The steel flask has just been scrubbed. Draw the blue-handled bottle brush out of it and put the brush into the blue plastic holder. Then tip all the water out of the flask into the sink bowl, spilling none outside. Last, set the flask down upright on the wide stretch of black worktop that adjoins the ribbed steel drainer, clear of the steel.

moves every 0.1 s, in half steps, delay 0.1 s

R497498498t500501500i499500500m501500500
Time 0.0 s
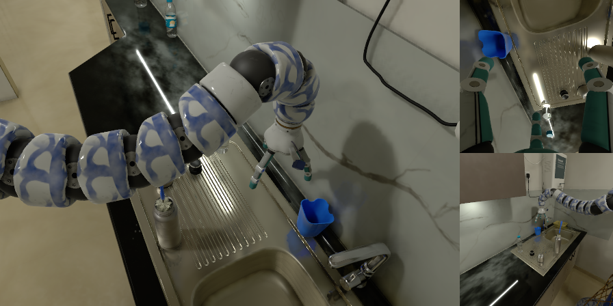C547 R539648376500600500405500530142t500418647i571541647m429541647e487585337

R493514503496500495500t500512500i490494500m510494500e497522501
R485538512491502487500e488546504
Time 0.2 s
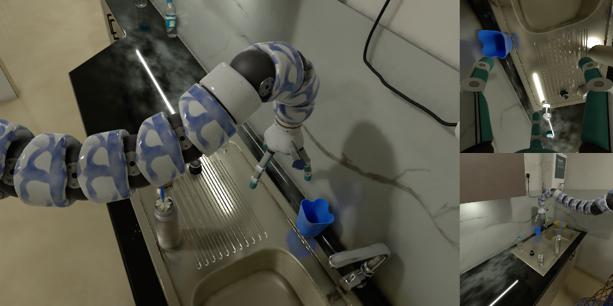C547 R539649376501600499405501530132t500426647i564537647m436537647e487586337

R473568524488504478500t500510499i491495499m509495499e471574505
R463588533487508471500t500507499i491495499m509495499
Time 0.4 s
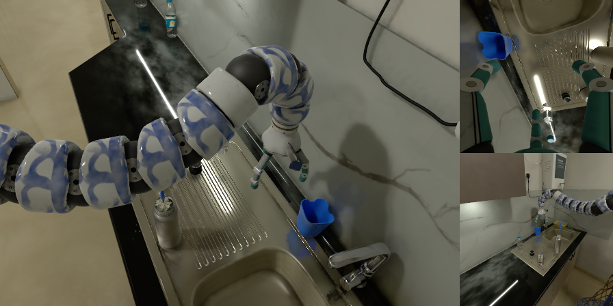C547 R538653378506600496405507531123t500430647i560535647m440535647e485591337

R452600531491516469500t500506500i490495500m510495500
R443602528499524468500t500505500i490494500m510494500
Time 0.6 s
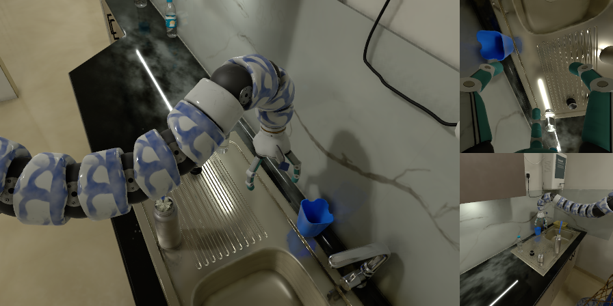C547 R534663381516598491408518535108t500436647i553531647m447531647e480598338

R434598518508532472500t500506500i489494500m511494500
R425592503518542478500t500507500i490494500m510494500
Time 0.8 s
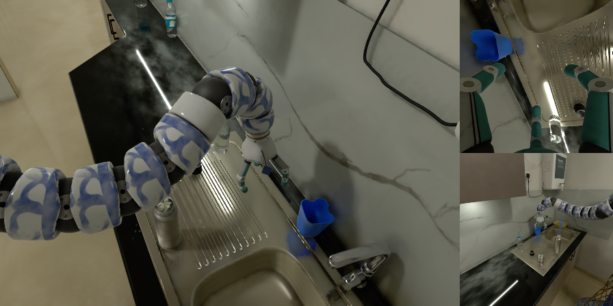C547 R530670383522597491412524541099t500438646i548528647m452528647e475605336

R420582488530550486500t500508500i490494500m510494500
R423562473538558496500t500509500i490494500m510494500e458574401
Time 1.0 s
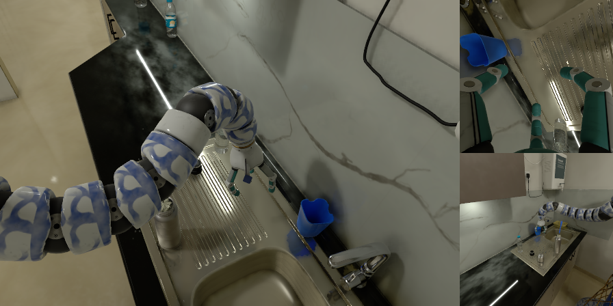C547 R524677382527596494420525554086t500443646i542524647m458524647e471612330

R427542462542560505500t500509500i490494500m510494500e464562392
R439514455545562511500t500509500i491495500m509495500e478530385
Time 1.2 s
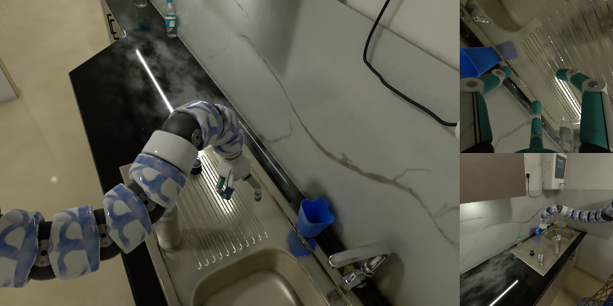C547 R516682379526597503434516573070t500450646i534520647m466520647e467618321

R446502450546560517500t500511500i496497500m504497500e489502375
R455486448544558520500t500512500i497498500m503498500e491494379
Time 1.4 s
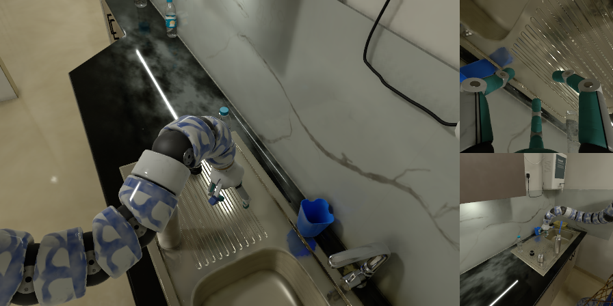C547 R512682375523597511447503585061t500457647i532518647m468518647e466619311

R461480445540554523500t500502500i496498499m504498499e489494385
R465474447539552524500t500501500i499499500m501499500e488492391
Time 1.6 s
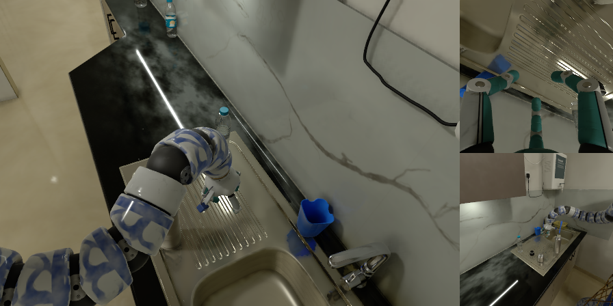C547 R509681372520596517458493590057t500461647i530517646m470517646e465618302

R468472445537550523500t500506499i494496498m506496498e482492392
R471468444538550526500t500517495i482490493m518490493e475504397
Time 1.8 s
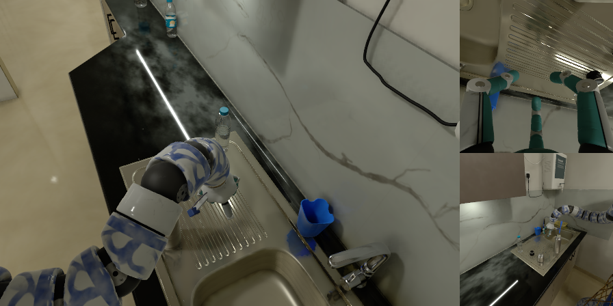C547 R506679368517596524472481594053t500462646i529516646m471516646e463618293

R472466447538548526500t500501500i499500500m501500500
R472464450539546529500t500498502i507504503m493504503
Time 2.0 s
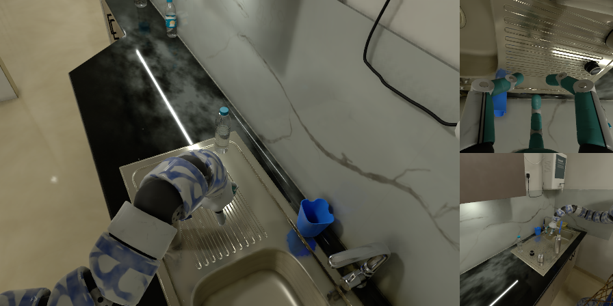C547 R504677364514594532487469594033t500470644i519511643m481511643e460618285

R474464448539546532500i511506504m489506504
R470464450540546534500
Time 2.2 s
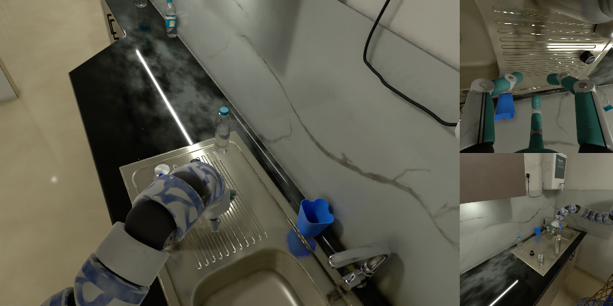C547 R502674360511591541503459591050t500466647i528516647m472516647e456621278

R470462450543548536500m498501500
R467462451545548538500
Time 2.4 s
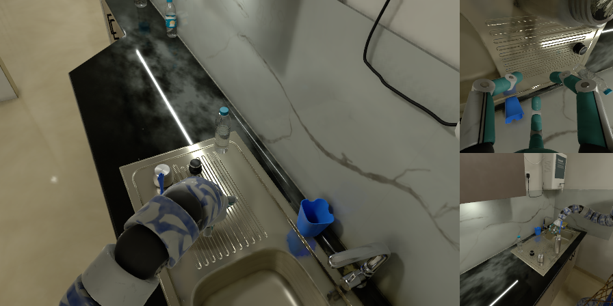C547 R499671356509586550520450584052t500466647i530517647m470517647e451624271

R466462453547546539500
R465462454547544539500
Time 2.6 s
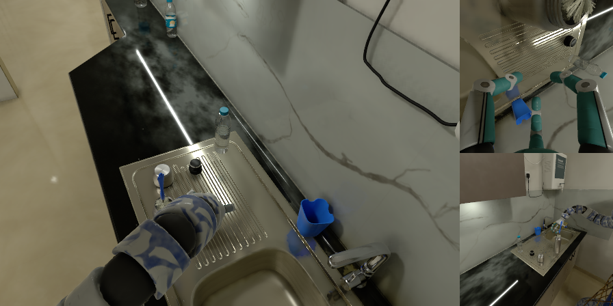C547 R496666352507578562540441570053t500466647i530517647m470517647e445628266

R465460457548542540500
R466458460551540539500
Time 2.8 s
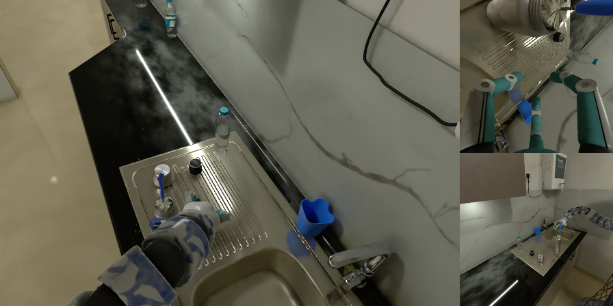C547 R493664349507572569552438559053t500466647i530517647m470517647e438633262

R465458462551540539500e407554475
R462458462553538540500e402554483
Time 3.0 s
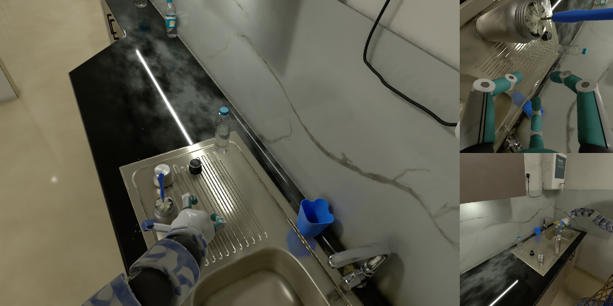C547 R491660346508562578565437543053t500466647i530517647m470517647e430637260

R458460465553538540500
R455460467556536539500
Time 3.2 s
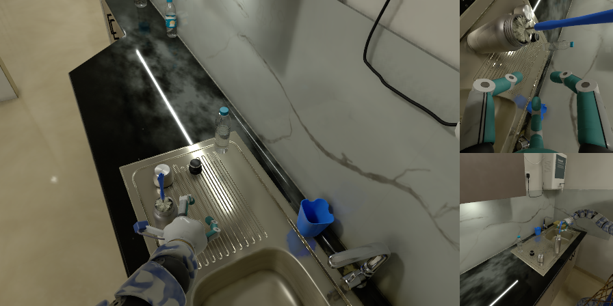C547 R488656343511550586576440526053t500466647i530517647m470517647e421641259

R454462471554534538500
R449464475556534539500
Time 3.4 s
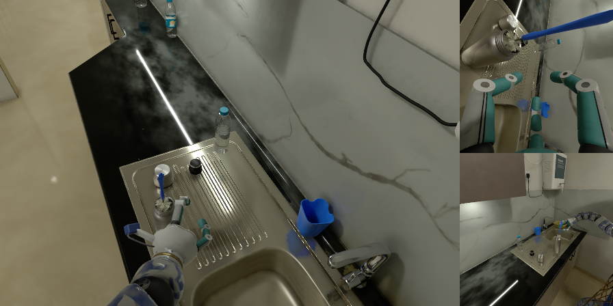C547 R484653341515538591584446508053t500466647i530517647m470517647e412646261

R449464480556532539500e384544538
R447462483557532538500e380534538
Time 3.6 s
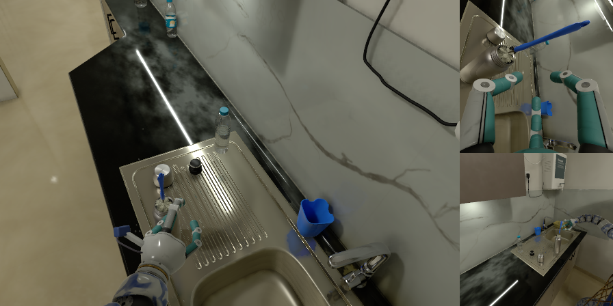C547 R480649339521525594590456492053t500466647i530517647m470517647e402650264

R445464489557532538500e375528549
R445464494557534538500e370524568
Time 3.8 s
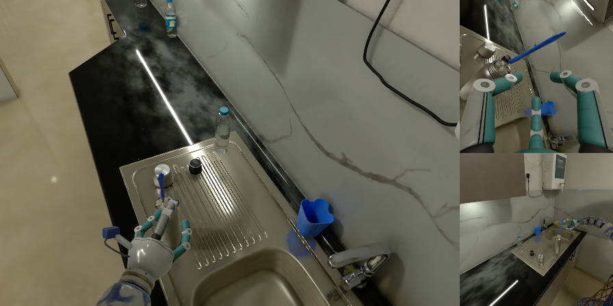C547 R476646338528513595592469477053t500466647i530517647m470517647e392652267

R446464499555534537500e370520584
R447466505553532533500e374512591
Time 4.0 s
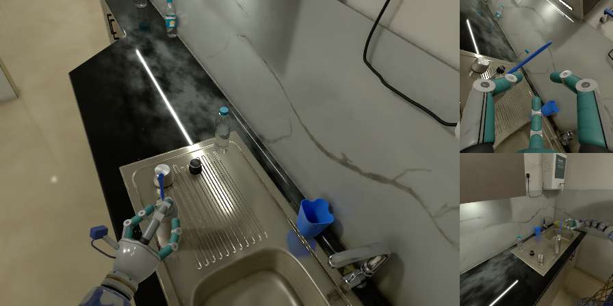C547 R472643338537501593592484464053t500466647i530517647m470517647e380654274

R454470509547530530500e387504590
R461474509541526525500e401496582
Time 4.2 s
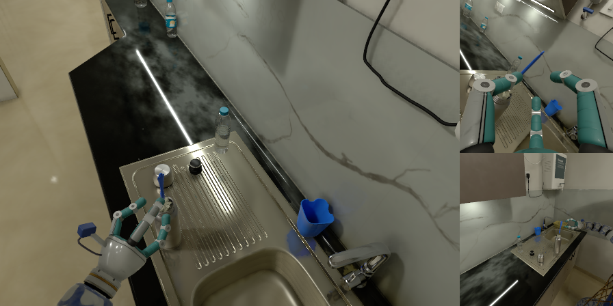C547 R468639338545492589589498454053t500466647i530517647m470517647e370654281

R469480509531520522500e422492569
R474482507523516517500e442490551
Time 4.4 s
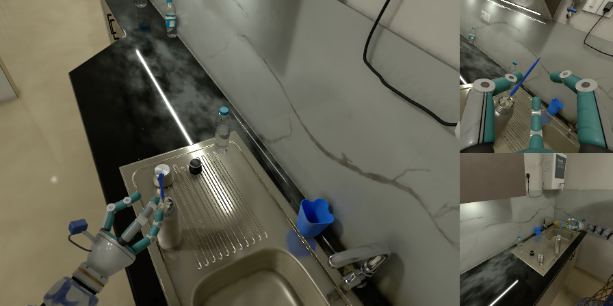C547 R466638339552486584586509449053t500466647i530517647m470517647e363654287

hold
hold
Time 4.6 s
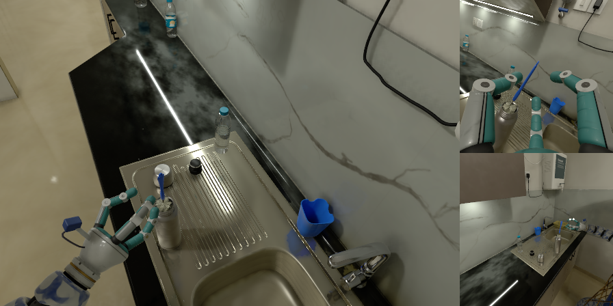C547 R464636339556484581583515446053t500466647i530517647m470517647e359653291

R496496502
hold
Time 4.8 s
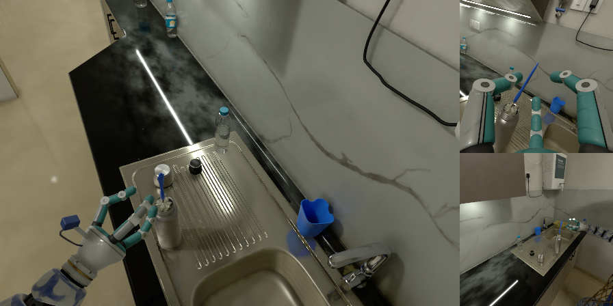C547 R464636339556484581583515446053t500466647i530517647m470517647e359653291

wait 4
R494498501
hold
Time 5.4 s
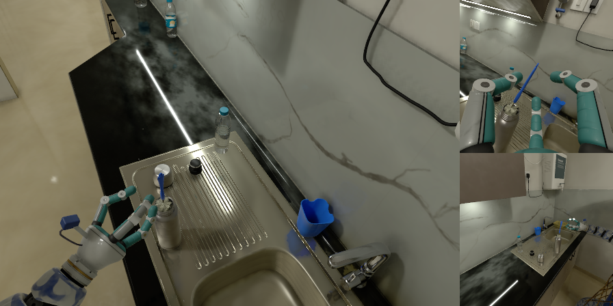C547 R464636339556484581583515446053t500466647i530517647m470517647e359653291

hold
hold
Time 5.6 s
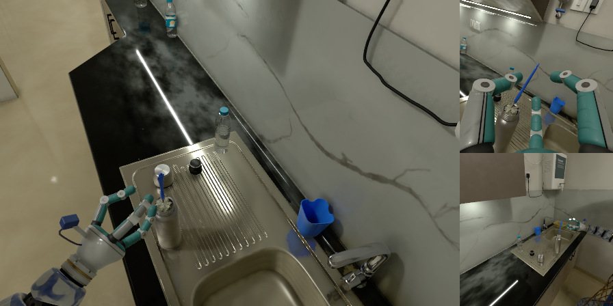C547 R464636340556484581583515446053t500466647i530517647m470517647e358653291

hold
R512494519498494503500t500506500i495497500m504498500
R523488538494490506500
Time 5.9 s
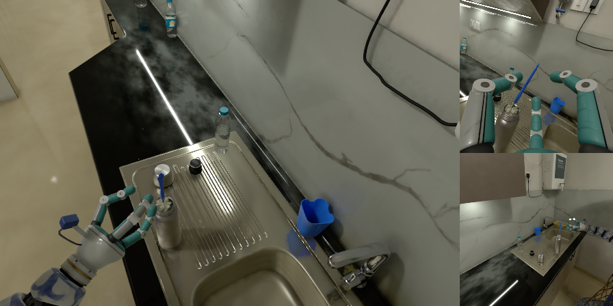C547 R464636340556484582583516446051t500467647i529517647m471517647e359653291

R530486550492488505500i495497500m504498500
R527486547493492503500t500503499i497498499m503498499
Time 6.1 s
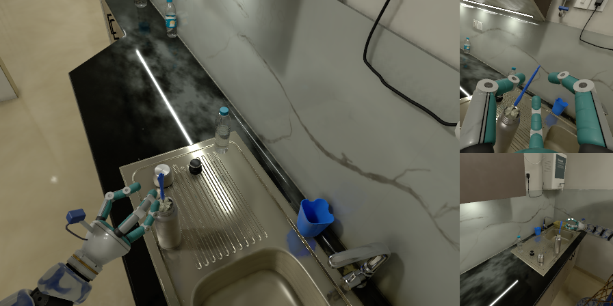C547 R467635344552487584585516450043t500471647i526515647m474515647e364653287

R526490542496496502500t500506498i493496497m507496498
R519494540t500501500i499500500m501499500
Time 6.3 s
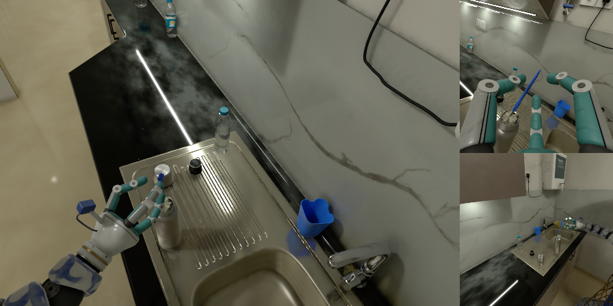C547 R469634348551489585586516451037t500474646i523513646m476514646e367653285

R514496527t500498501i501501501
Rt500497501m498501501
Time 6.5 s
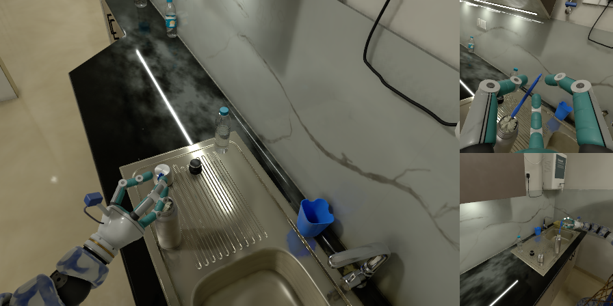C547 R471634351551489585586516451037t500473646i523513646m477513646e370653284

hold
Rt500505500i496497500m504498500
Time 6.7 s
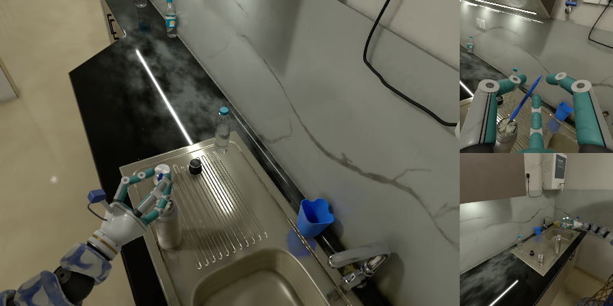C547 R471634351551489585586516451039t500472647i524514647m476514646e370653284

hold
Rt500505500i495497500m504498500
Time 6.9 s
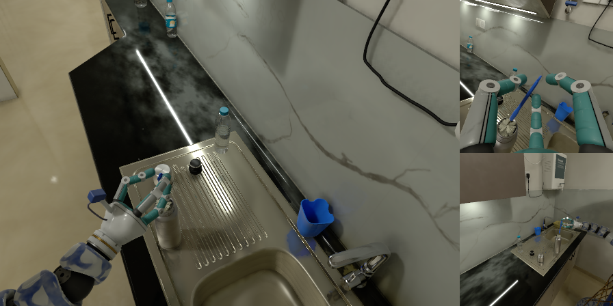C547 R471634351551489585586516451033t500476647i521512647m478512646e370653284

Rt500505500i495498500m504498500
Rt500505500i495498500m504498500
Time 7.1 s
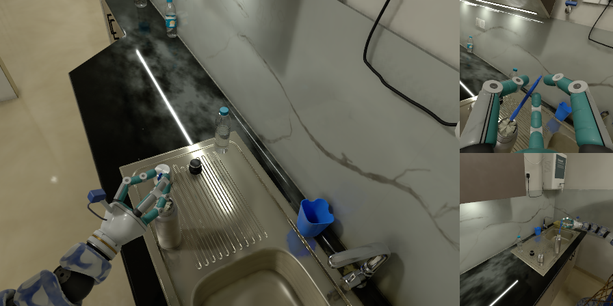C547 R471634351551489585586516451027t500479647i518511647m480511646e370653284

Rt500505500i495497500m504498500
Rt500505500i495497500m504498500
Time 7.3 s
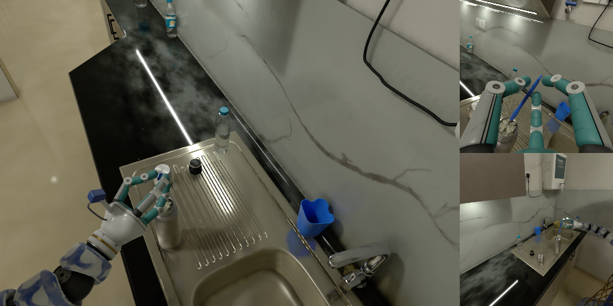C547 R471634351551489585586516451021t500482647i516509647m483510646e370653284

Rt500505500i495497500m504498500
Rt500505500i495497500m504498500
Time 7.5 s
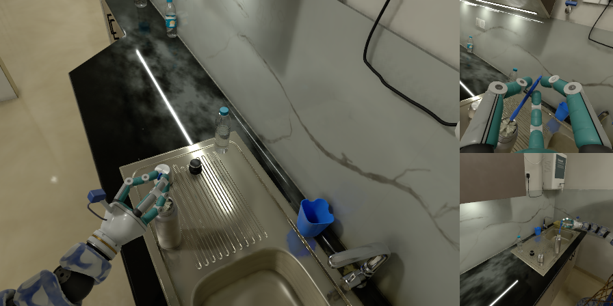C547 R471634351551489585586516451015t500485647i513507647m485509646e370653284

Rt500505500i495497500m504497500
Rt500501500i499499500m504497500
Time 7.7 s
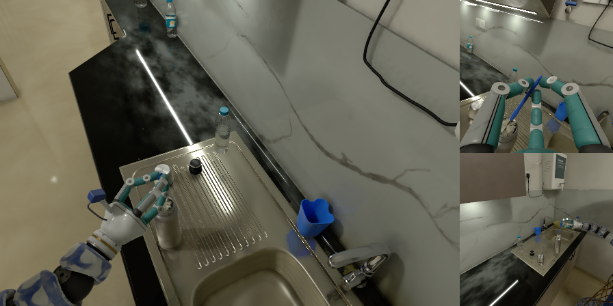C547 R471634351551489585586516451011t500487647i511507648m487508647e370653284

Rm504497500
Rm505497500
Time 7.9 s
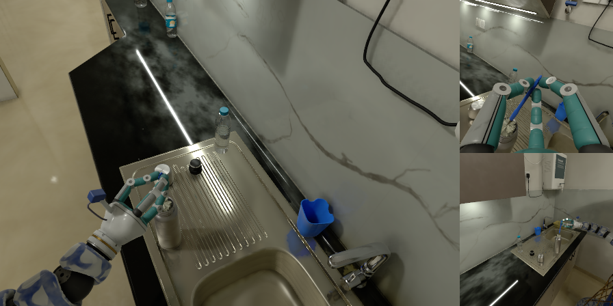C547 R471634351551489585586516451010t500487647i511506648m489507647e370653284

Rm505497499
Ri500500499m506496499
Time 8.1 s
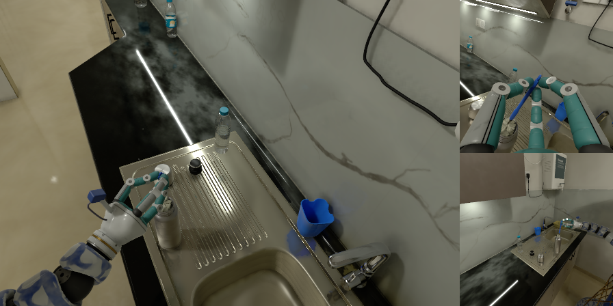C547 R471634351551489585586516451008t500486647i511506647m491506647e370653284

Rt500503499i498499499m502498499
Rt500506497i494496497m505496496
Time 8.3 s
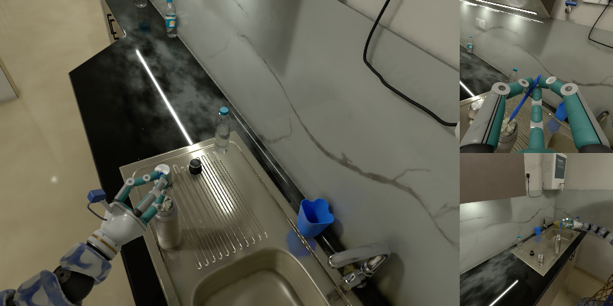C547 R471634351551489585586516451007t500486648i510506647m493506648e370653284

Rt500508496i492495496m507495495
hold
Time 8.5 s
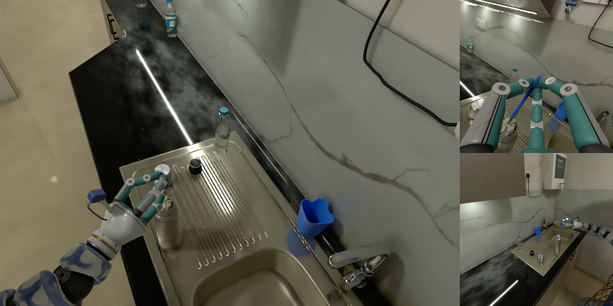C547 R471634351551489585586516451004t500487647i508505646m494505646e370653284

Rm505495497
Ri495496497
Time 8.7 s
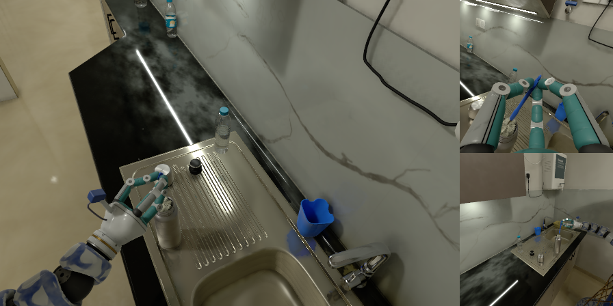C547 R471634351551489585586516451004t500488647i507505646m494505646e370653284

hold
hold
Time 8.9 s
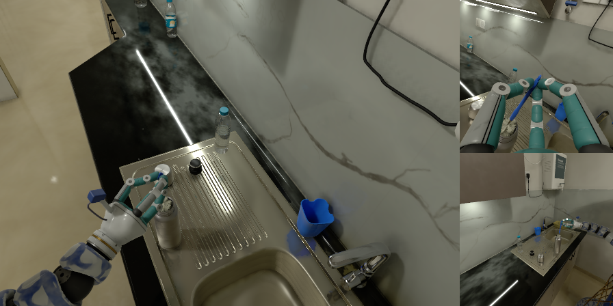C547 R471634351551489585586516451004t500488647i507505646m494505646e370653284

R499474502500490500500
R503448502500482500500
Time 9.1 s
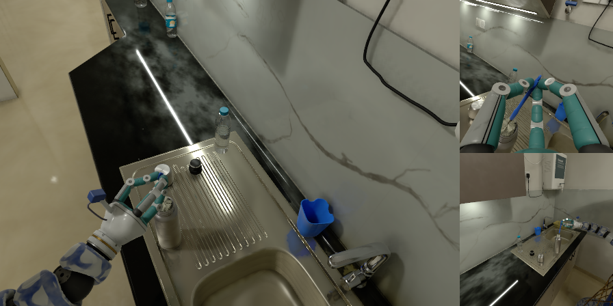C547 R471633351550489586586516452004t500488647i507505646m494505646e370653284

R508422503500470500500e593486445
R512406503501464498500
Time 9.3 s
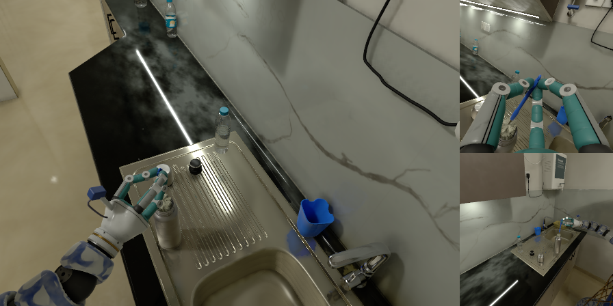C547 R472625352542489590590516460004t500488647i507505646m494505646e377652280

R512398503501460498500e637490465
R508398505500458500500i496495497m504494497e646494497
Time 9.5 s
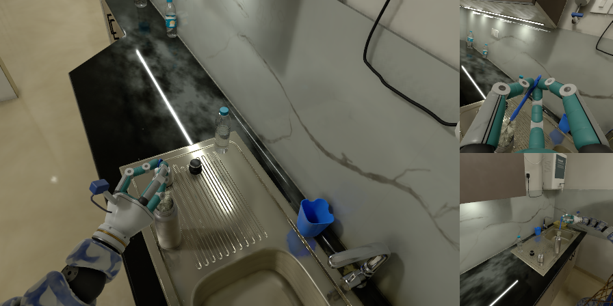C547 R472619352533489594594516469004t500488647i507505646m494505646e388651276

R508396505500460500500e650490502
R508392505500460500500
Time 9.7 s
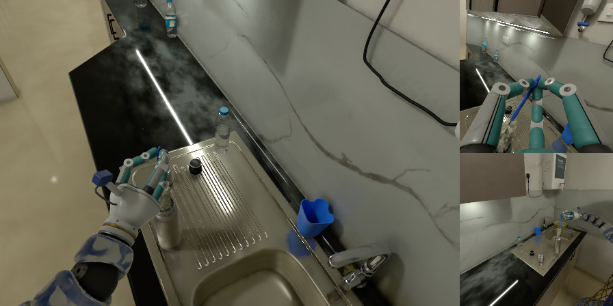C547 R473611352522489597597516480004t500487647i508505646m494505646e399650276

R508388505501462498500
R506384506501464498500
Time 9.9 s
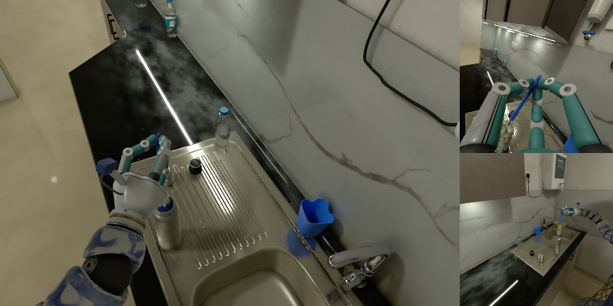C547 R474599353509489599598516493004t500487647i508505646m494505646e412648274

R507382507500466500500
R514382508500472500500e644446496
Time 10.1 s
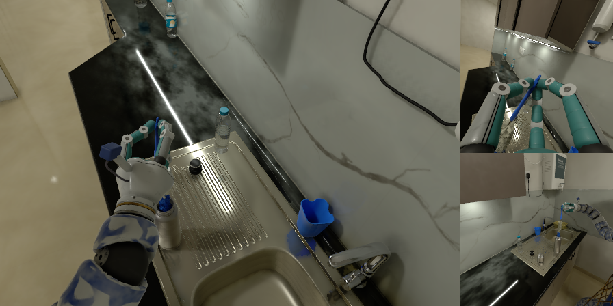C547 R474592354501489599599516500004t500487647i508505646m494505646e425644273

R532384508500488500500
R560406509503506499500
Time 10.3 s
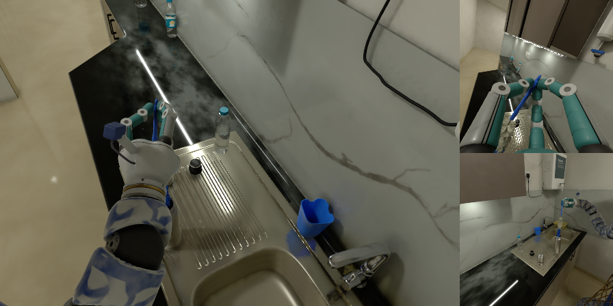C547 R476582354495490599598516507004t500487647i508505646m494505646e437639272

R591450512503522499500
R614496514503532499500
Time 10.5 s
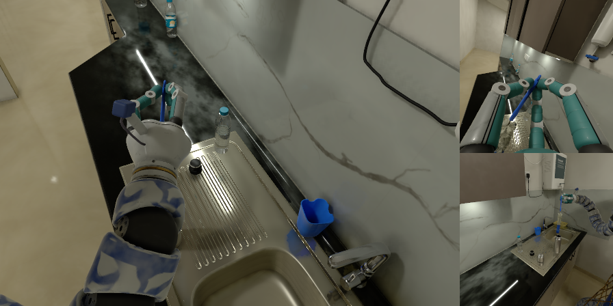C547 R485576355501489599599516501004t500487647i508505646m494505646e443635271

R630524515500538500500
R636538517500540500500e514500497
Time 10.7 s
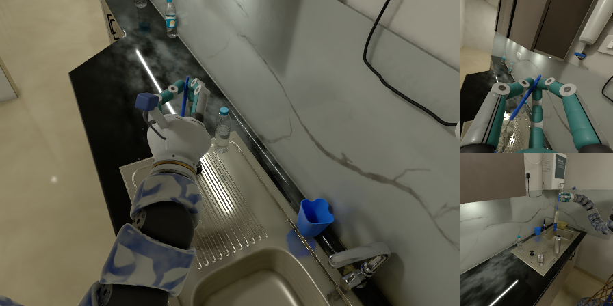C547 R494577356508489599599516494004t500487647i508505646m494505646e446634271

R636540517500542500500e514500500
R635542518500542500500e514500504
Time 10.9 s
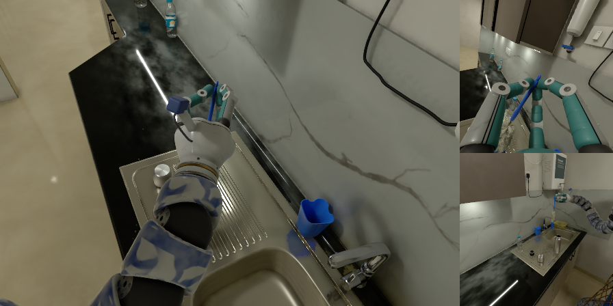C547 R506580358519489598597516483004t500487647i508505646m494505646e448634271

R633542517500542500500m503494497e518500509
R636542517500542500500e522500514
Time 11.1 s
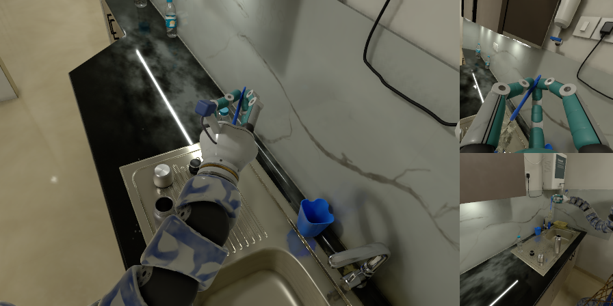C547 R517583359529489595595516473004t500487647i508505646m494505646e450634272

R636544517500542500500e526500519
R636542517498542499500
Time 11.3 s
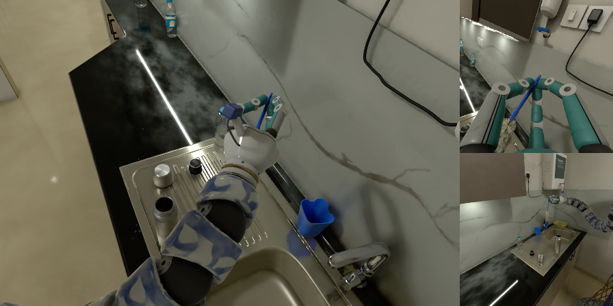C547 R529587361539488591591516463004t500487647i508505646m494505646e452634274

R634544515498544499500
R634542515498544499500
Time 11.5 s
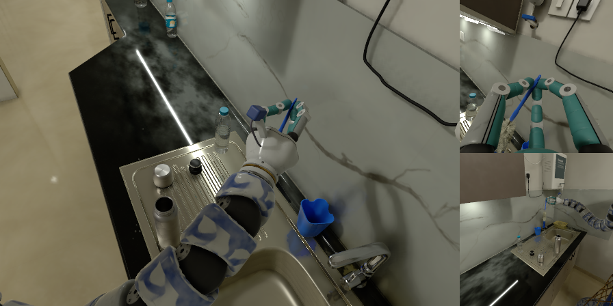C547 R541590362549489587587516453004t500487647i507505646m494505646e456633276

R633540517498544499500
R631538516500542500500
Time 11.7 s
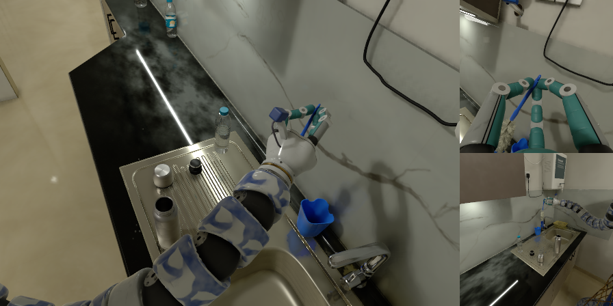C547 R553593363558489581581516444004t500487647i507505646m494505646e459633280

R624538514500540500500
R606534512498534499500e541488544
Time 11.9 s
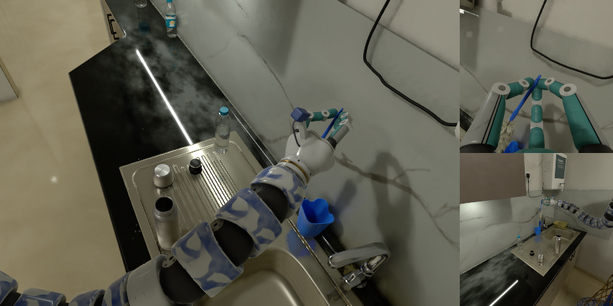C547 R564596365566488574575517436004t500487647i507505646m494505646e464632284

R587532507498530499500
R561520505498522499500
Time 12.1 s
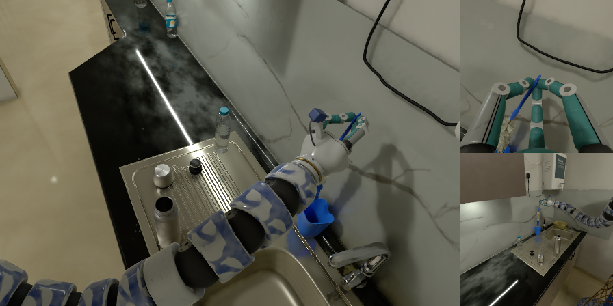C547 R572598366572488568569516430004t500487647i507505646m494505646e467631288

R534516502
R513506499
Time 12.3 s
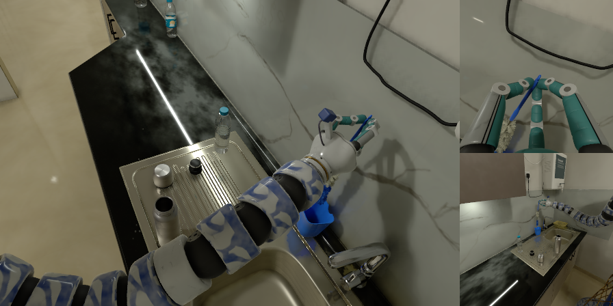C547 R577600366575488565566516426004t500487647i507505646m494505646e468631290

hold
hold
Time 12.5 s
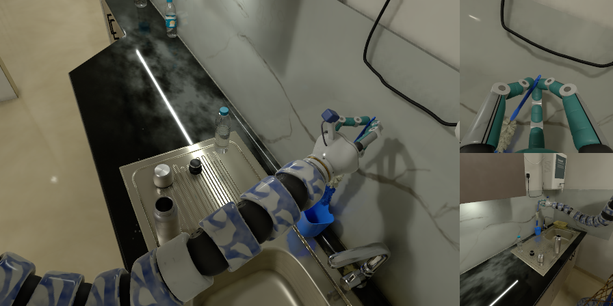C547 R577600366576489564565516426004t500487647i507505646m494505646e469631290

R497500498500502500500
hold
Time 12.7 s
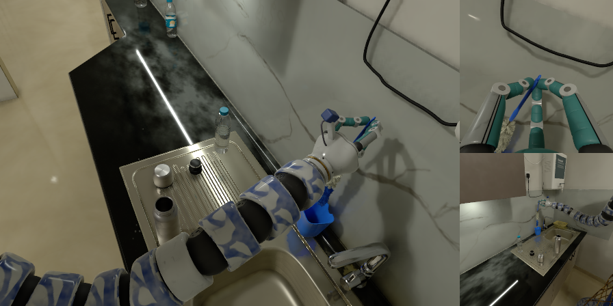C547 R577601366576489564565516426004t500487647i507505646m494505646e468631290

R499510502499502502500t500508497i497495498m503494498
R504532509495500504500
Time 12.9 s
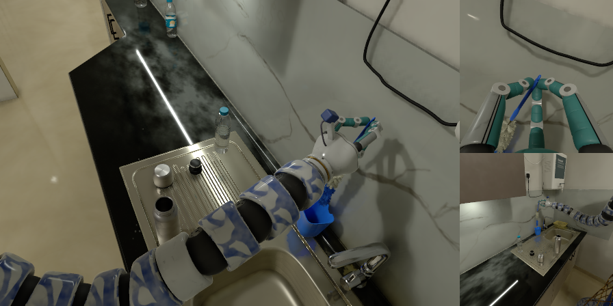C547 R577602366576489564565516425004t500487647i508505646m494505646e468631290

R509558520491500506500
R517580529489500510500
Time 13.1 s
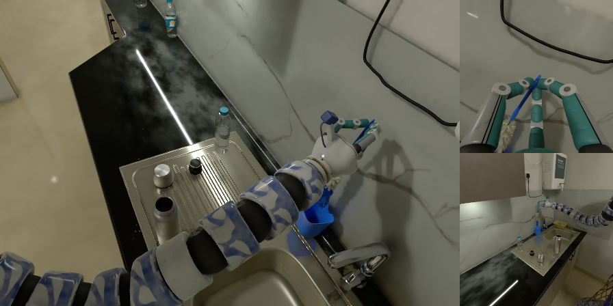C547 R578605367576491564565515425004t500487647i508505646m494505647e468632292

R523592535485500512500
R528598539484500514500
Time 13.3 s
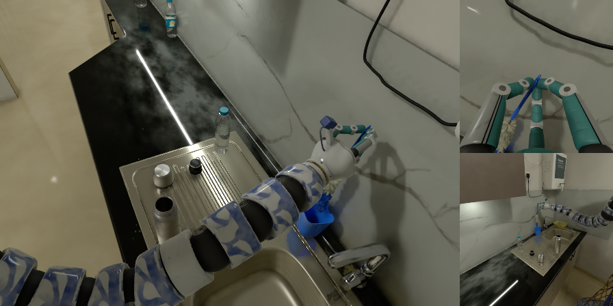C547 R581615371576497564564514425004t500487647i508505646m494505647e469634295

R527590536485498512500
R520578532488498511500
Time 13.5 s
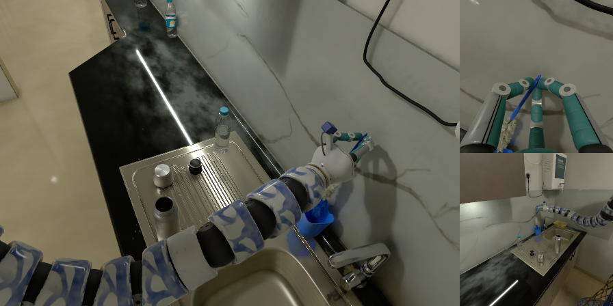C547 R583621374576501565564514424004t500487647i508504646m494505647e471635299

R513566520490500508500
R505552510
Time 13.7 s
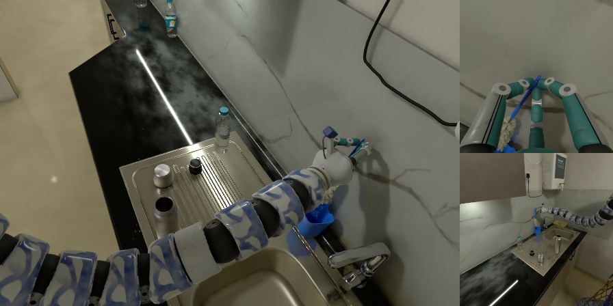C547 R585629376576506565564513424004t500487647i508504646m494505647e471636302

R500538504t500504498i498497499m502497499
R497524501t500501500i500499500m500499500
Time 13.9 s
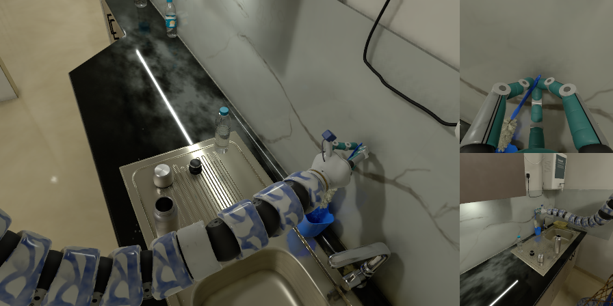C547 R585632377576506565564513424004t500487647i508505646m494505647e471637303

Rt500498500i502501500m498501500
Rt500496500i504502500m496502500
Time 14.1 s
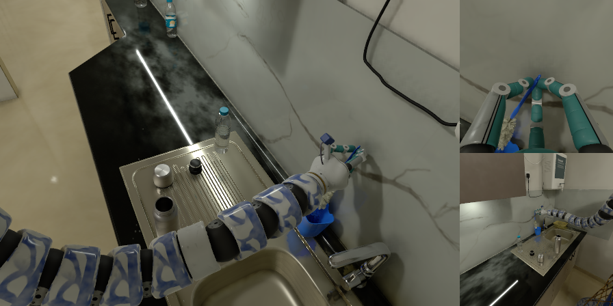C547 R585633377576507565564513424007t500485648i509505646m493506647e471638304

Rt500492499i509505500m489506500
Rt500492499m489505500
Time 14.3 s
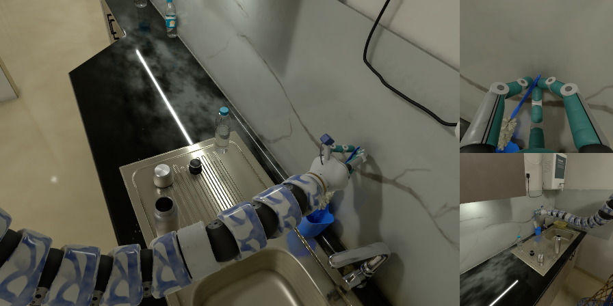C547 R585633377576507565564513424018t500480647i513508646m487509647e471638304

Rt500497499m493503500
hold
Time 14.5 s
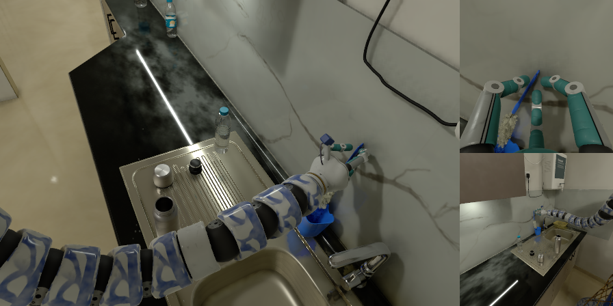C547 R585633377576507565564513424024t500478647i516509646m483510647e471638304

hold
Rt500501500
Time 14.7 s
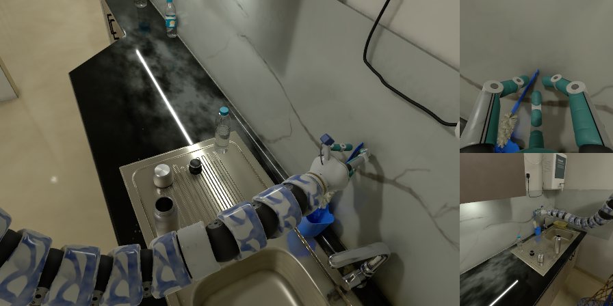C547 R585633377576507565564513424025t500479647i517510646m483510647e471638304

Ri501500500
hold
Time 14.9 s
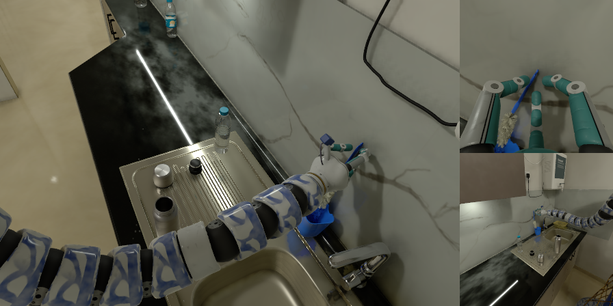C547 R585633377576507565564513424025t500479647i517510646m483510647e471638304

hold
hold
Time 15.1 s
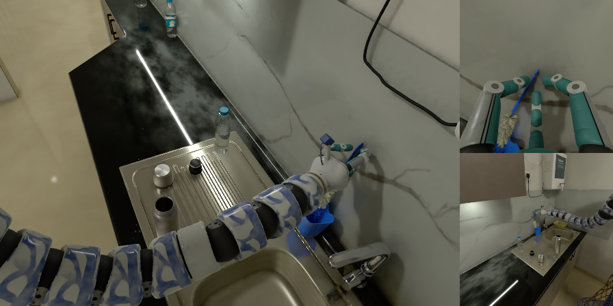C547 R585633377576507565564513424025t500479647i518510646m483510647e471638304

hold
R498496496
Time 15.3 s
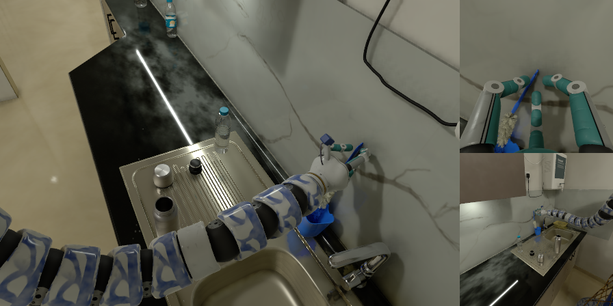C547 R585633377576507565564513424025t500479647i518510646m483510647e471638304

hold
R498496496
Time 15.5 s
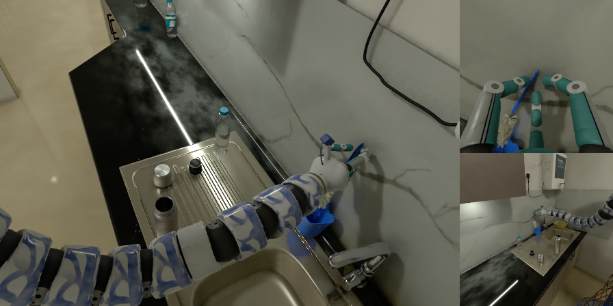C547 R585633376576507565564513424025t500479647i518510646m483510647e471638304

hold
R497496498
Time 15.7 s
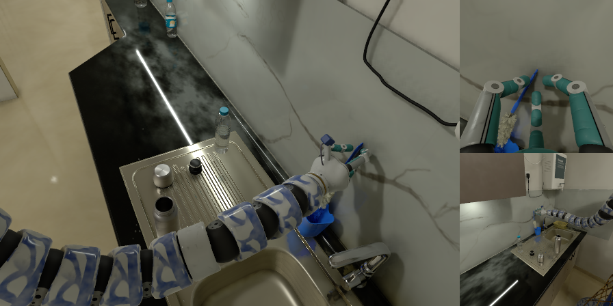C547 R585633376576507565564513424025t500479647i518510646m483510647e471638304

hold
hold
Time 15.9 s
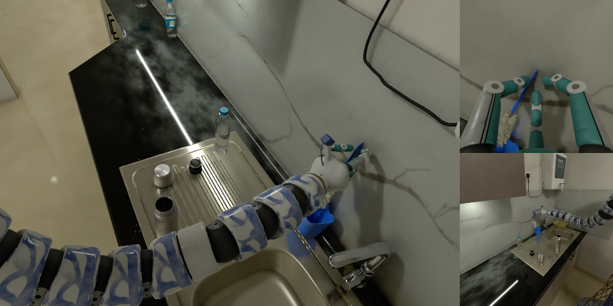C547 R585633376576507565564513424025t500479647i518510646m483510647e471638303

R477496481t500489500i509506500m490505500
R455494462t500478500i520512500m480511500
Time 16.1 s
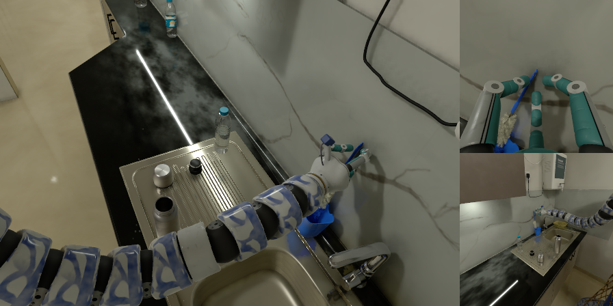C547 R585633376576507565564513424029t500477647i520511646m481511647e470638303

R431492445t500469500i528516500m472516500
R413492439499502497500t500465500i532518500m468519500e436506410
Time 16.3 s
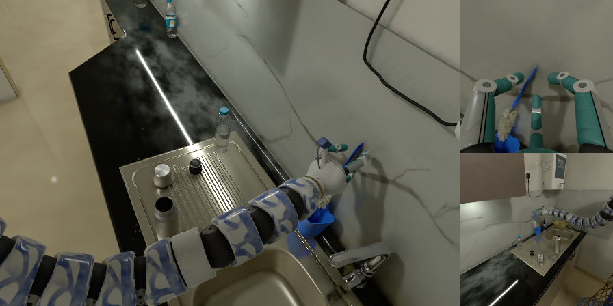C547 R580633371576507564563513424066t500458647i535520647m465520647e466639297

R401490443499506494500t500472499i526515499m474515499e424508415
R393496452496508491500t500484499e405524436
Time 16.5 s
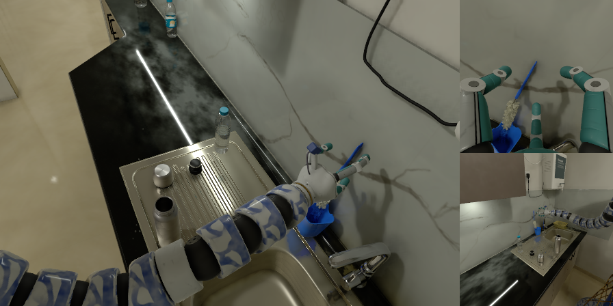C547 R572633366577507563562512423110t500436647i554531647m446531648e460639289

R386494459497510489500i507504499
R377498459496512488500t500498500
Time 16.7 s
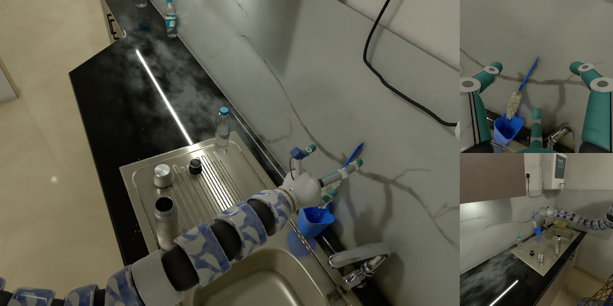C547 R563632362579506561560509421123t500431646i560535646m440535647e451643286

R370498459497516486500
R363500462495520485500
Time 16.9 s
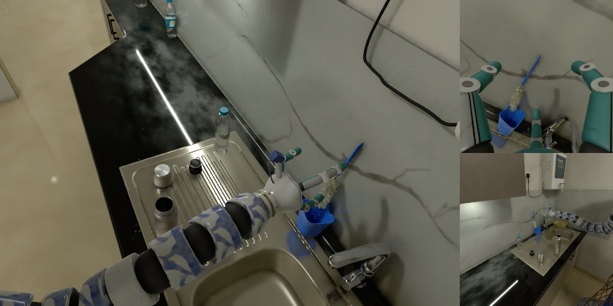C547 R553633359582505557557506418124t500430647i561535646m440535646e439648288

R365496467496522483500
R370502473498524485500e330540568
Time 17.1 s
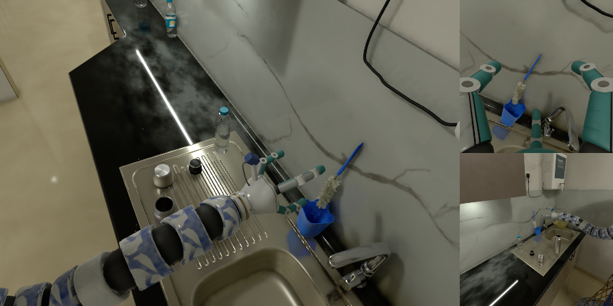C547 R539632356586501550550501414124t500430647i561535646m439535646e424653294

R377504485500526486500e334528580
R383504491500528486500
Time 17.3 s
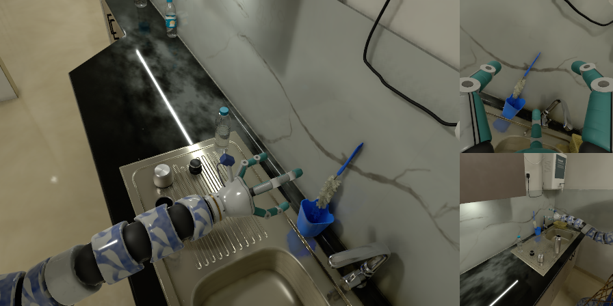C547 R529633354590498544544500410124t500430647i561535646m439535646e410656300

R389504497499528487500
R396506501500528488500
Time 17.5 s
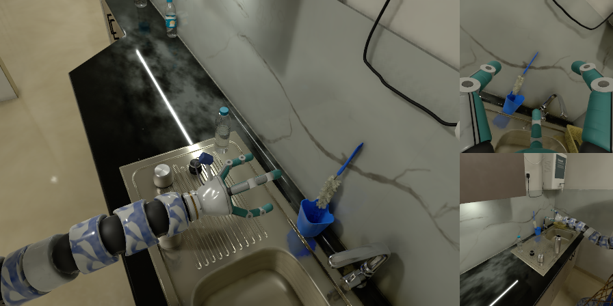C547 R522633354592495538538498408124t500430647i561535646m439535646e396656308

R402510505500528488500
R404508506501528487500
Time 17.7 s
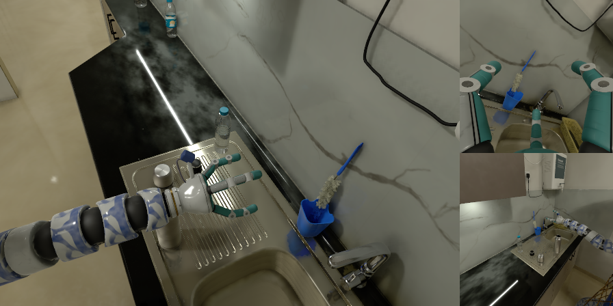C547 R513634354595492529529497404124t500430647i561535646m439535646e385654317

R402510510500528488500
R399510510500530488500
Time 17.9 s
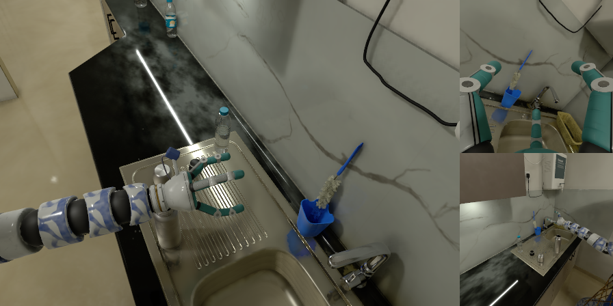C547 R507634354597489523523497403124t500430647i561535646m439535646e374651323

R394508514500532488500e392450560
R383512514501536487500e392448553
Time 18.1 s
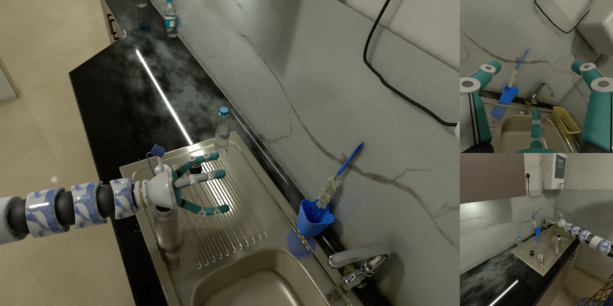C547 R498635355598486515515496401124t500430647i561535646m439535646e365646329

R369514513502540485500e395450547
R361514512502542482500e400452546
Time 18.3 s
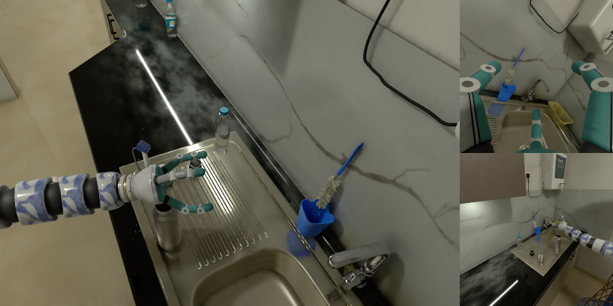C547 R489636355598483504504496400124t500430647i561535646m439535646e356642333

R355514518502542482500
R355516518502544482500
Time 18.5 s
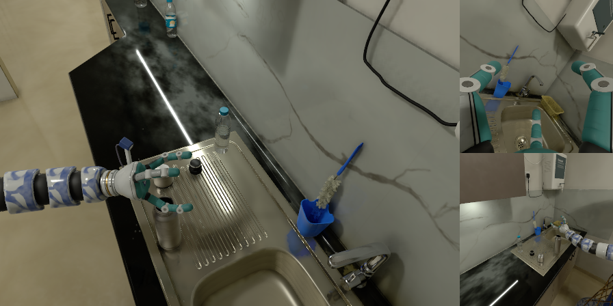C547 R477637356597479493492496400124t500430647i561535646m439535646e348638336

R354524519502544485500
R365546517503538492500e454504535
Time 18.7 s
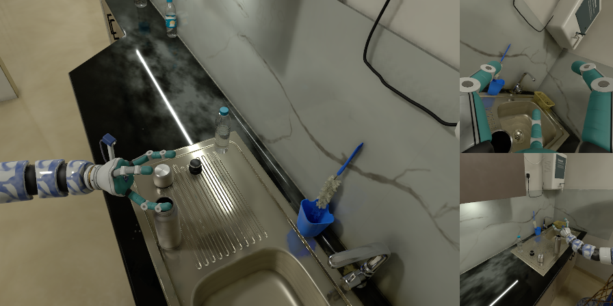C547 R465639358595475481480498402124t500430647i561535646m439535646e342636340

R382574511503530499500e467522519
R414604505505516510500
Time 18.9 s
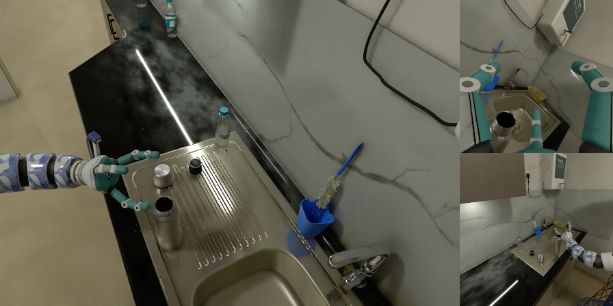C547 R454644359593474473472499404124t500430647i561535646m439535646e339637342

R448624500506504518500
R475636499507494526500
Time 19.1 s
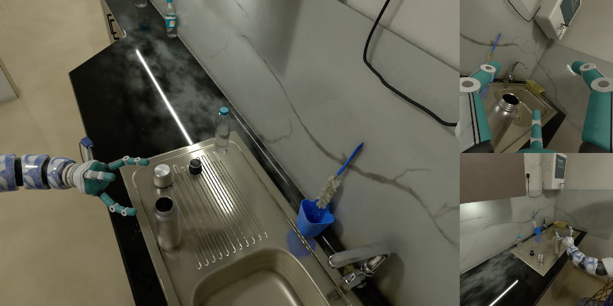C547 R449654359593478470469499405124t500430647i561535646m439535646e337640342

R492638497508488529500
R499638497510486530500
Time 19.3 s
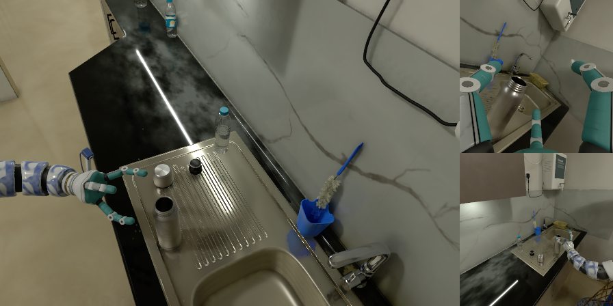C547 R448665359595486473472499404124t500430647i561535646m439535646e337643341

R500630496510486530500
R501614498509486527500
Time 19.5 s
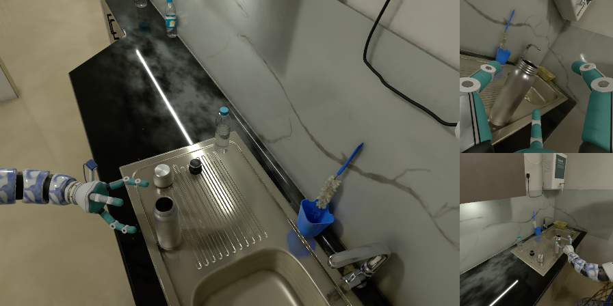C547 R448677359597494476476499403124t500430647i561535646m439535646e337646339

R499590497507488523500
R498560499504492517500
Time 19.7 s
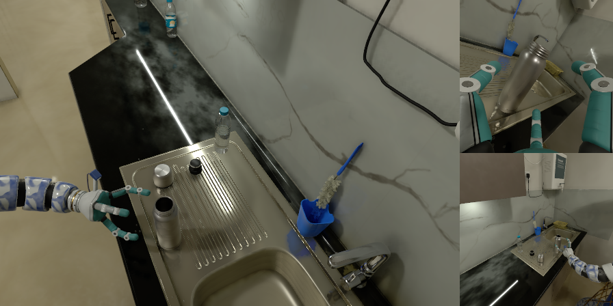C547 R448686359598501480480500402124t500430647i561535646m439535646e337648337

R498532499
R498510499
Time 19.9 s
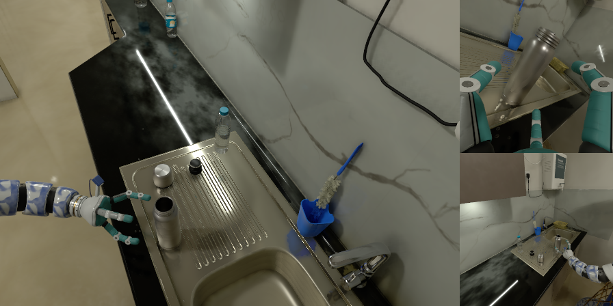C547 R448690359598504481481500402124t500430647i561535646m439535646e337648337

hold
hold
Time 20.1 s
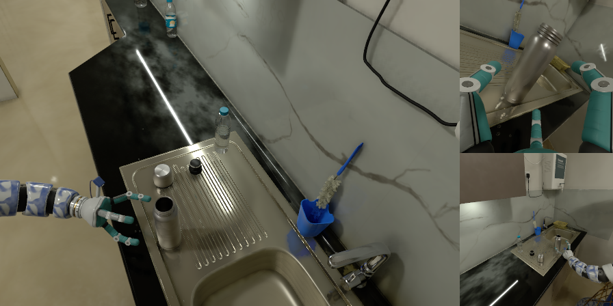C547 R448690359598505481481500402124t500430647i561535646m439535646e337648337

hold
hold
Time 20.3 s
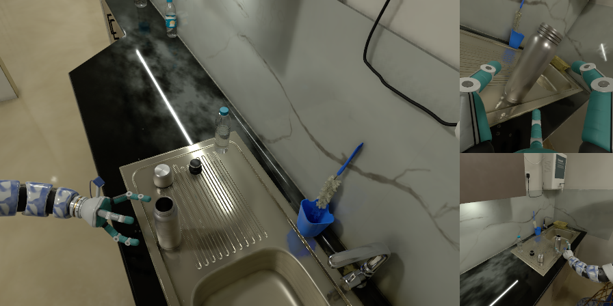C547 R448690359598505481481500402124t500430647i561535646m439535646e337648337

hold
R501500503
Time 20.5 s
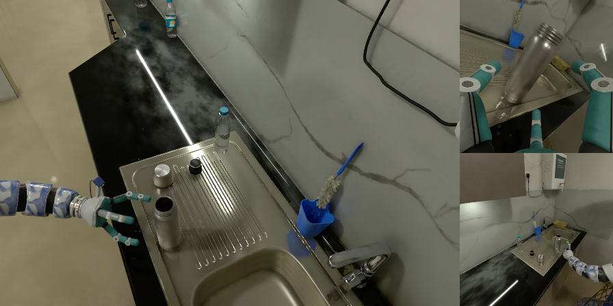C547 R448690359598505481481500402124t500430647i561535646m439535646e337648337

hold
hold
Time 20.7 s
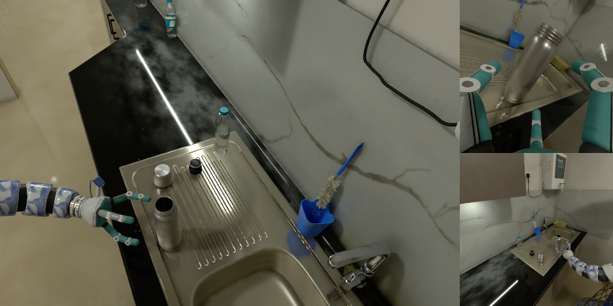C547 R449690359598505481481500402124t500430647i561535646m439535646e338648337

hold
hold
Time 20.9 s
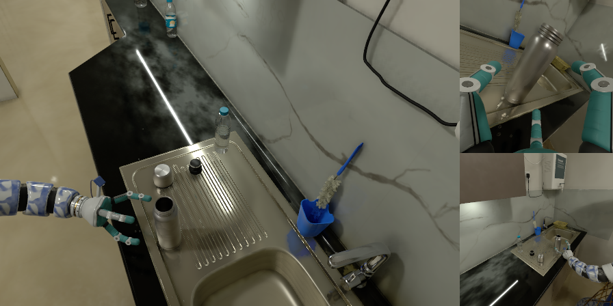C547 R449690359598505481481500402124t500430647i561535646m439535646e338648337

R522504495t500502500i499499500m501499500
R549508490
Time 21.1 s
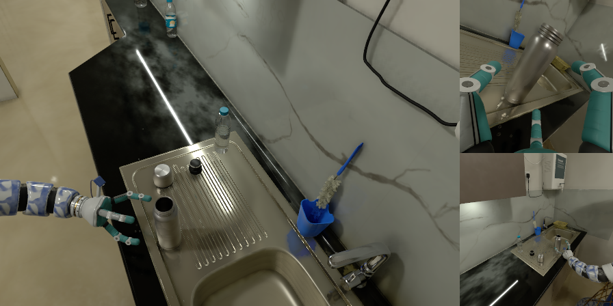C547 R450690359598505481481500402123t500431647i561535646m440535646e338648337

R575512486
R588514484t500506500i494497500m506497500
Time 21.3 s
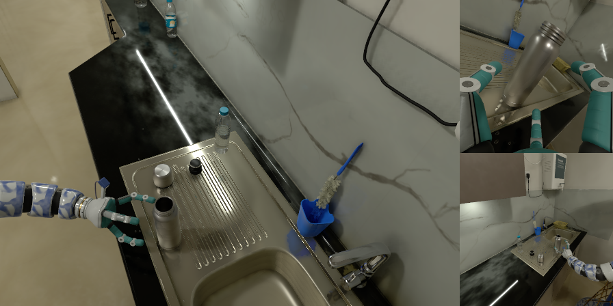C547 R455691358598505481481500402122t500431646i560534646m440534646e342651338

R586512483t500511500i489494500m511494500
R581510484t500510500i489494500m511494500
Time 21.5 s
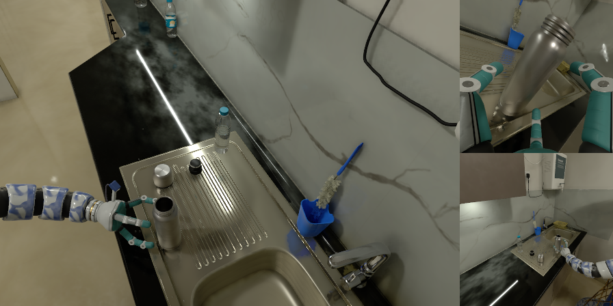C547 R463693356598505481481500402110t500437647i555531646m445531646e347653338

R570508487t500507500i489494500m511494500
R561504489t500504500i489494500m511494500
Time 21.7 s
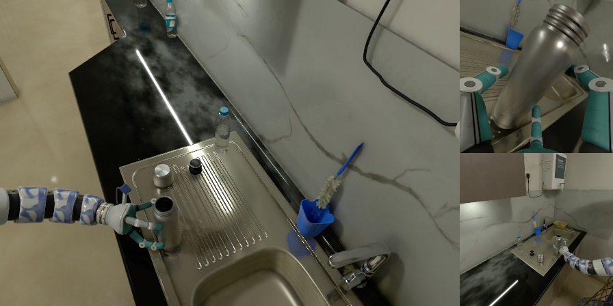C547 R469694355598505481481500402096t500443647i548528646m452528646e352655338

R555502487t500504500i489494500m511494500
R548500487t500506500i489494500m511494500
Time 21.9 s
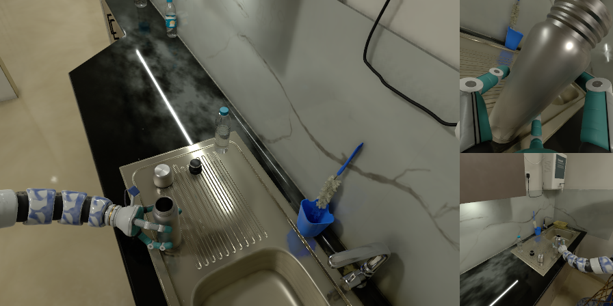C547 R475694354598505481481500402081t500446647i540523646m461523646e355657339

R531502491t500508500i490494500m510494500
R517500496t500509500i490494500m510494500
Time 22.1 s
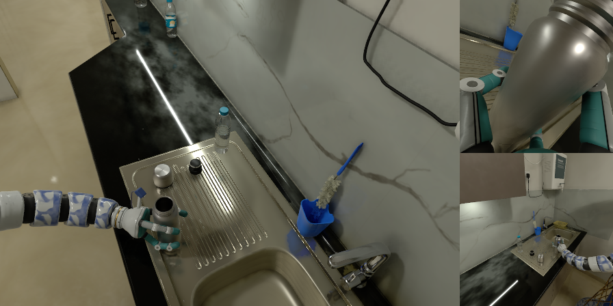C547 R478694354598505481481500402068t500451647i534520646m467519646e358658339

Rt500512500i490494500m510494500
Rt500512500i491494500m509495500
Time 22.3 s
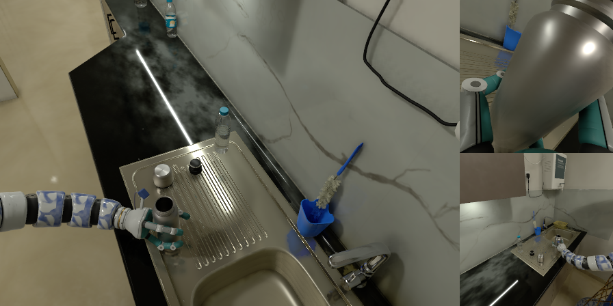C547 R478694353598505481481500402058t500456647i529517646m471517646e358658339

Rt500512500i496498500m504498500
Rt500498500i496497500m499500500
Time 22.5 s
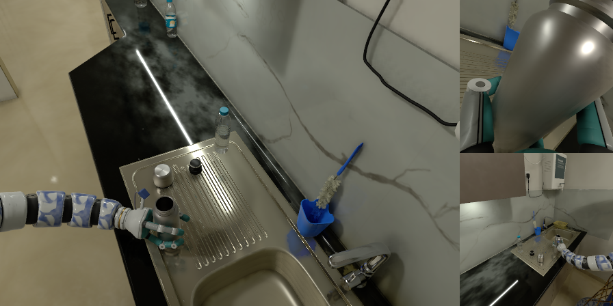C547 R479694353598505481481500402050t500461647i526516647m475515647e358658339

Rt500509498i489492496m511492496
Rt500520493i477485488m524485488
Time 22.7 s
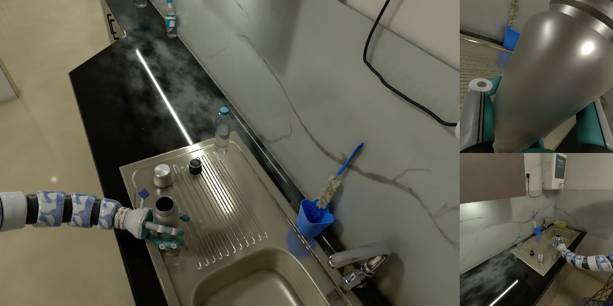C547 R478694353598505482482500402047t500460647i523514646m476514646e358658339

R498486499t500530489i471482481m531481481e493490507
R501462498t500527490i479486486m522485485e487476513
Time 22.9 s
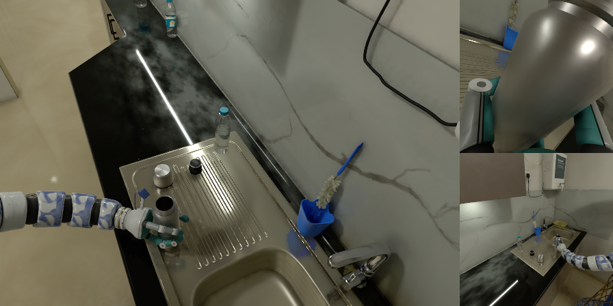C547 R479693354598505482482500402019t500465645i506508637m495507637e358658339

R515444491506500499500t500524491i490490494m510490493
R537440478511500497500i492491496m508492495
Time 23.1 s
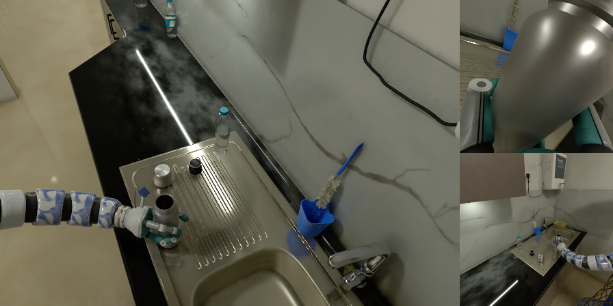C547 R479690353598505481481500402019t500466644i506508637m495507637e357655340

R567452464519500496500
R596468449526502493500
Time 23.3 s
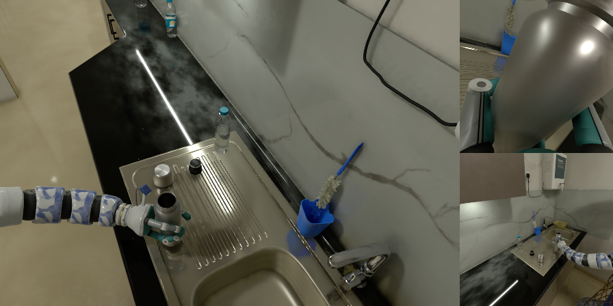C547 R486685350598504481481507402018t500469643i506508638m494507638e359654340

R613484441533504492500t500520494i491490494m509491494
R621494439539504491500
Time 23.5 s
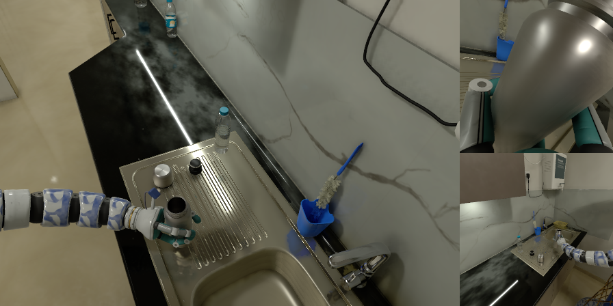C547 R493684346598504481481514403018t500468643i506508638m494507638e366657339

R622496437546504491500
R618498439553502491500
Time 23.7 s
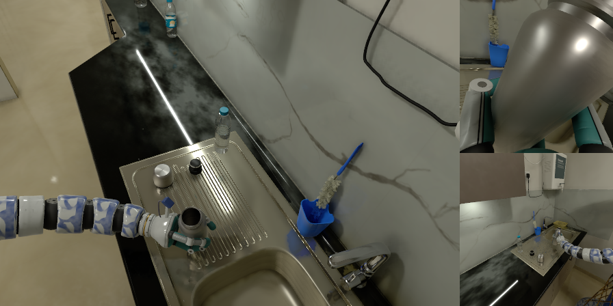C547 R504684341598503480480526405018t500468643i506508638m494507638e374660337

R615498444563502490500
R609502446571502488500
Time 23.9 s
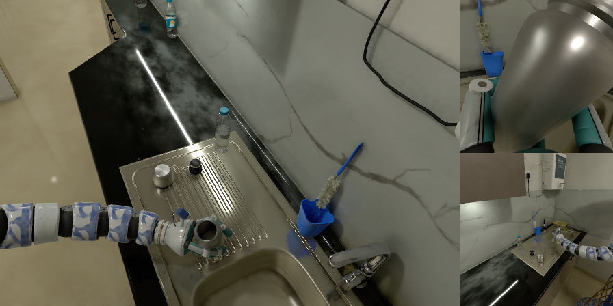C547 R514684336598503480481541411018t500468644i506508638m494507638e383662334

R608502447577504487500
R610504448580504486500
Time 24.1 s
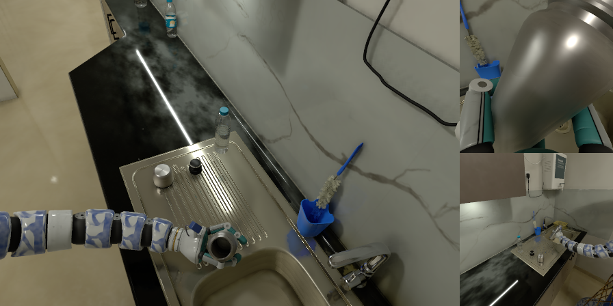C547 R523684332598502480482560422019t500467644i506508638m494507638e391665330

R596504456581504487500
R572502467581502487500
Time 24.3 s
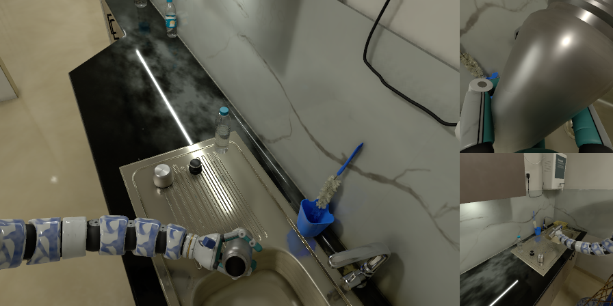C547 R532685328598503479485577438019t500467644i506508638m494507638e400666327

R543496484580502486500
R517496496575502486500
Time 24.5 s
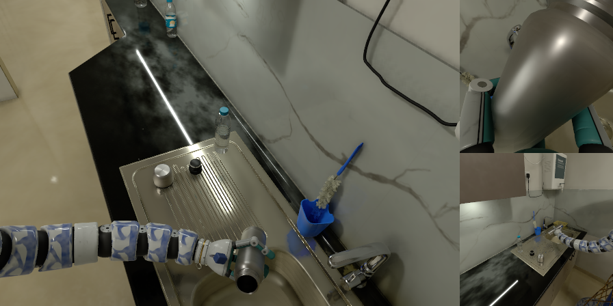C547 R537685326598503480488590457019t500466645i506508638m494508638e404667325

R503494502570504487500
R501494506566502489500
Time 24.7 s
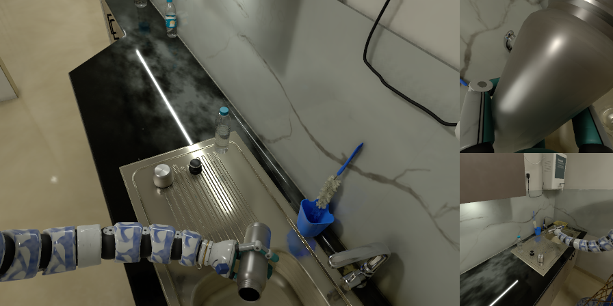C547 R537684326598503479492597476020t500466645i506508638m495508638e405667323

R501492506563502490500
R501492506561502489500
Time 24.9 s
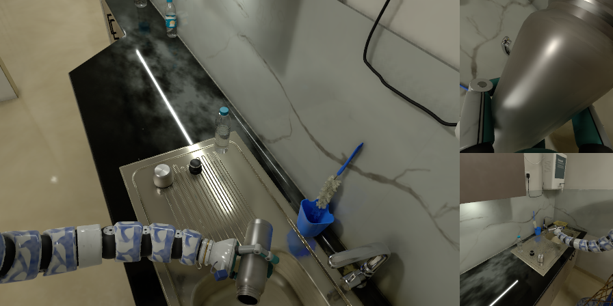C547 R538684326598504479495600495020t500466645i506508638m495508638e406667323

R499490506559502489500
R499490506559502489500
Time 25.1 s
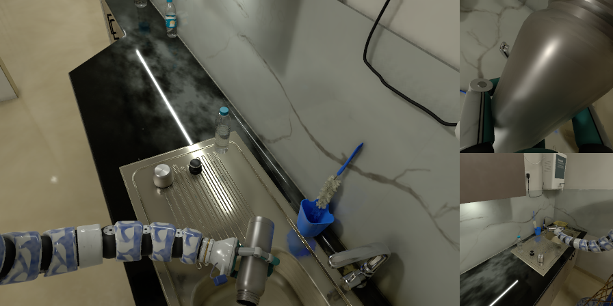C547 R538684327598504480499599512020t500466645i506508638m495508638e406667322

R500490504559502489500t500523492i491488494
R500490504560504488500
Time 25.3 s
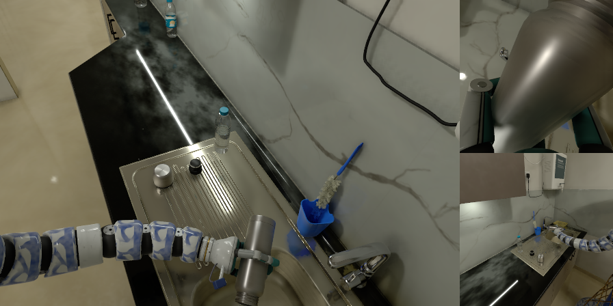C547 R538683328598504480502596529020t500466645i506508638m495508638e406667322

R500490504560504488500
R499490506559504489500
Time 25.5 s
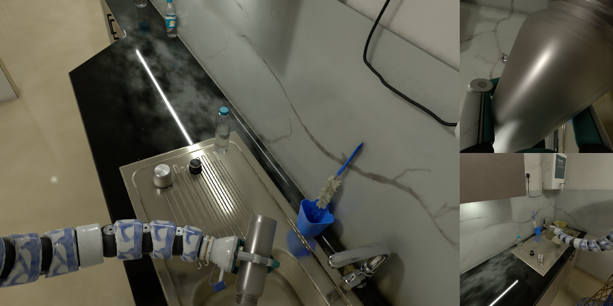C547 R538683328598504479506589545020t500466645i507508638m495508638e407667322

R499490506554502489500
R500490504549502490500
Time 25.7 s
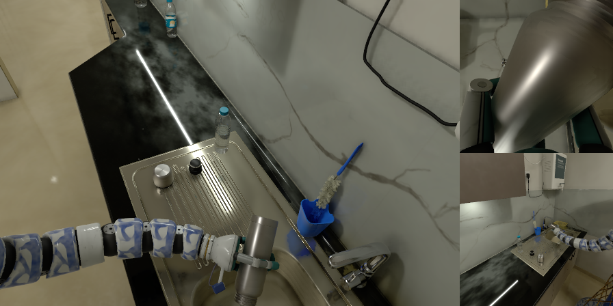C547 R538682328598504479509581558020t500466645i507508638m495508638e407667322

R500492504541502490500
R498494503532502494500
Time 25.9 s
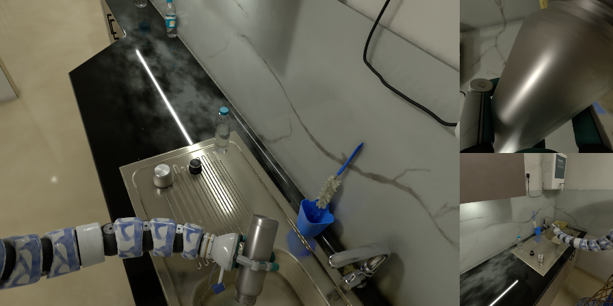C547 R538681329598504479512572568020t500466645i507508638m495508638e407667321

R498496503524500496500
hold
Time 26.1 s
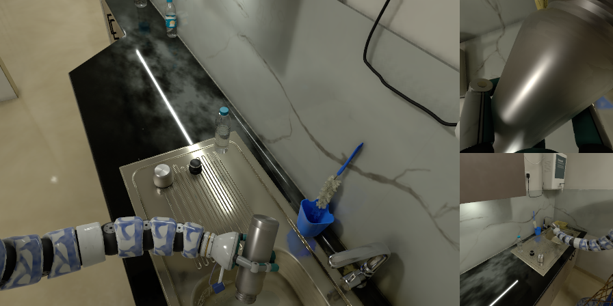C547 R538681329598504479513566574020t500466645i507508638m495508638e407667321

hold
Ri491487492m508490494
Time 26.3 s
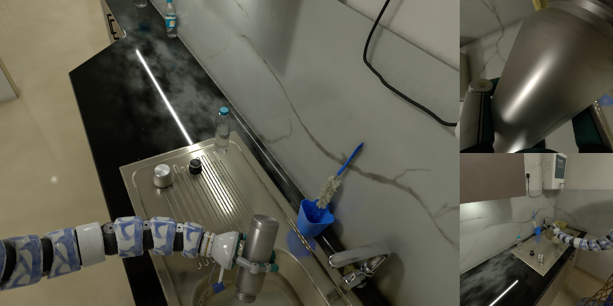C547 R538681329598504480513564576020t500466645i507508638m495508638e408667321

hold
hold
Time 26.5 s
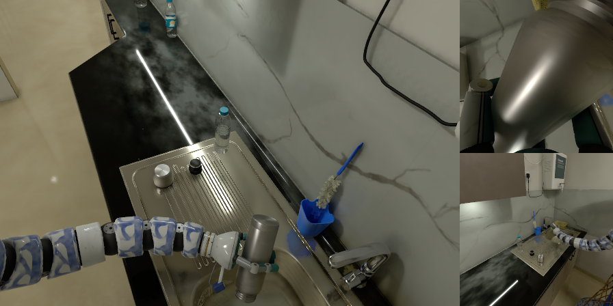C547 R538681329598504480513564575020t500466645i507508638m495507638e408667321

hold
hold
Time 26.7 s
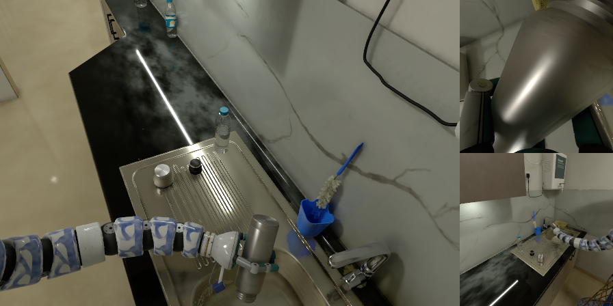C547 R538681329598504480513564575020t500466645i507508638m495507638e408667321

hold
hold
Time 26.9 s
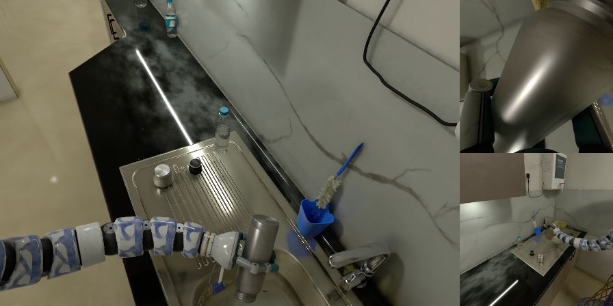C547 R538681329598504480513564575020t500466645i507508638m495507638e408667321

R497496498
hold
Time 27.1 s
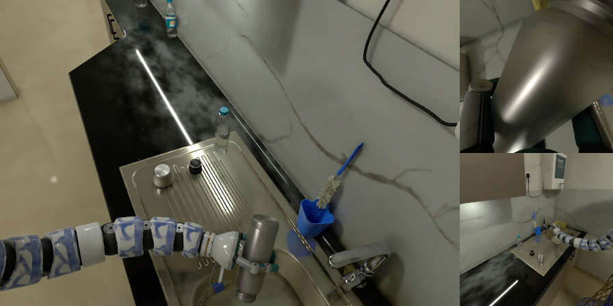C547 R538681329598504480513564575020t500466645i507508638m495507638e407667321

Rt500524491i492488493m507490494
hold
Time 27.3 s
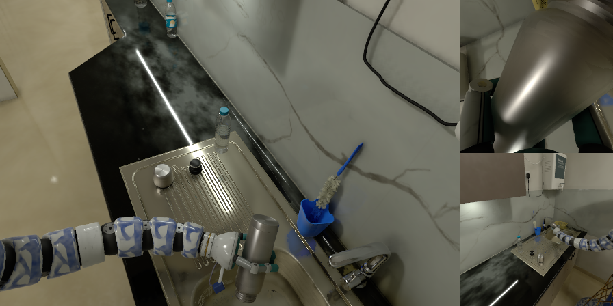C547 R538681329598504480513564575019t500466645i507508638m495507638e407667321

hold
R497498498492500502500
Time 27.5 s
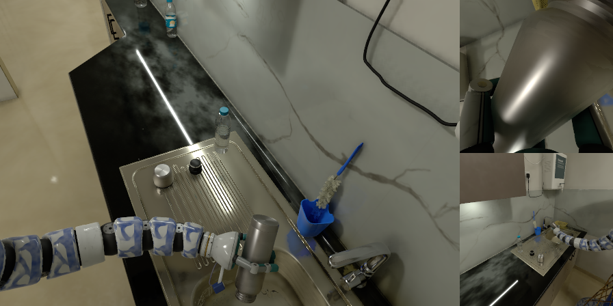C547 R538681329598504480513564575019t500466645i507508638m495507638e407667321

R498496496481500504500
R496496495470500507500
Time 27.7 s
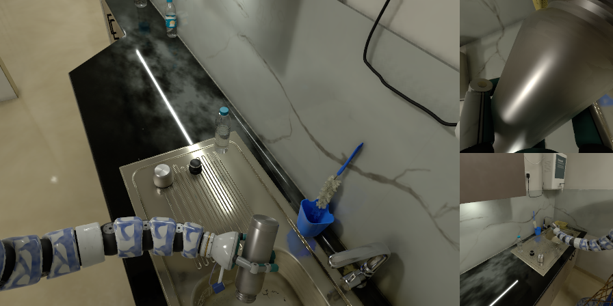C547 R538681329598504479512569571019t500466645i507508638m495507638e407667321

R497496493460498508500
R497496493450498511500
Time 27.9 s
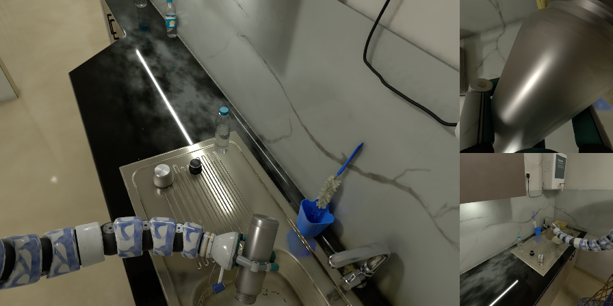C547 R538681329598504479510577563019t500466645i507508638m495507638e407667321

R495494492440498512500
R495494492432498514500
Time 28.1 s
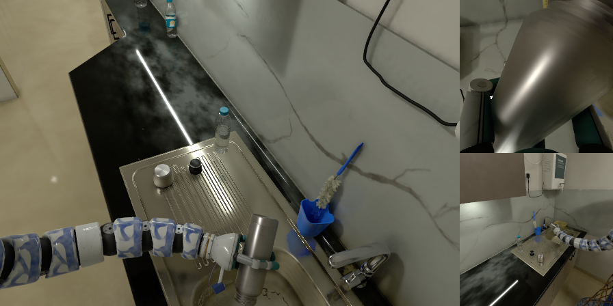C547 R538681328598504479507587548019t500466645i507508638m495507638e406666322

R494494491422496515500e491494518
R494494491413496519500e489494521
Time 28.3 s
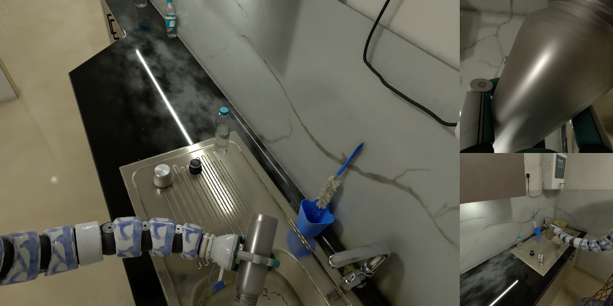C547 R538680328598504479504594533019t500466645i507508638m495507638e406666323

R487492499406494519500e483494520
R467486526402488514500e467498512
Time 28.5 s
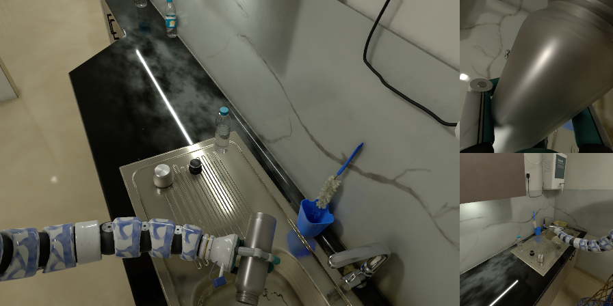C547 R537680327598504480498600507019t500466645i507508638m495507638e405666325

R445478558401482507500i492487493m506490495e446498504
R426472584402476502500e431498501
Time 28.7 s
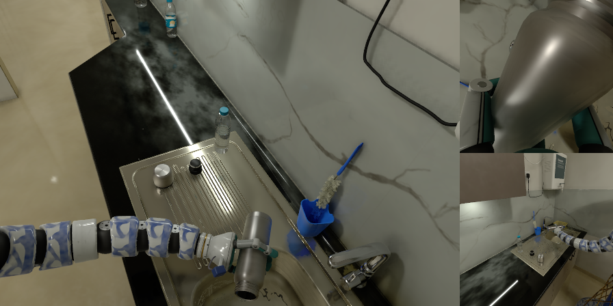C547 R534679331599502483495597478019t500466645i507508638m495507638e400665326

R419466596403474501500
R418464597404472499500
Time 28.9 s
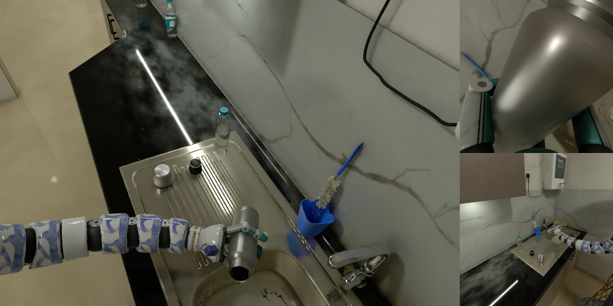C547 R526676341600498492497584445019t500466645i507507638m494507638e394665327

R418466597404472499500
R421468592408472499500
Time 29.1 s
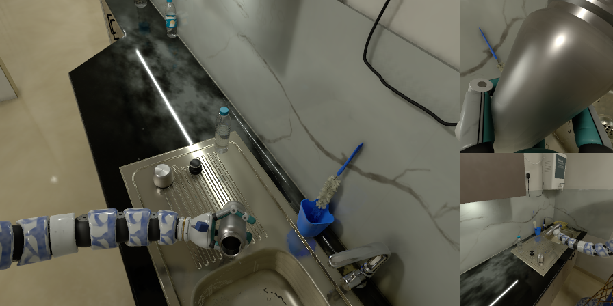C547 R520674347600498499501570429019t500466645i507507638m494507638e388663328

R423470589413474500500
R426470588423474499500
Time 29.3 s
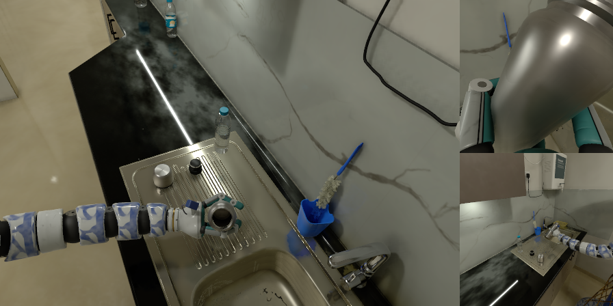C547 R514671355600499507506550413019t500466645i507507638m494507638e382661330

R423474589433472498500
R416480601448470496500
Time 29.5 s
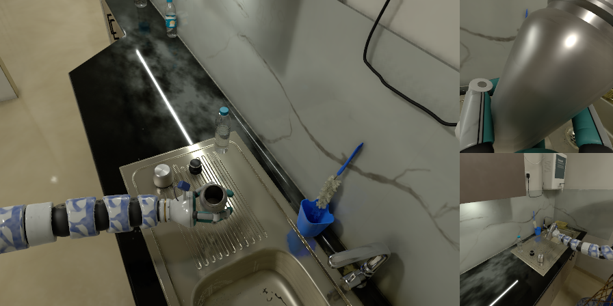C547 R506669365599502516515526405019t500466645i507507638m494507638e376658332

R408484613461468494500
R401488620475466494500
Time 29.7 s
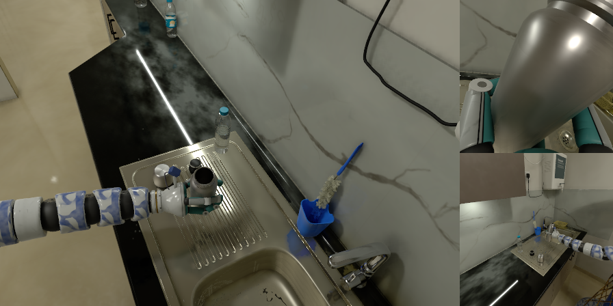C547 R501668372598503522521518404019t500466645i507507638m494507638e371656332

R398492625486466496500
R397494627493464496500
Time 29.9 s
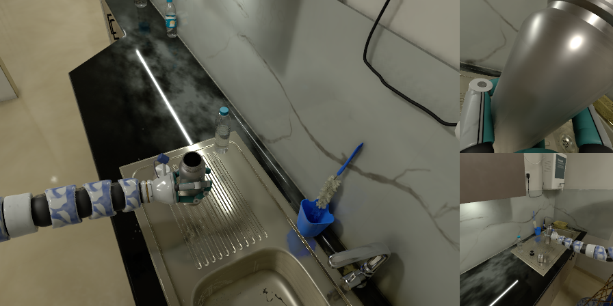C547 R491668385594503533532511406019t500466645i507507638m494507638e367655331

R397494627498464496500
R397494627498464496500
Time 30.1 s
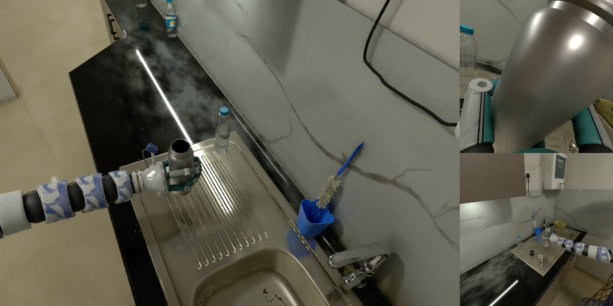C547 R484668393592503540539510409019t500466645i507507638m494507638e364655330

R396494628499466497500
R396494628499466497500
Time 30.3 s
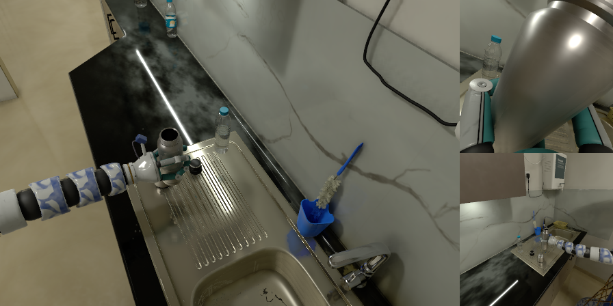C547 R474668407587503550550508414019t500466644i507507638m494507638e362655330

R396496628499464497500
R396496628497464498500
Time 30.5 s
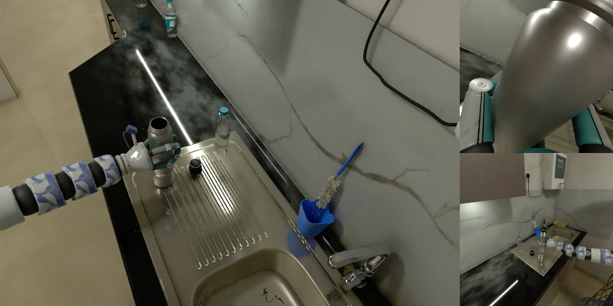C547 R468667415583502556556507417019t500466644i507507638m494507638e361655330

R394498627497464498500
R394498627497464498500
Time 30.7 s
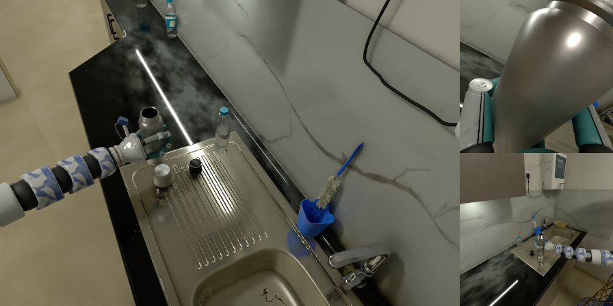C547 R459668426577502564563505423019t500466644i507507638m494507638e361655332

R396496628497464498500
R399494628498464499500
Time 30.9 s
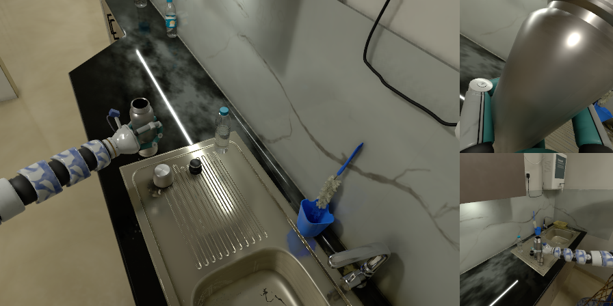C547 R450668436571502571571503429019t500466644i507507638m494507638e361656334

R397496627498464499500
R397506624497464498500
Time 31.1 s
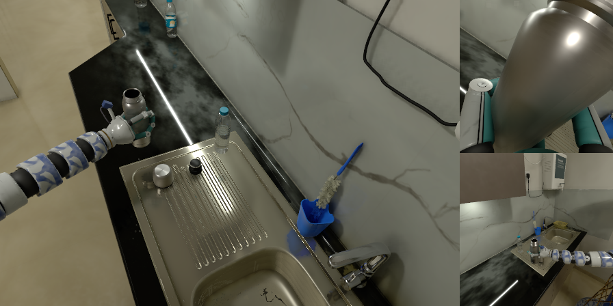C547 R442668447564503577577502436019t500466644i507507638m494507638e362656337

R402516618497466498500
R420538601498472499500
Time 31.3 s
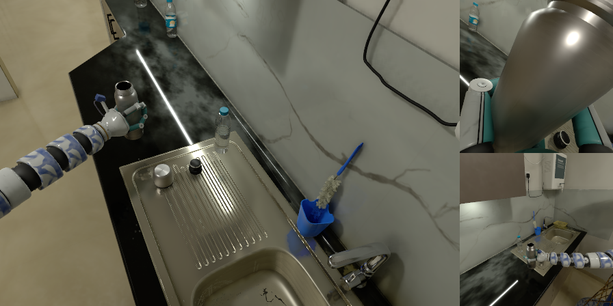C547 R432669460555503584584500445019t500466644i507507638m494507638e364657341

R437566578497478501500i493487494m505490496
R459584550499484502500
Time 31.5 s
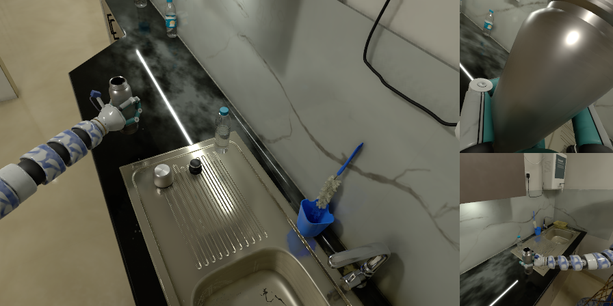C547 R427675467550503587587500450019t500466644i507507638m494507638e368659344

R478590528499490502500
R492582509
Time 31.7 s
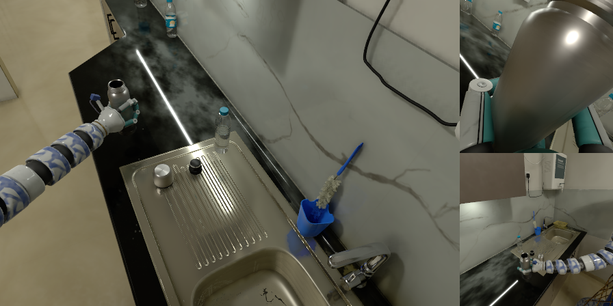C547 R425681468548503588588500452019t500466644i507507638m494507638e372663345

R495566504
R498548499
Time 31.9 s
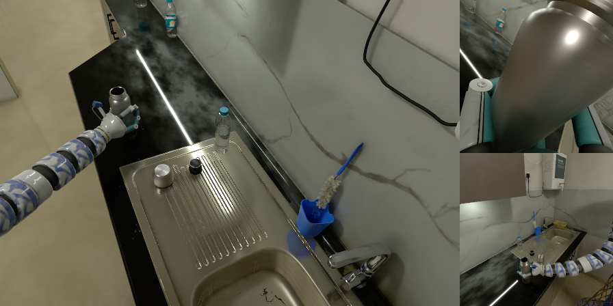C547 R425687469547503588588500453019t500466645i507507638m494507638e375665346

R495540497
R499522497
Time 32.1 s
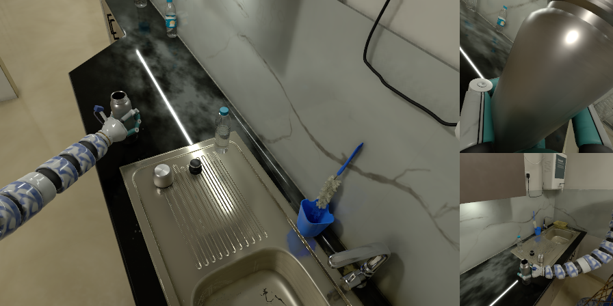C547 R425692469547503588588500453019t500466645i507507638m494507638e377666346

hold
hold
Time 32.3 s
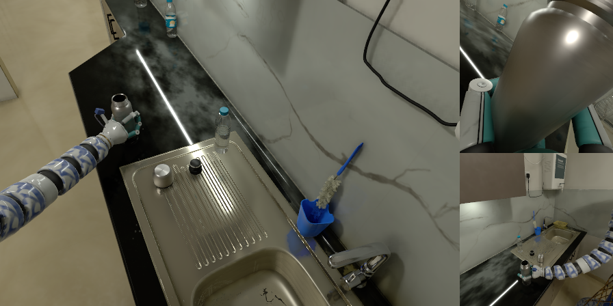C547 R425693469547503588588500453019t500466645i507507638m494507638e377666346

hold
Rt500512496i496494497m503495498
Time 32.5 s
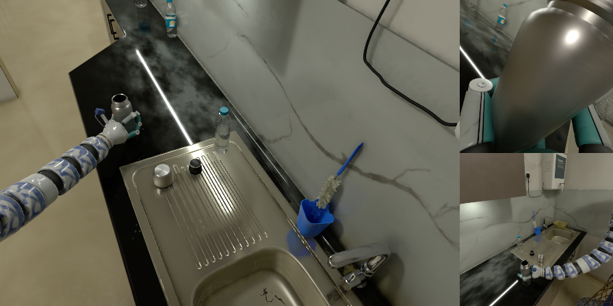C547 R425693469547503588588500453019t500466645i507507638m494507638e377666347

Rt500501500i499500500m500500501
Rt500499500i502501500m498501500
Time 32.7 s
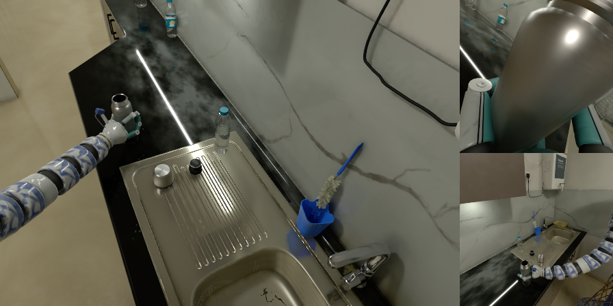C547 R425693469547504588588500453023t500463645i507509638m494509639e377666346

Rt500498500i503501500m496502500
Rt500492500i517508504m482508503
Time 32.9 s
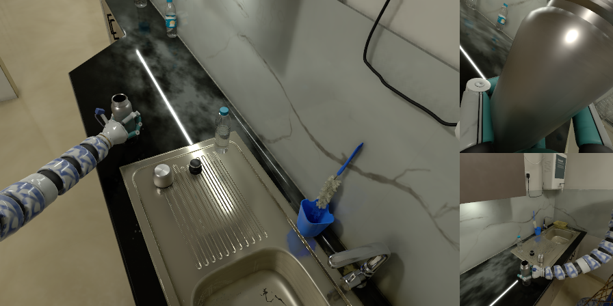C547 R425693469547504588588500453026t500461645i509509638m493509639e377666346

Rt500476501i538518507m461518506
Rt500470500i550524505m449524504
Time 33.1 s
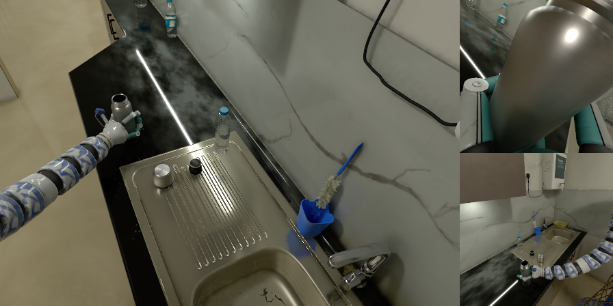C547 R425693469547504588588500453072t500445646i533521645m467521645e377666346

Ri531515503m470515503
Rt500496500i511505500m490505501
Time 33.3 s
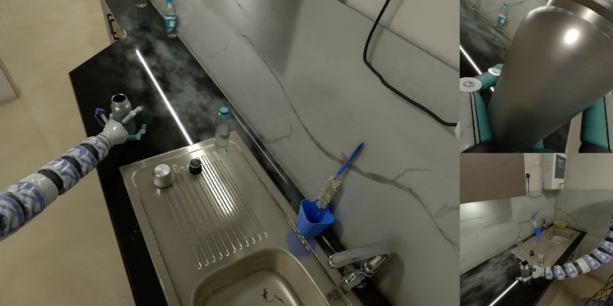C547 R425693469547504588588500453114t500431646i554531646m446531646e377666347

Rt500508501i498499501
R493496489t500497501i508505501m492505501
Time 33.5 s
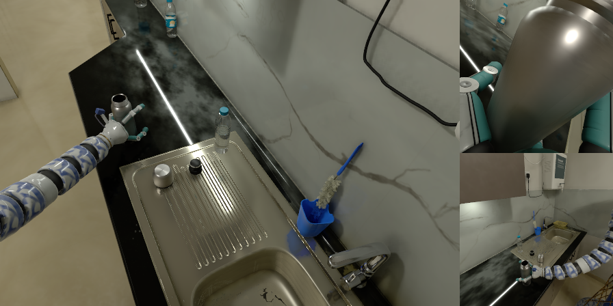C547 R425693469547504588588500453108t500436647i553530647m447531647e377666347

R483494471t500485500i514509500m485509500
R470490446t500487500
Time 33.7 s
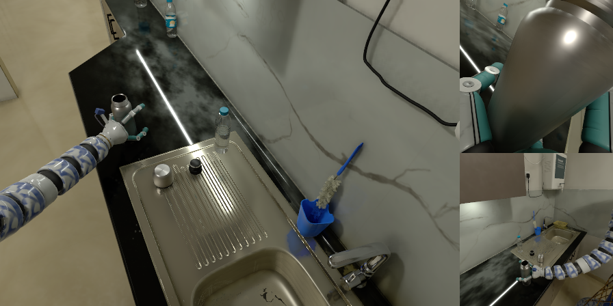C547 R424693467547504588588500453132t500424647i564537647m436537647e376666345

R457484421t500493499i507504499
R449476404t500498500
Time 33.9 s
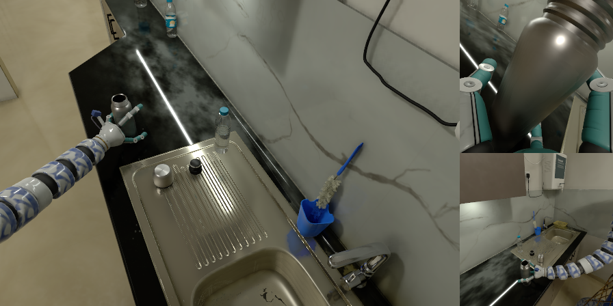C547 R421692462547504588588500453139t500422647i567539647m433539647e372666339

R444468397t500499500
R442458393t500501500
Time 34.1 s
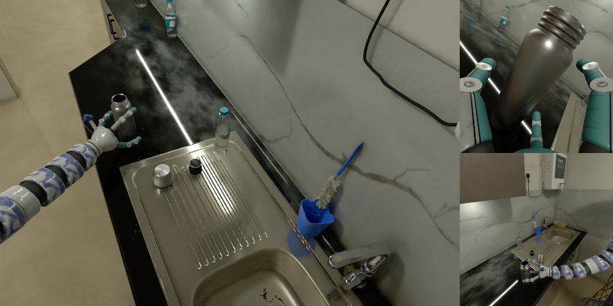C547 R416689452547505588588500453141t500421646i568539646m433539647e367666330

R443446396
R447446403
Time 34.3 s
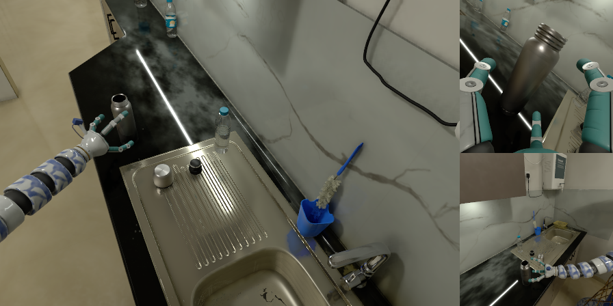C547 R412686445546505588589500453140t500422646i568539646m433539647e360664321

R457450419
R467466444
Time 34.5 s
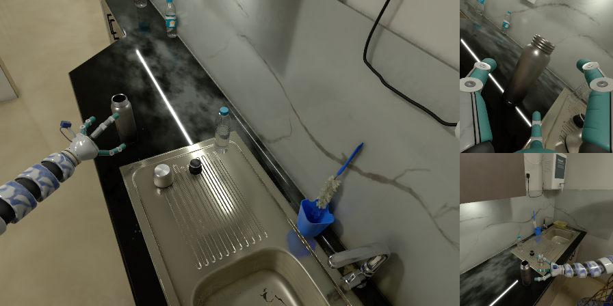C547 R408681437547505588588500453140t500422646i568539646m433539647e355662314

R481482469
hold
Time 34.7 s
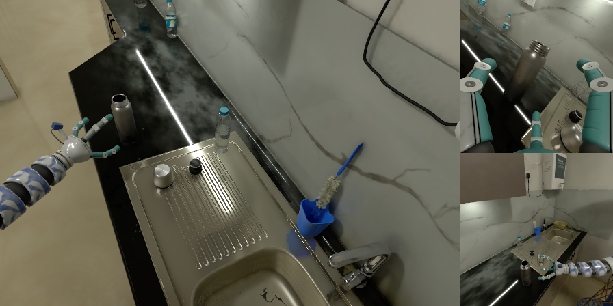C547 R406679434547504588588500453140t500422646i568539646m433539647e353661310

R497496498
hold
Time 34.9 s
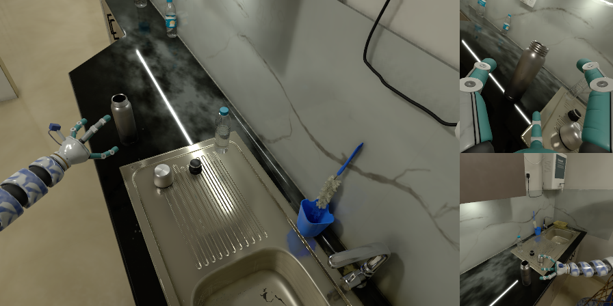C547 R406679434547504588588500453140t500422646i568539646m433539647e353661310

hold
hold
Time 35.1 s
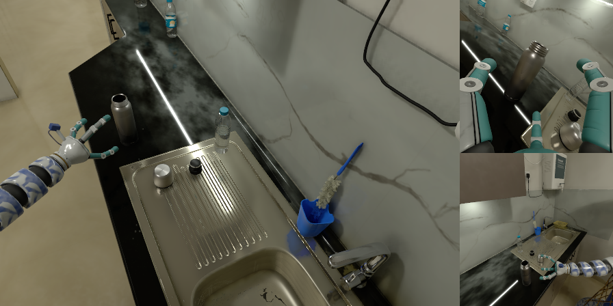C547 R406679433547504588588500453140t500422646i568539646m433539647e353661310

hold
hold
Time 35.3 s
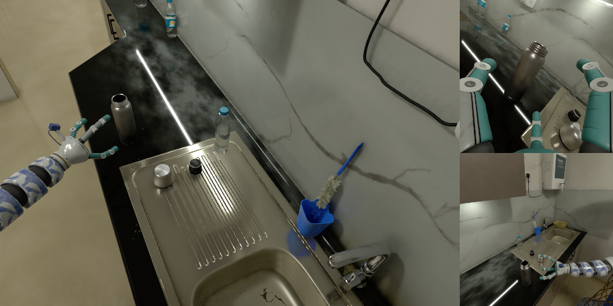C547 R406679434547504588588500453140t500422646i568539646m433539647e353661310

hold
hold
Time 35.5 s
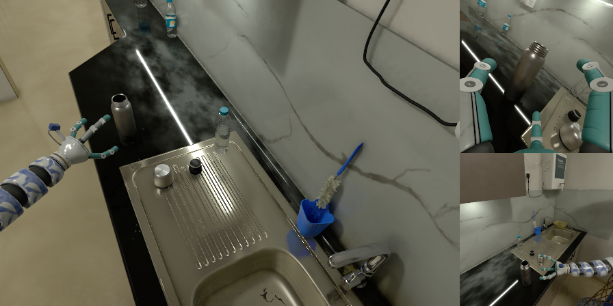C547 R406679434547504588588500453140t500422646i568539646m433539647e353661310

hold
hold
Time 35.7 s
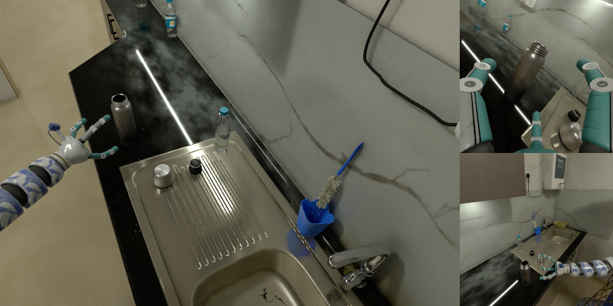C547 R406679434547504588588500453140t500422646i568539646m433539647e353661310

hold
hold
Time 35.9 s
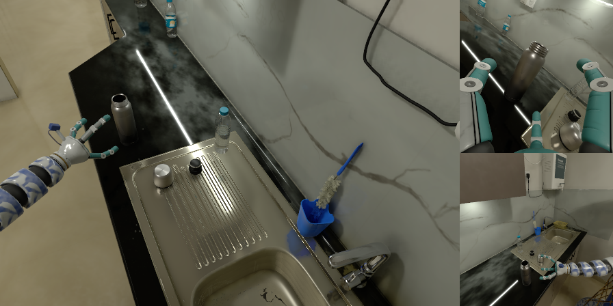C547 R406679434547504588588500453140t500422646i568539646m433539647e353661310

hold
hold
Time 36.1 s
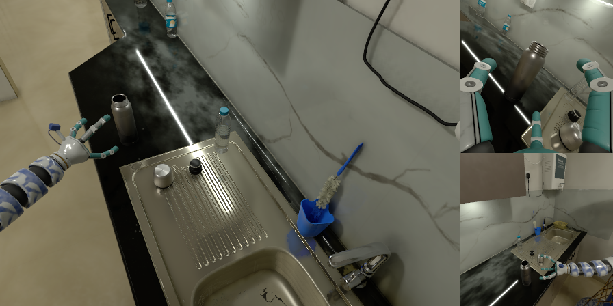C547 R406679434547504588588500453140t500422646i568539646m433539647e353661310

hold
hold
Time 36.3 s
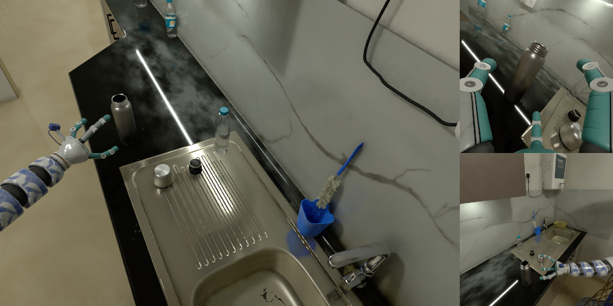C547 R406679434547504588588500453140t500422646i568539646m433539647e353661310

done
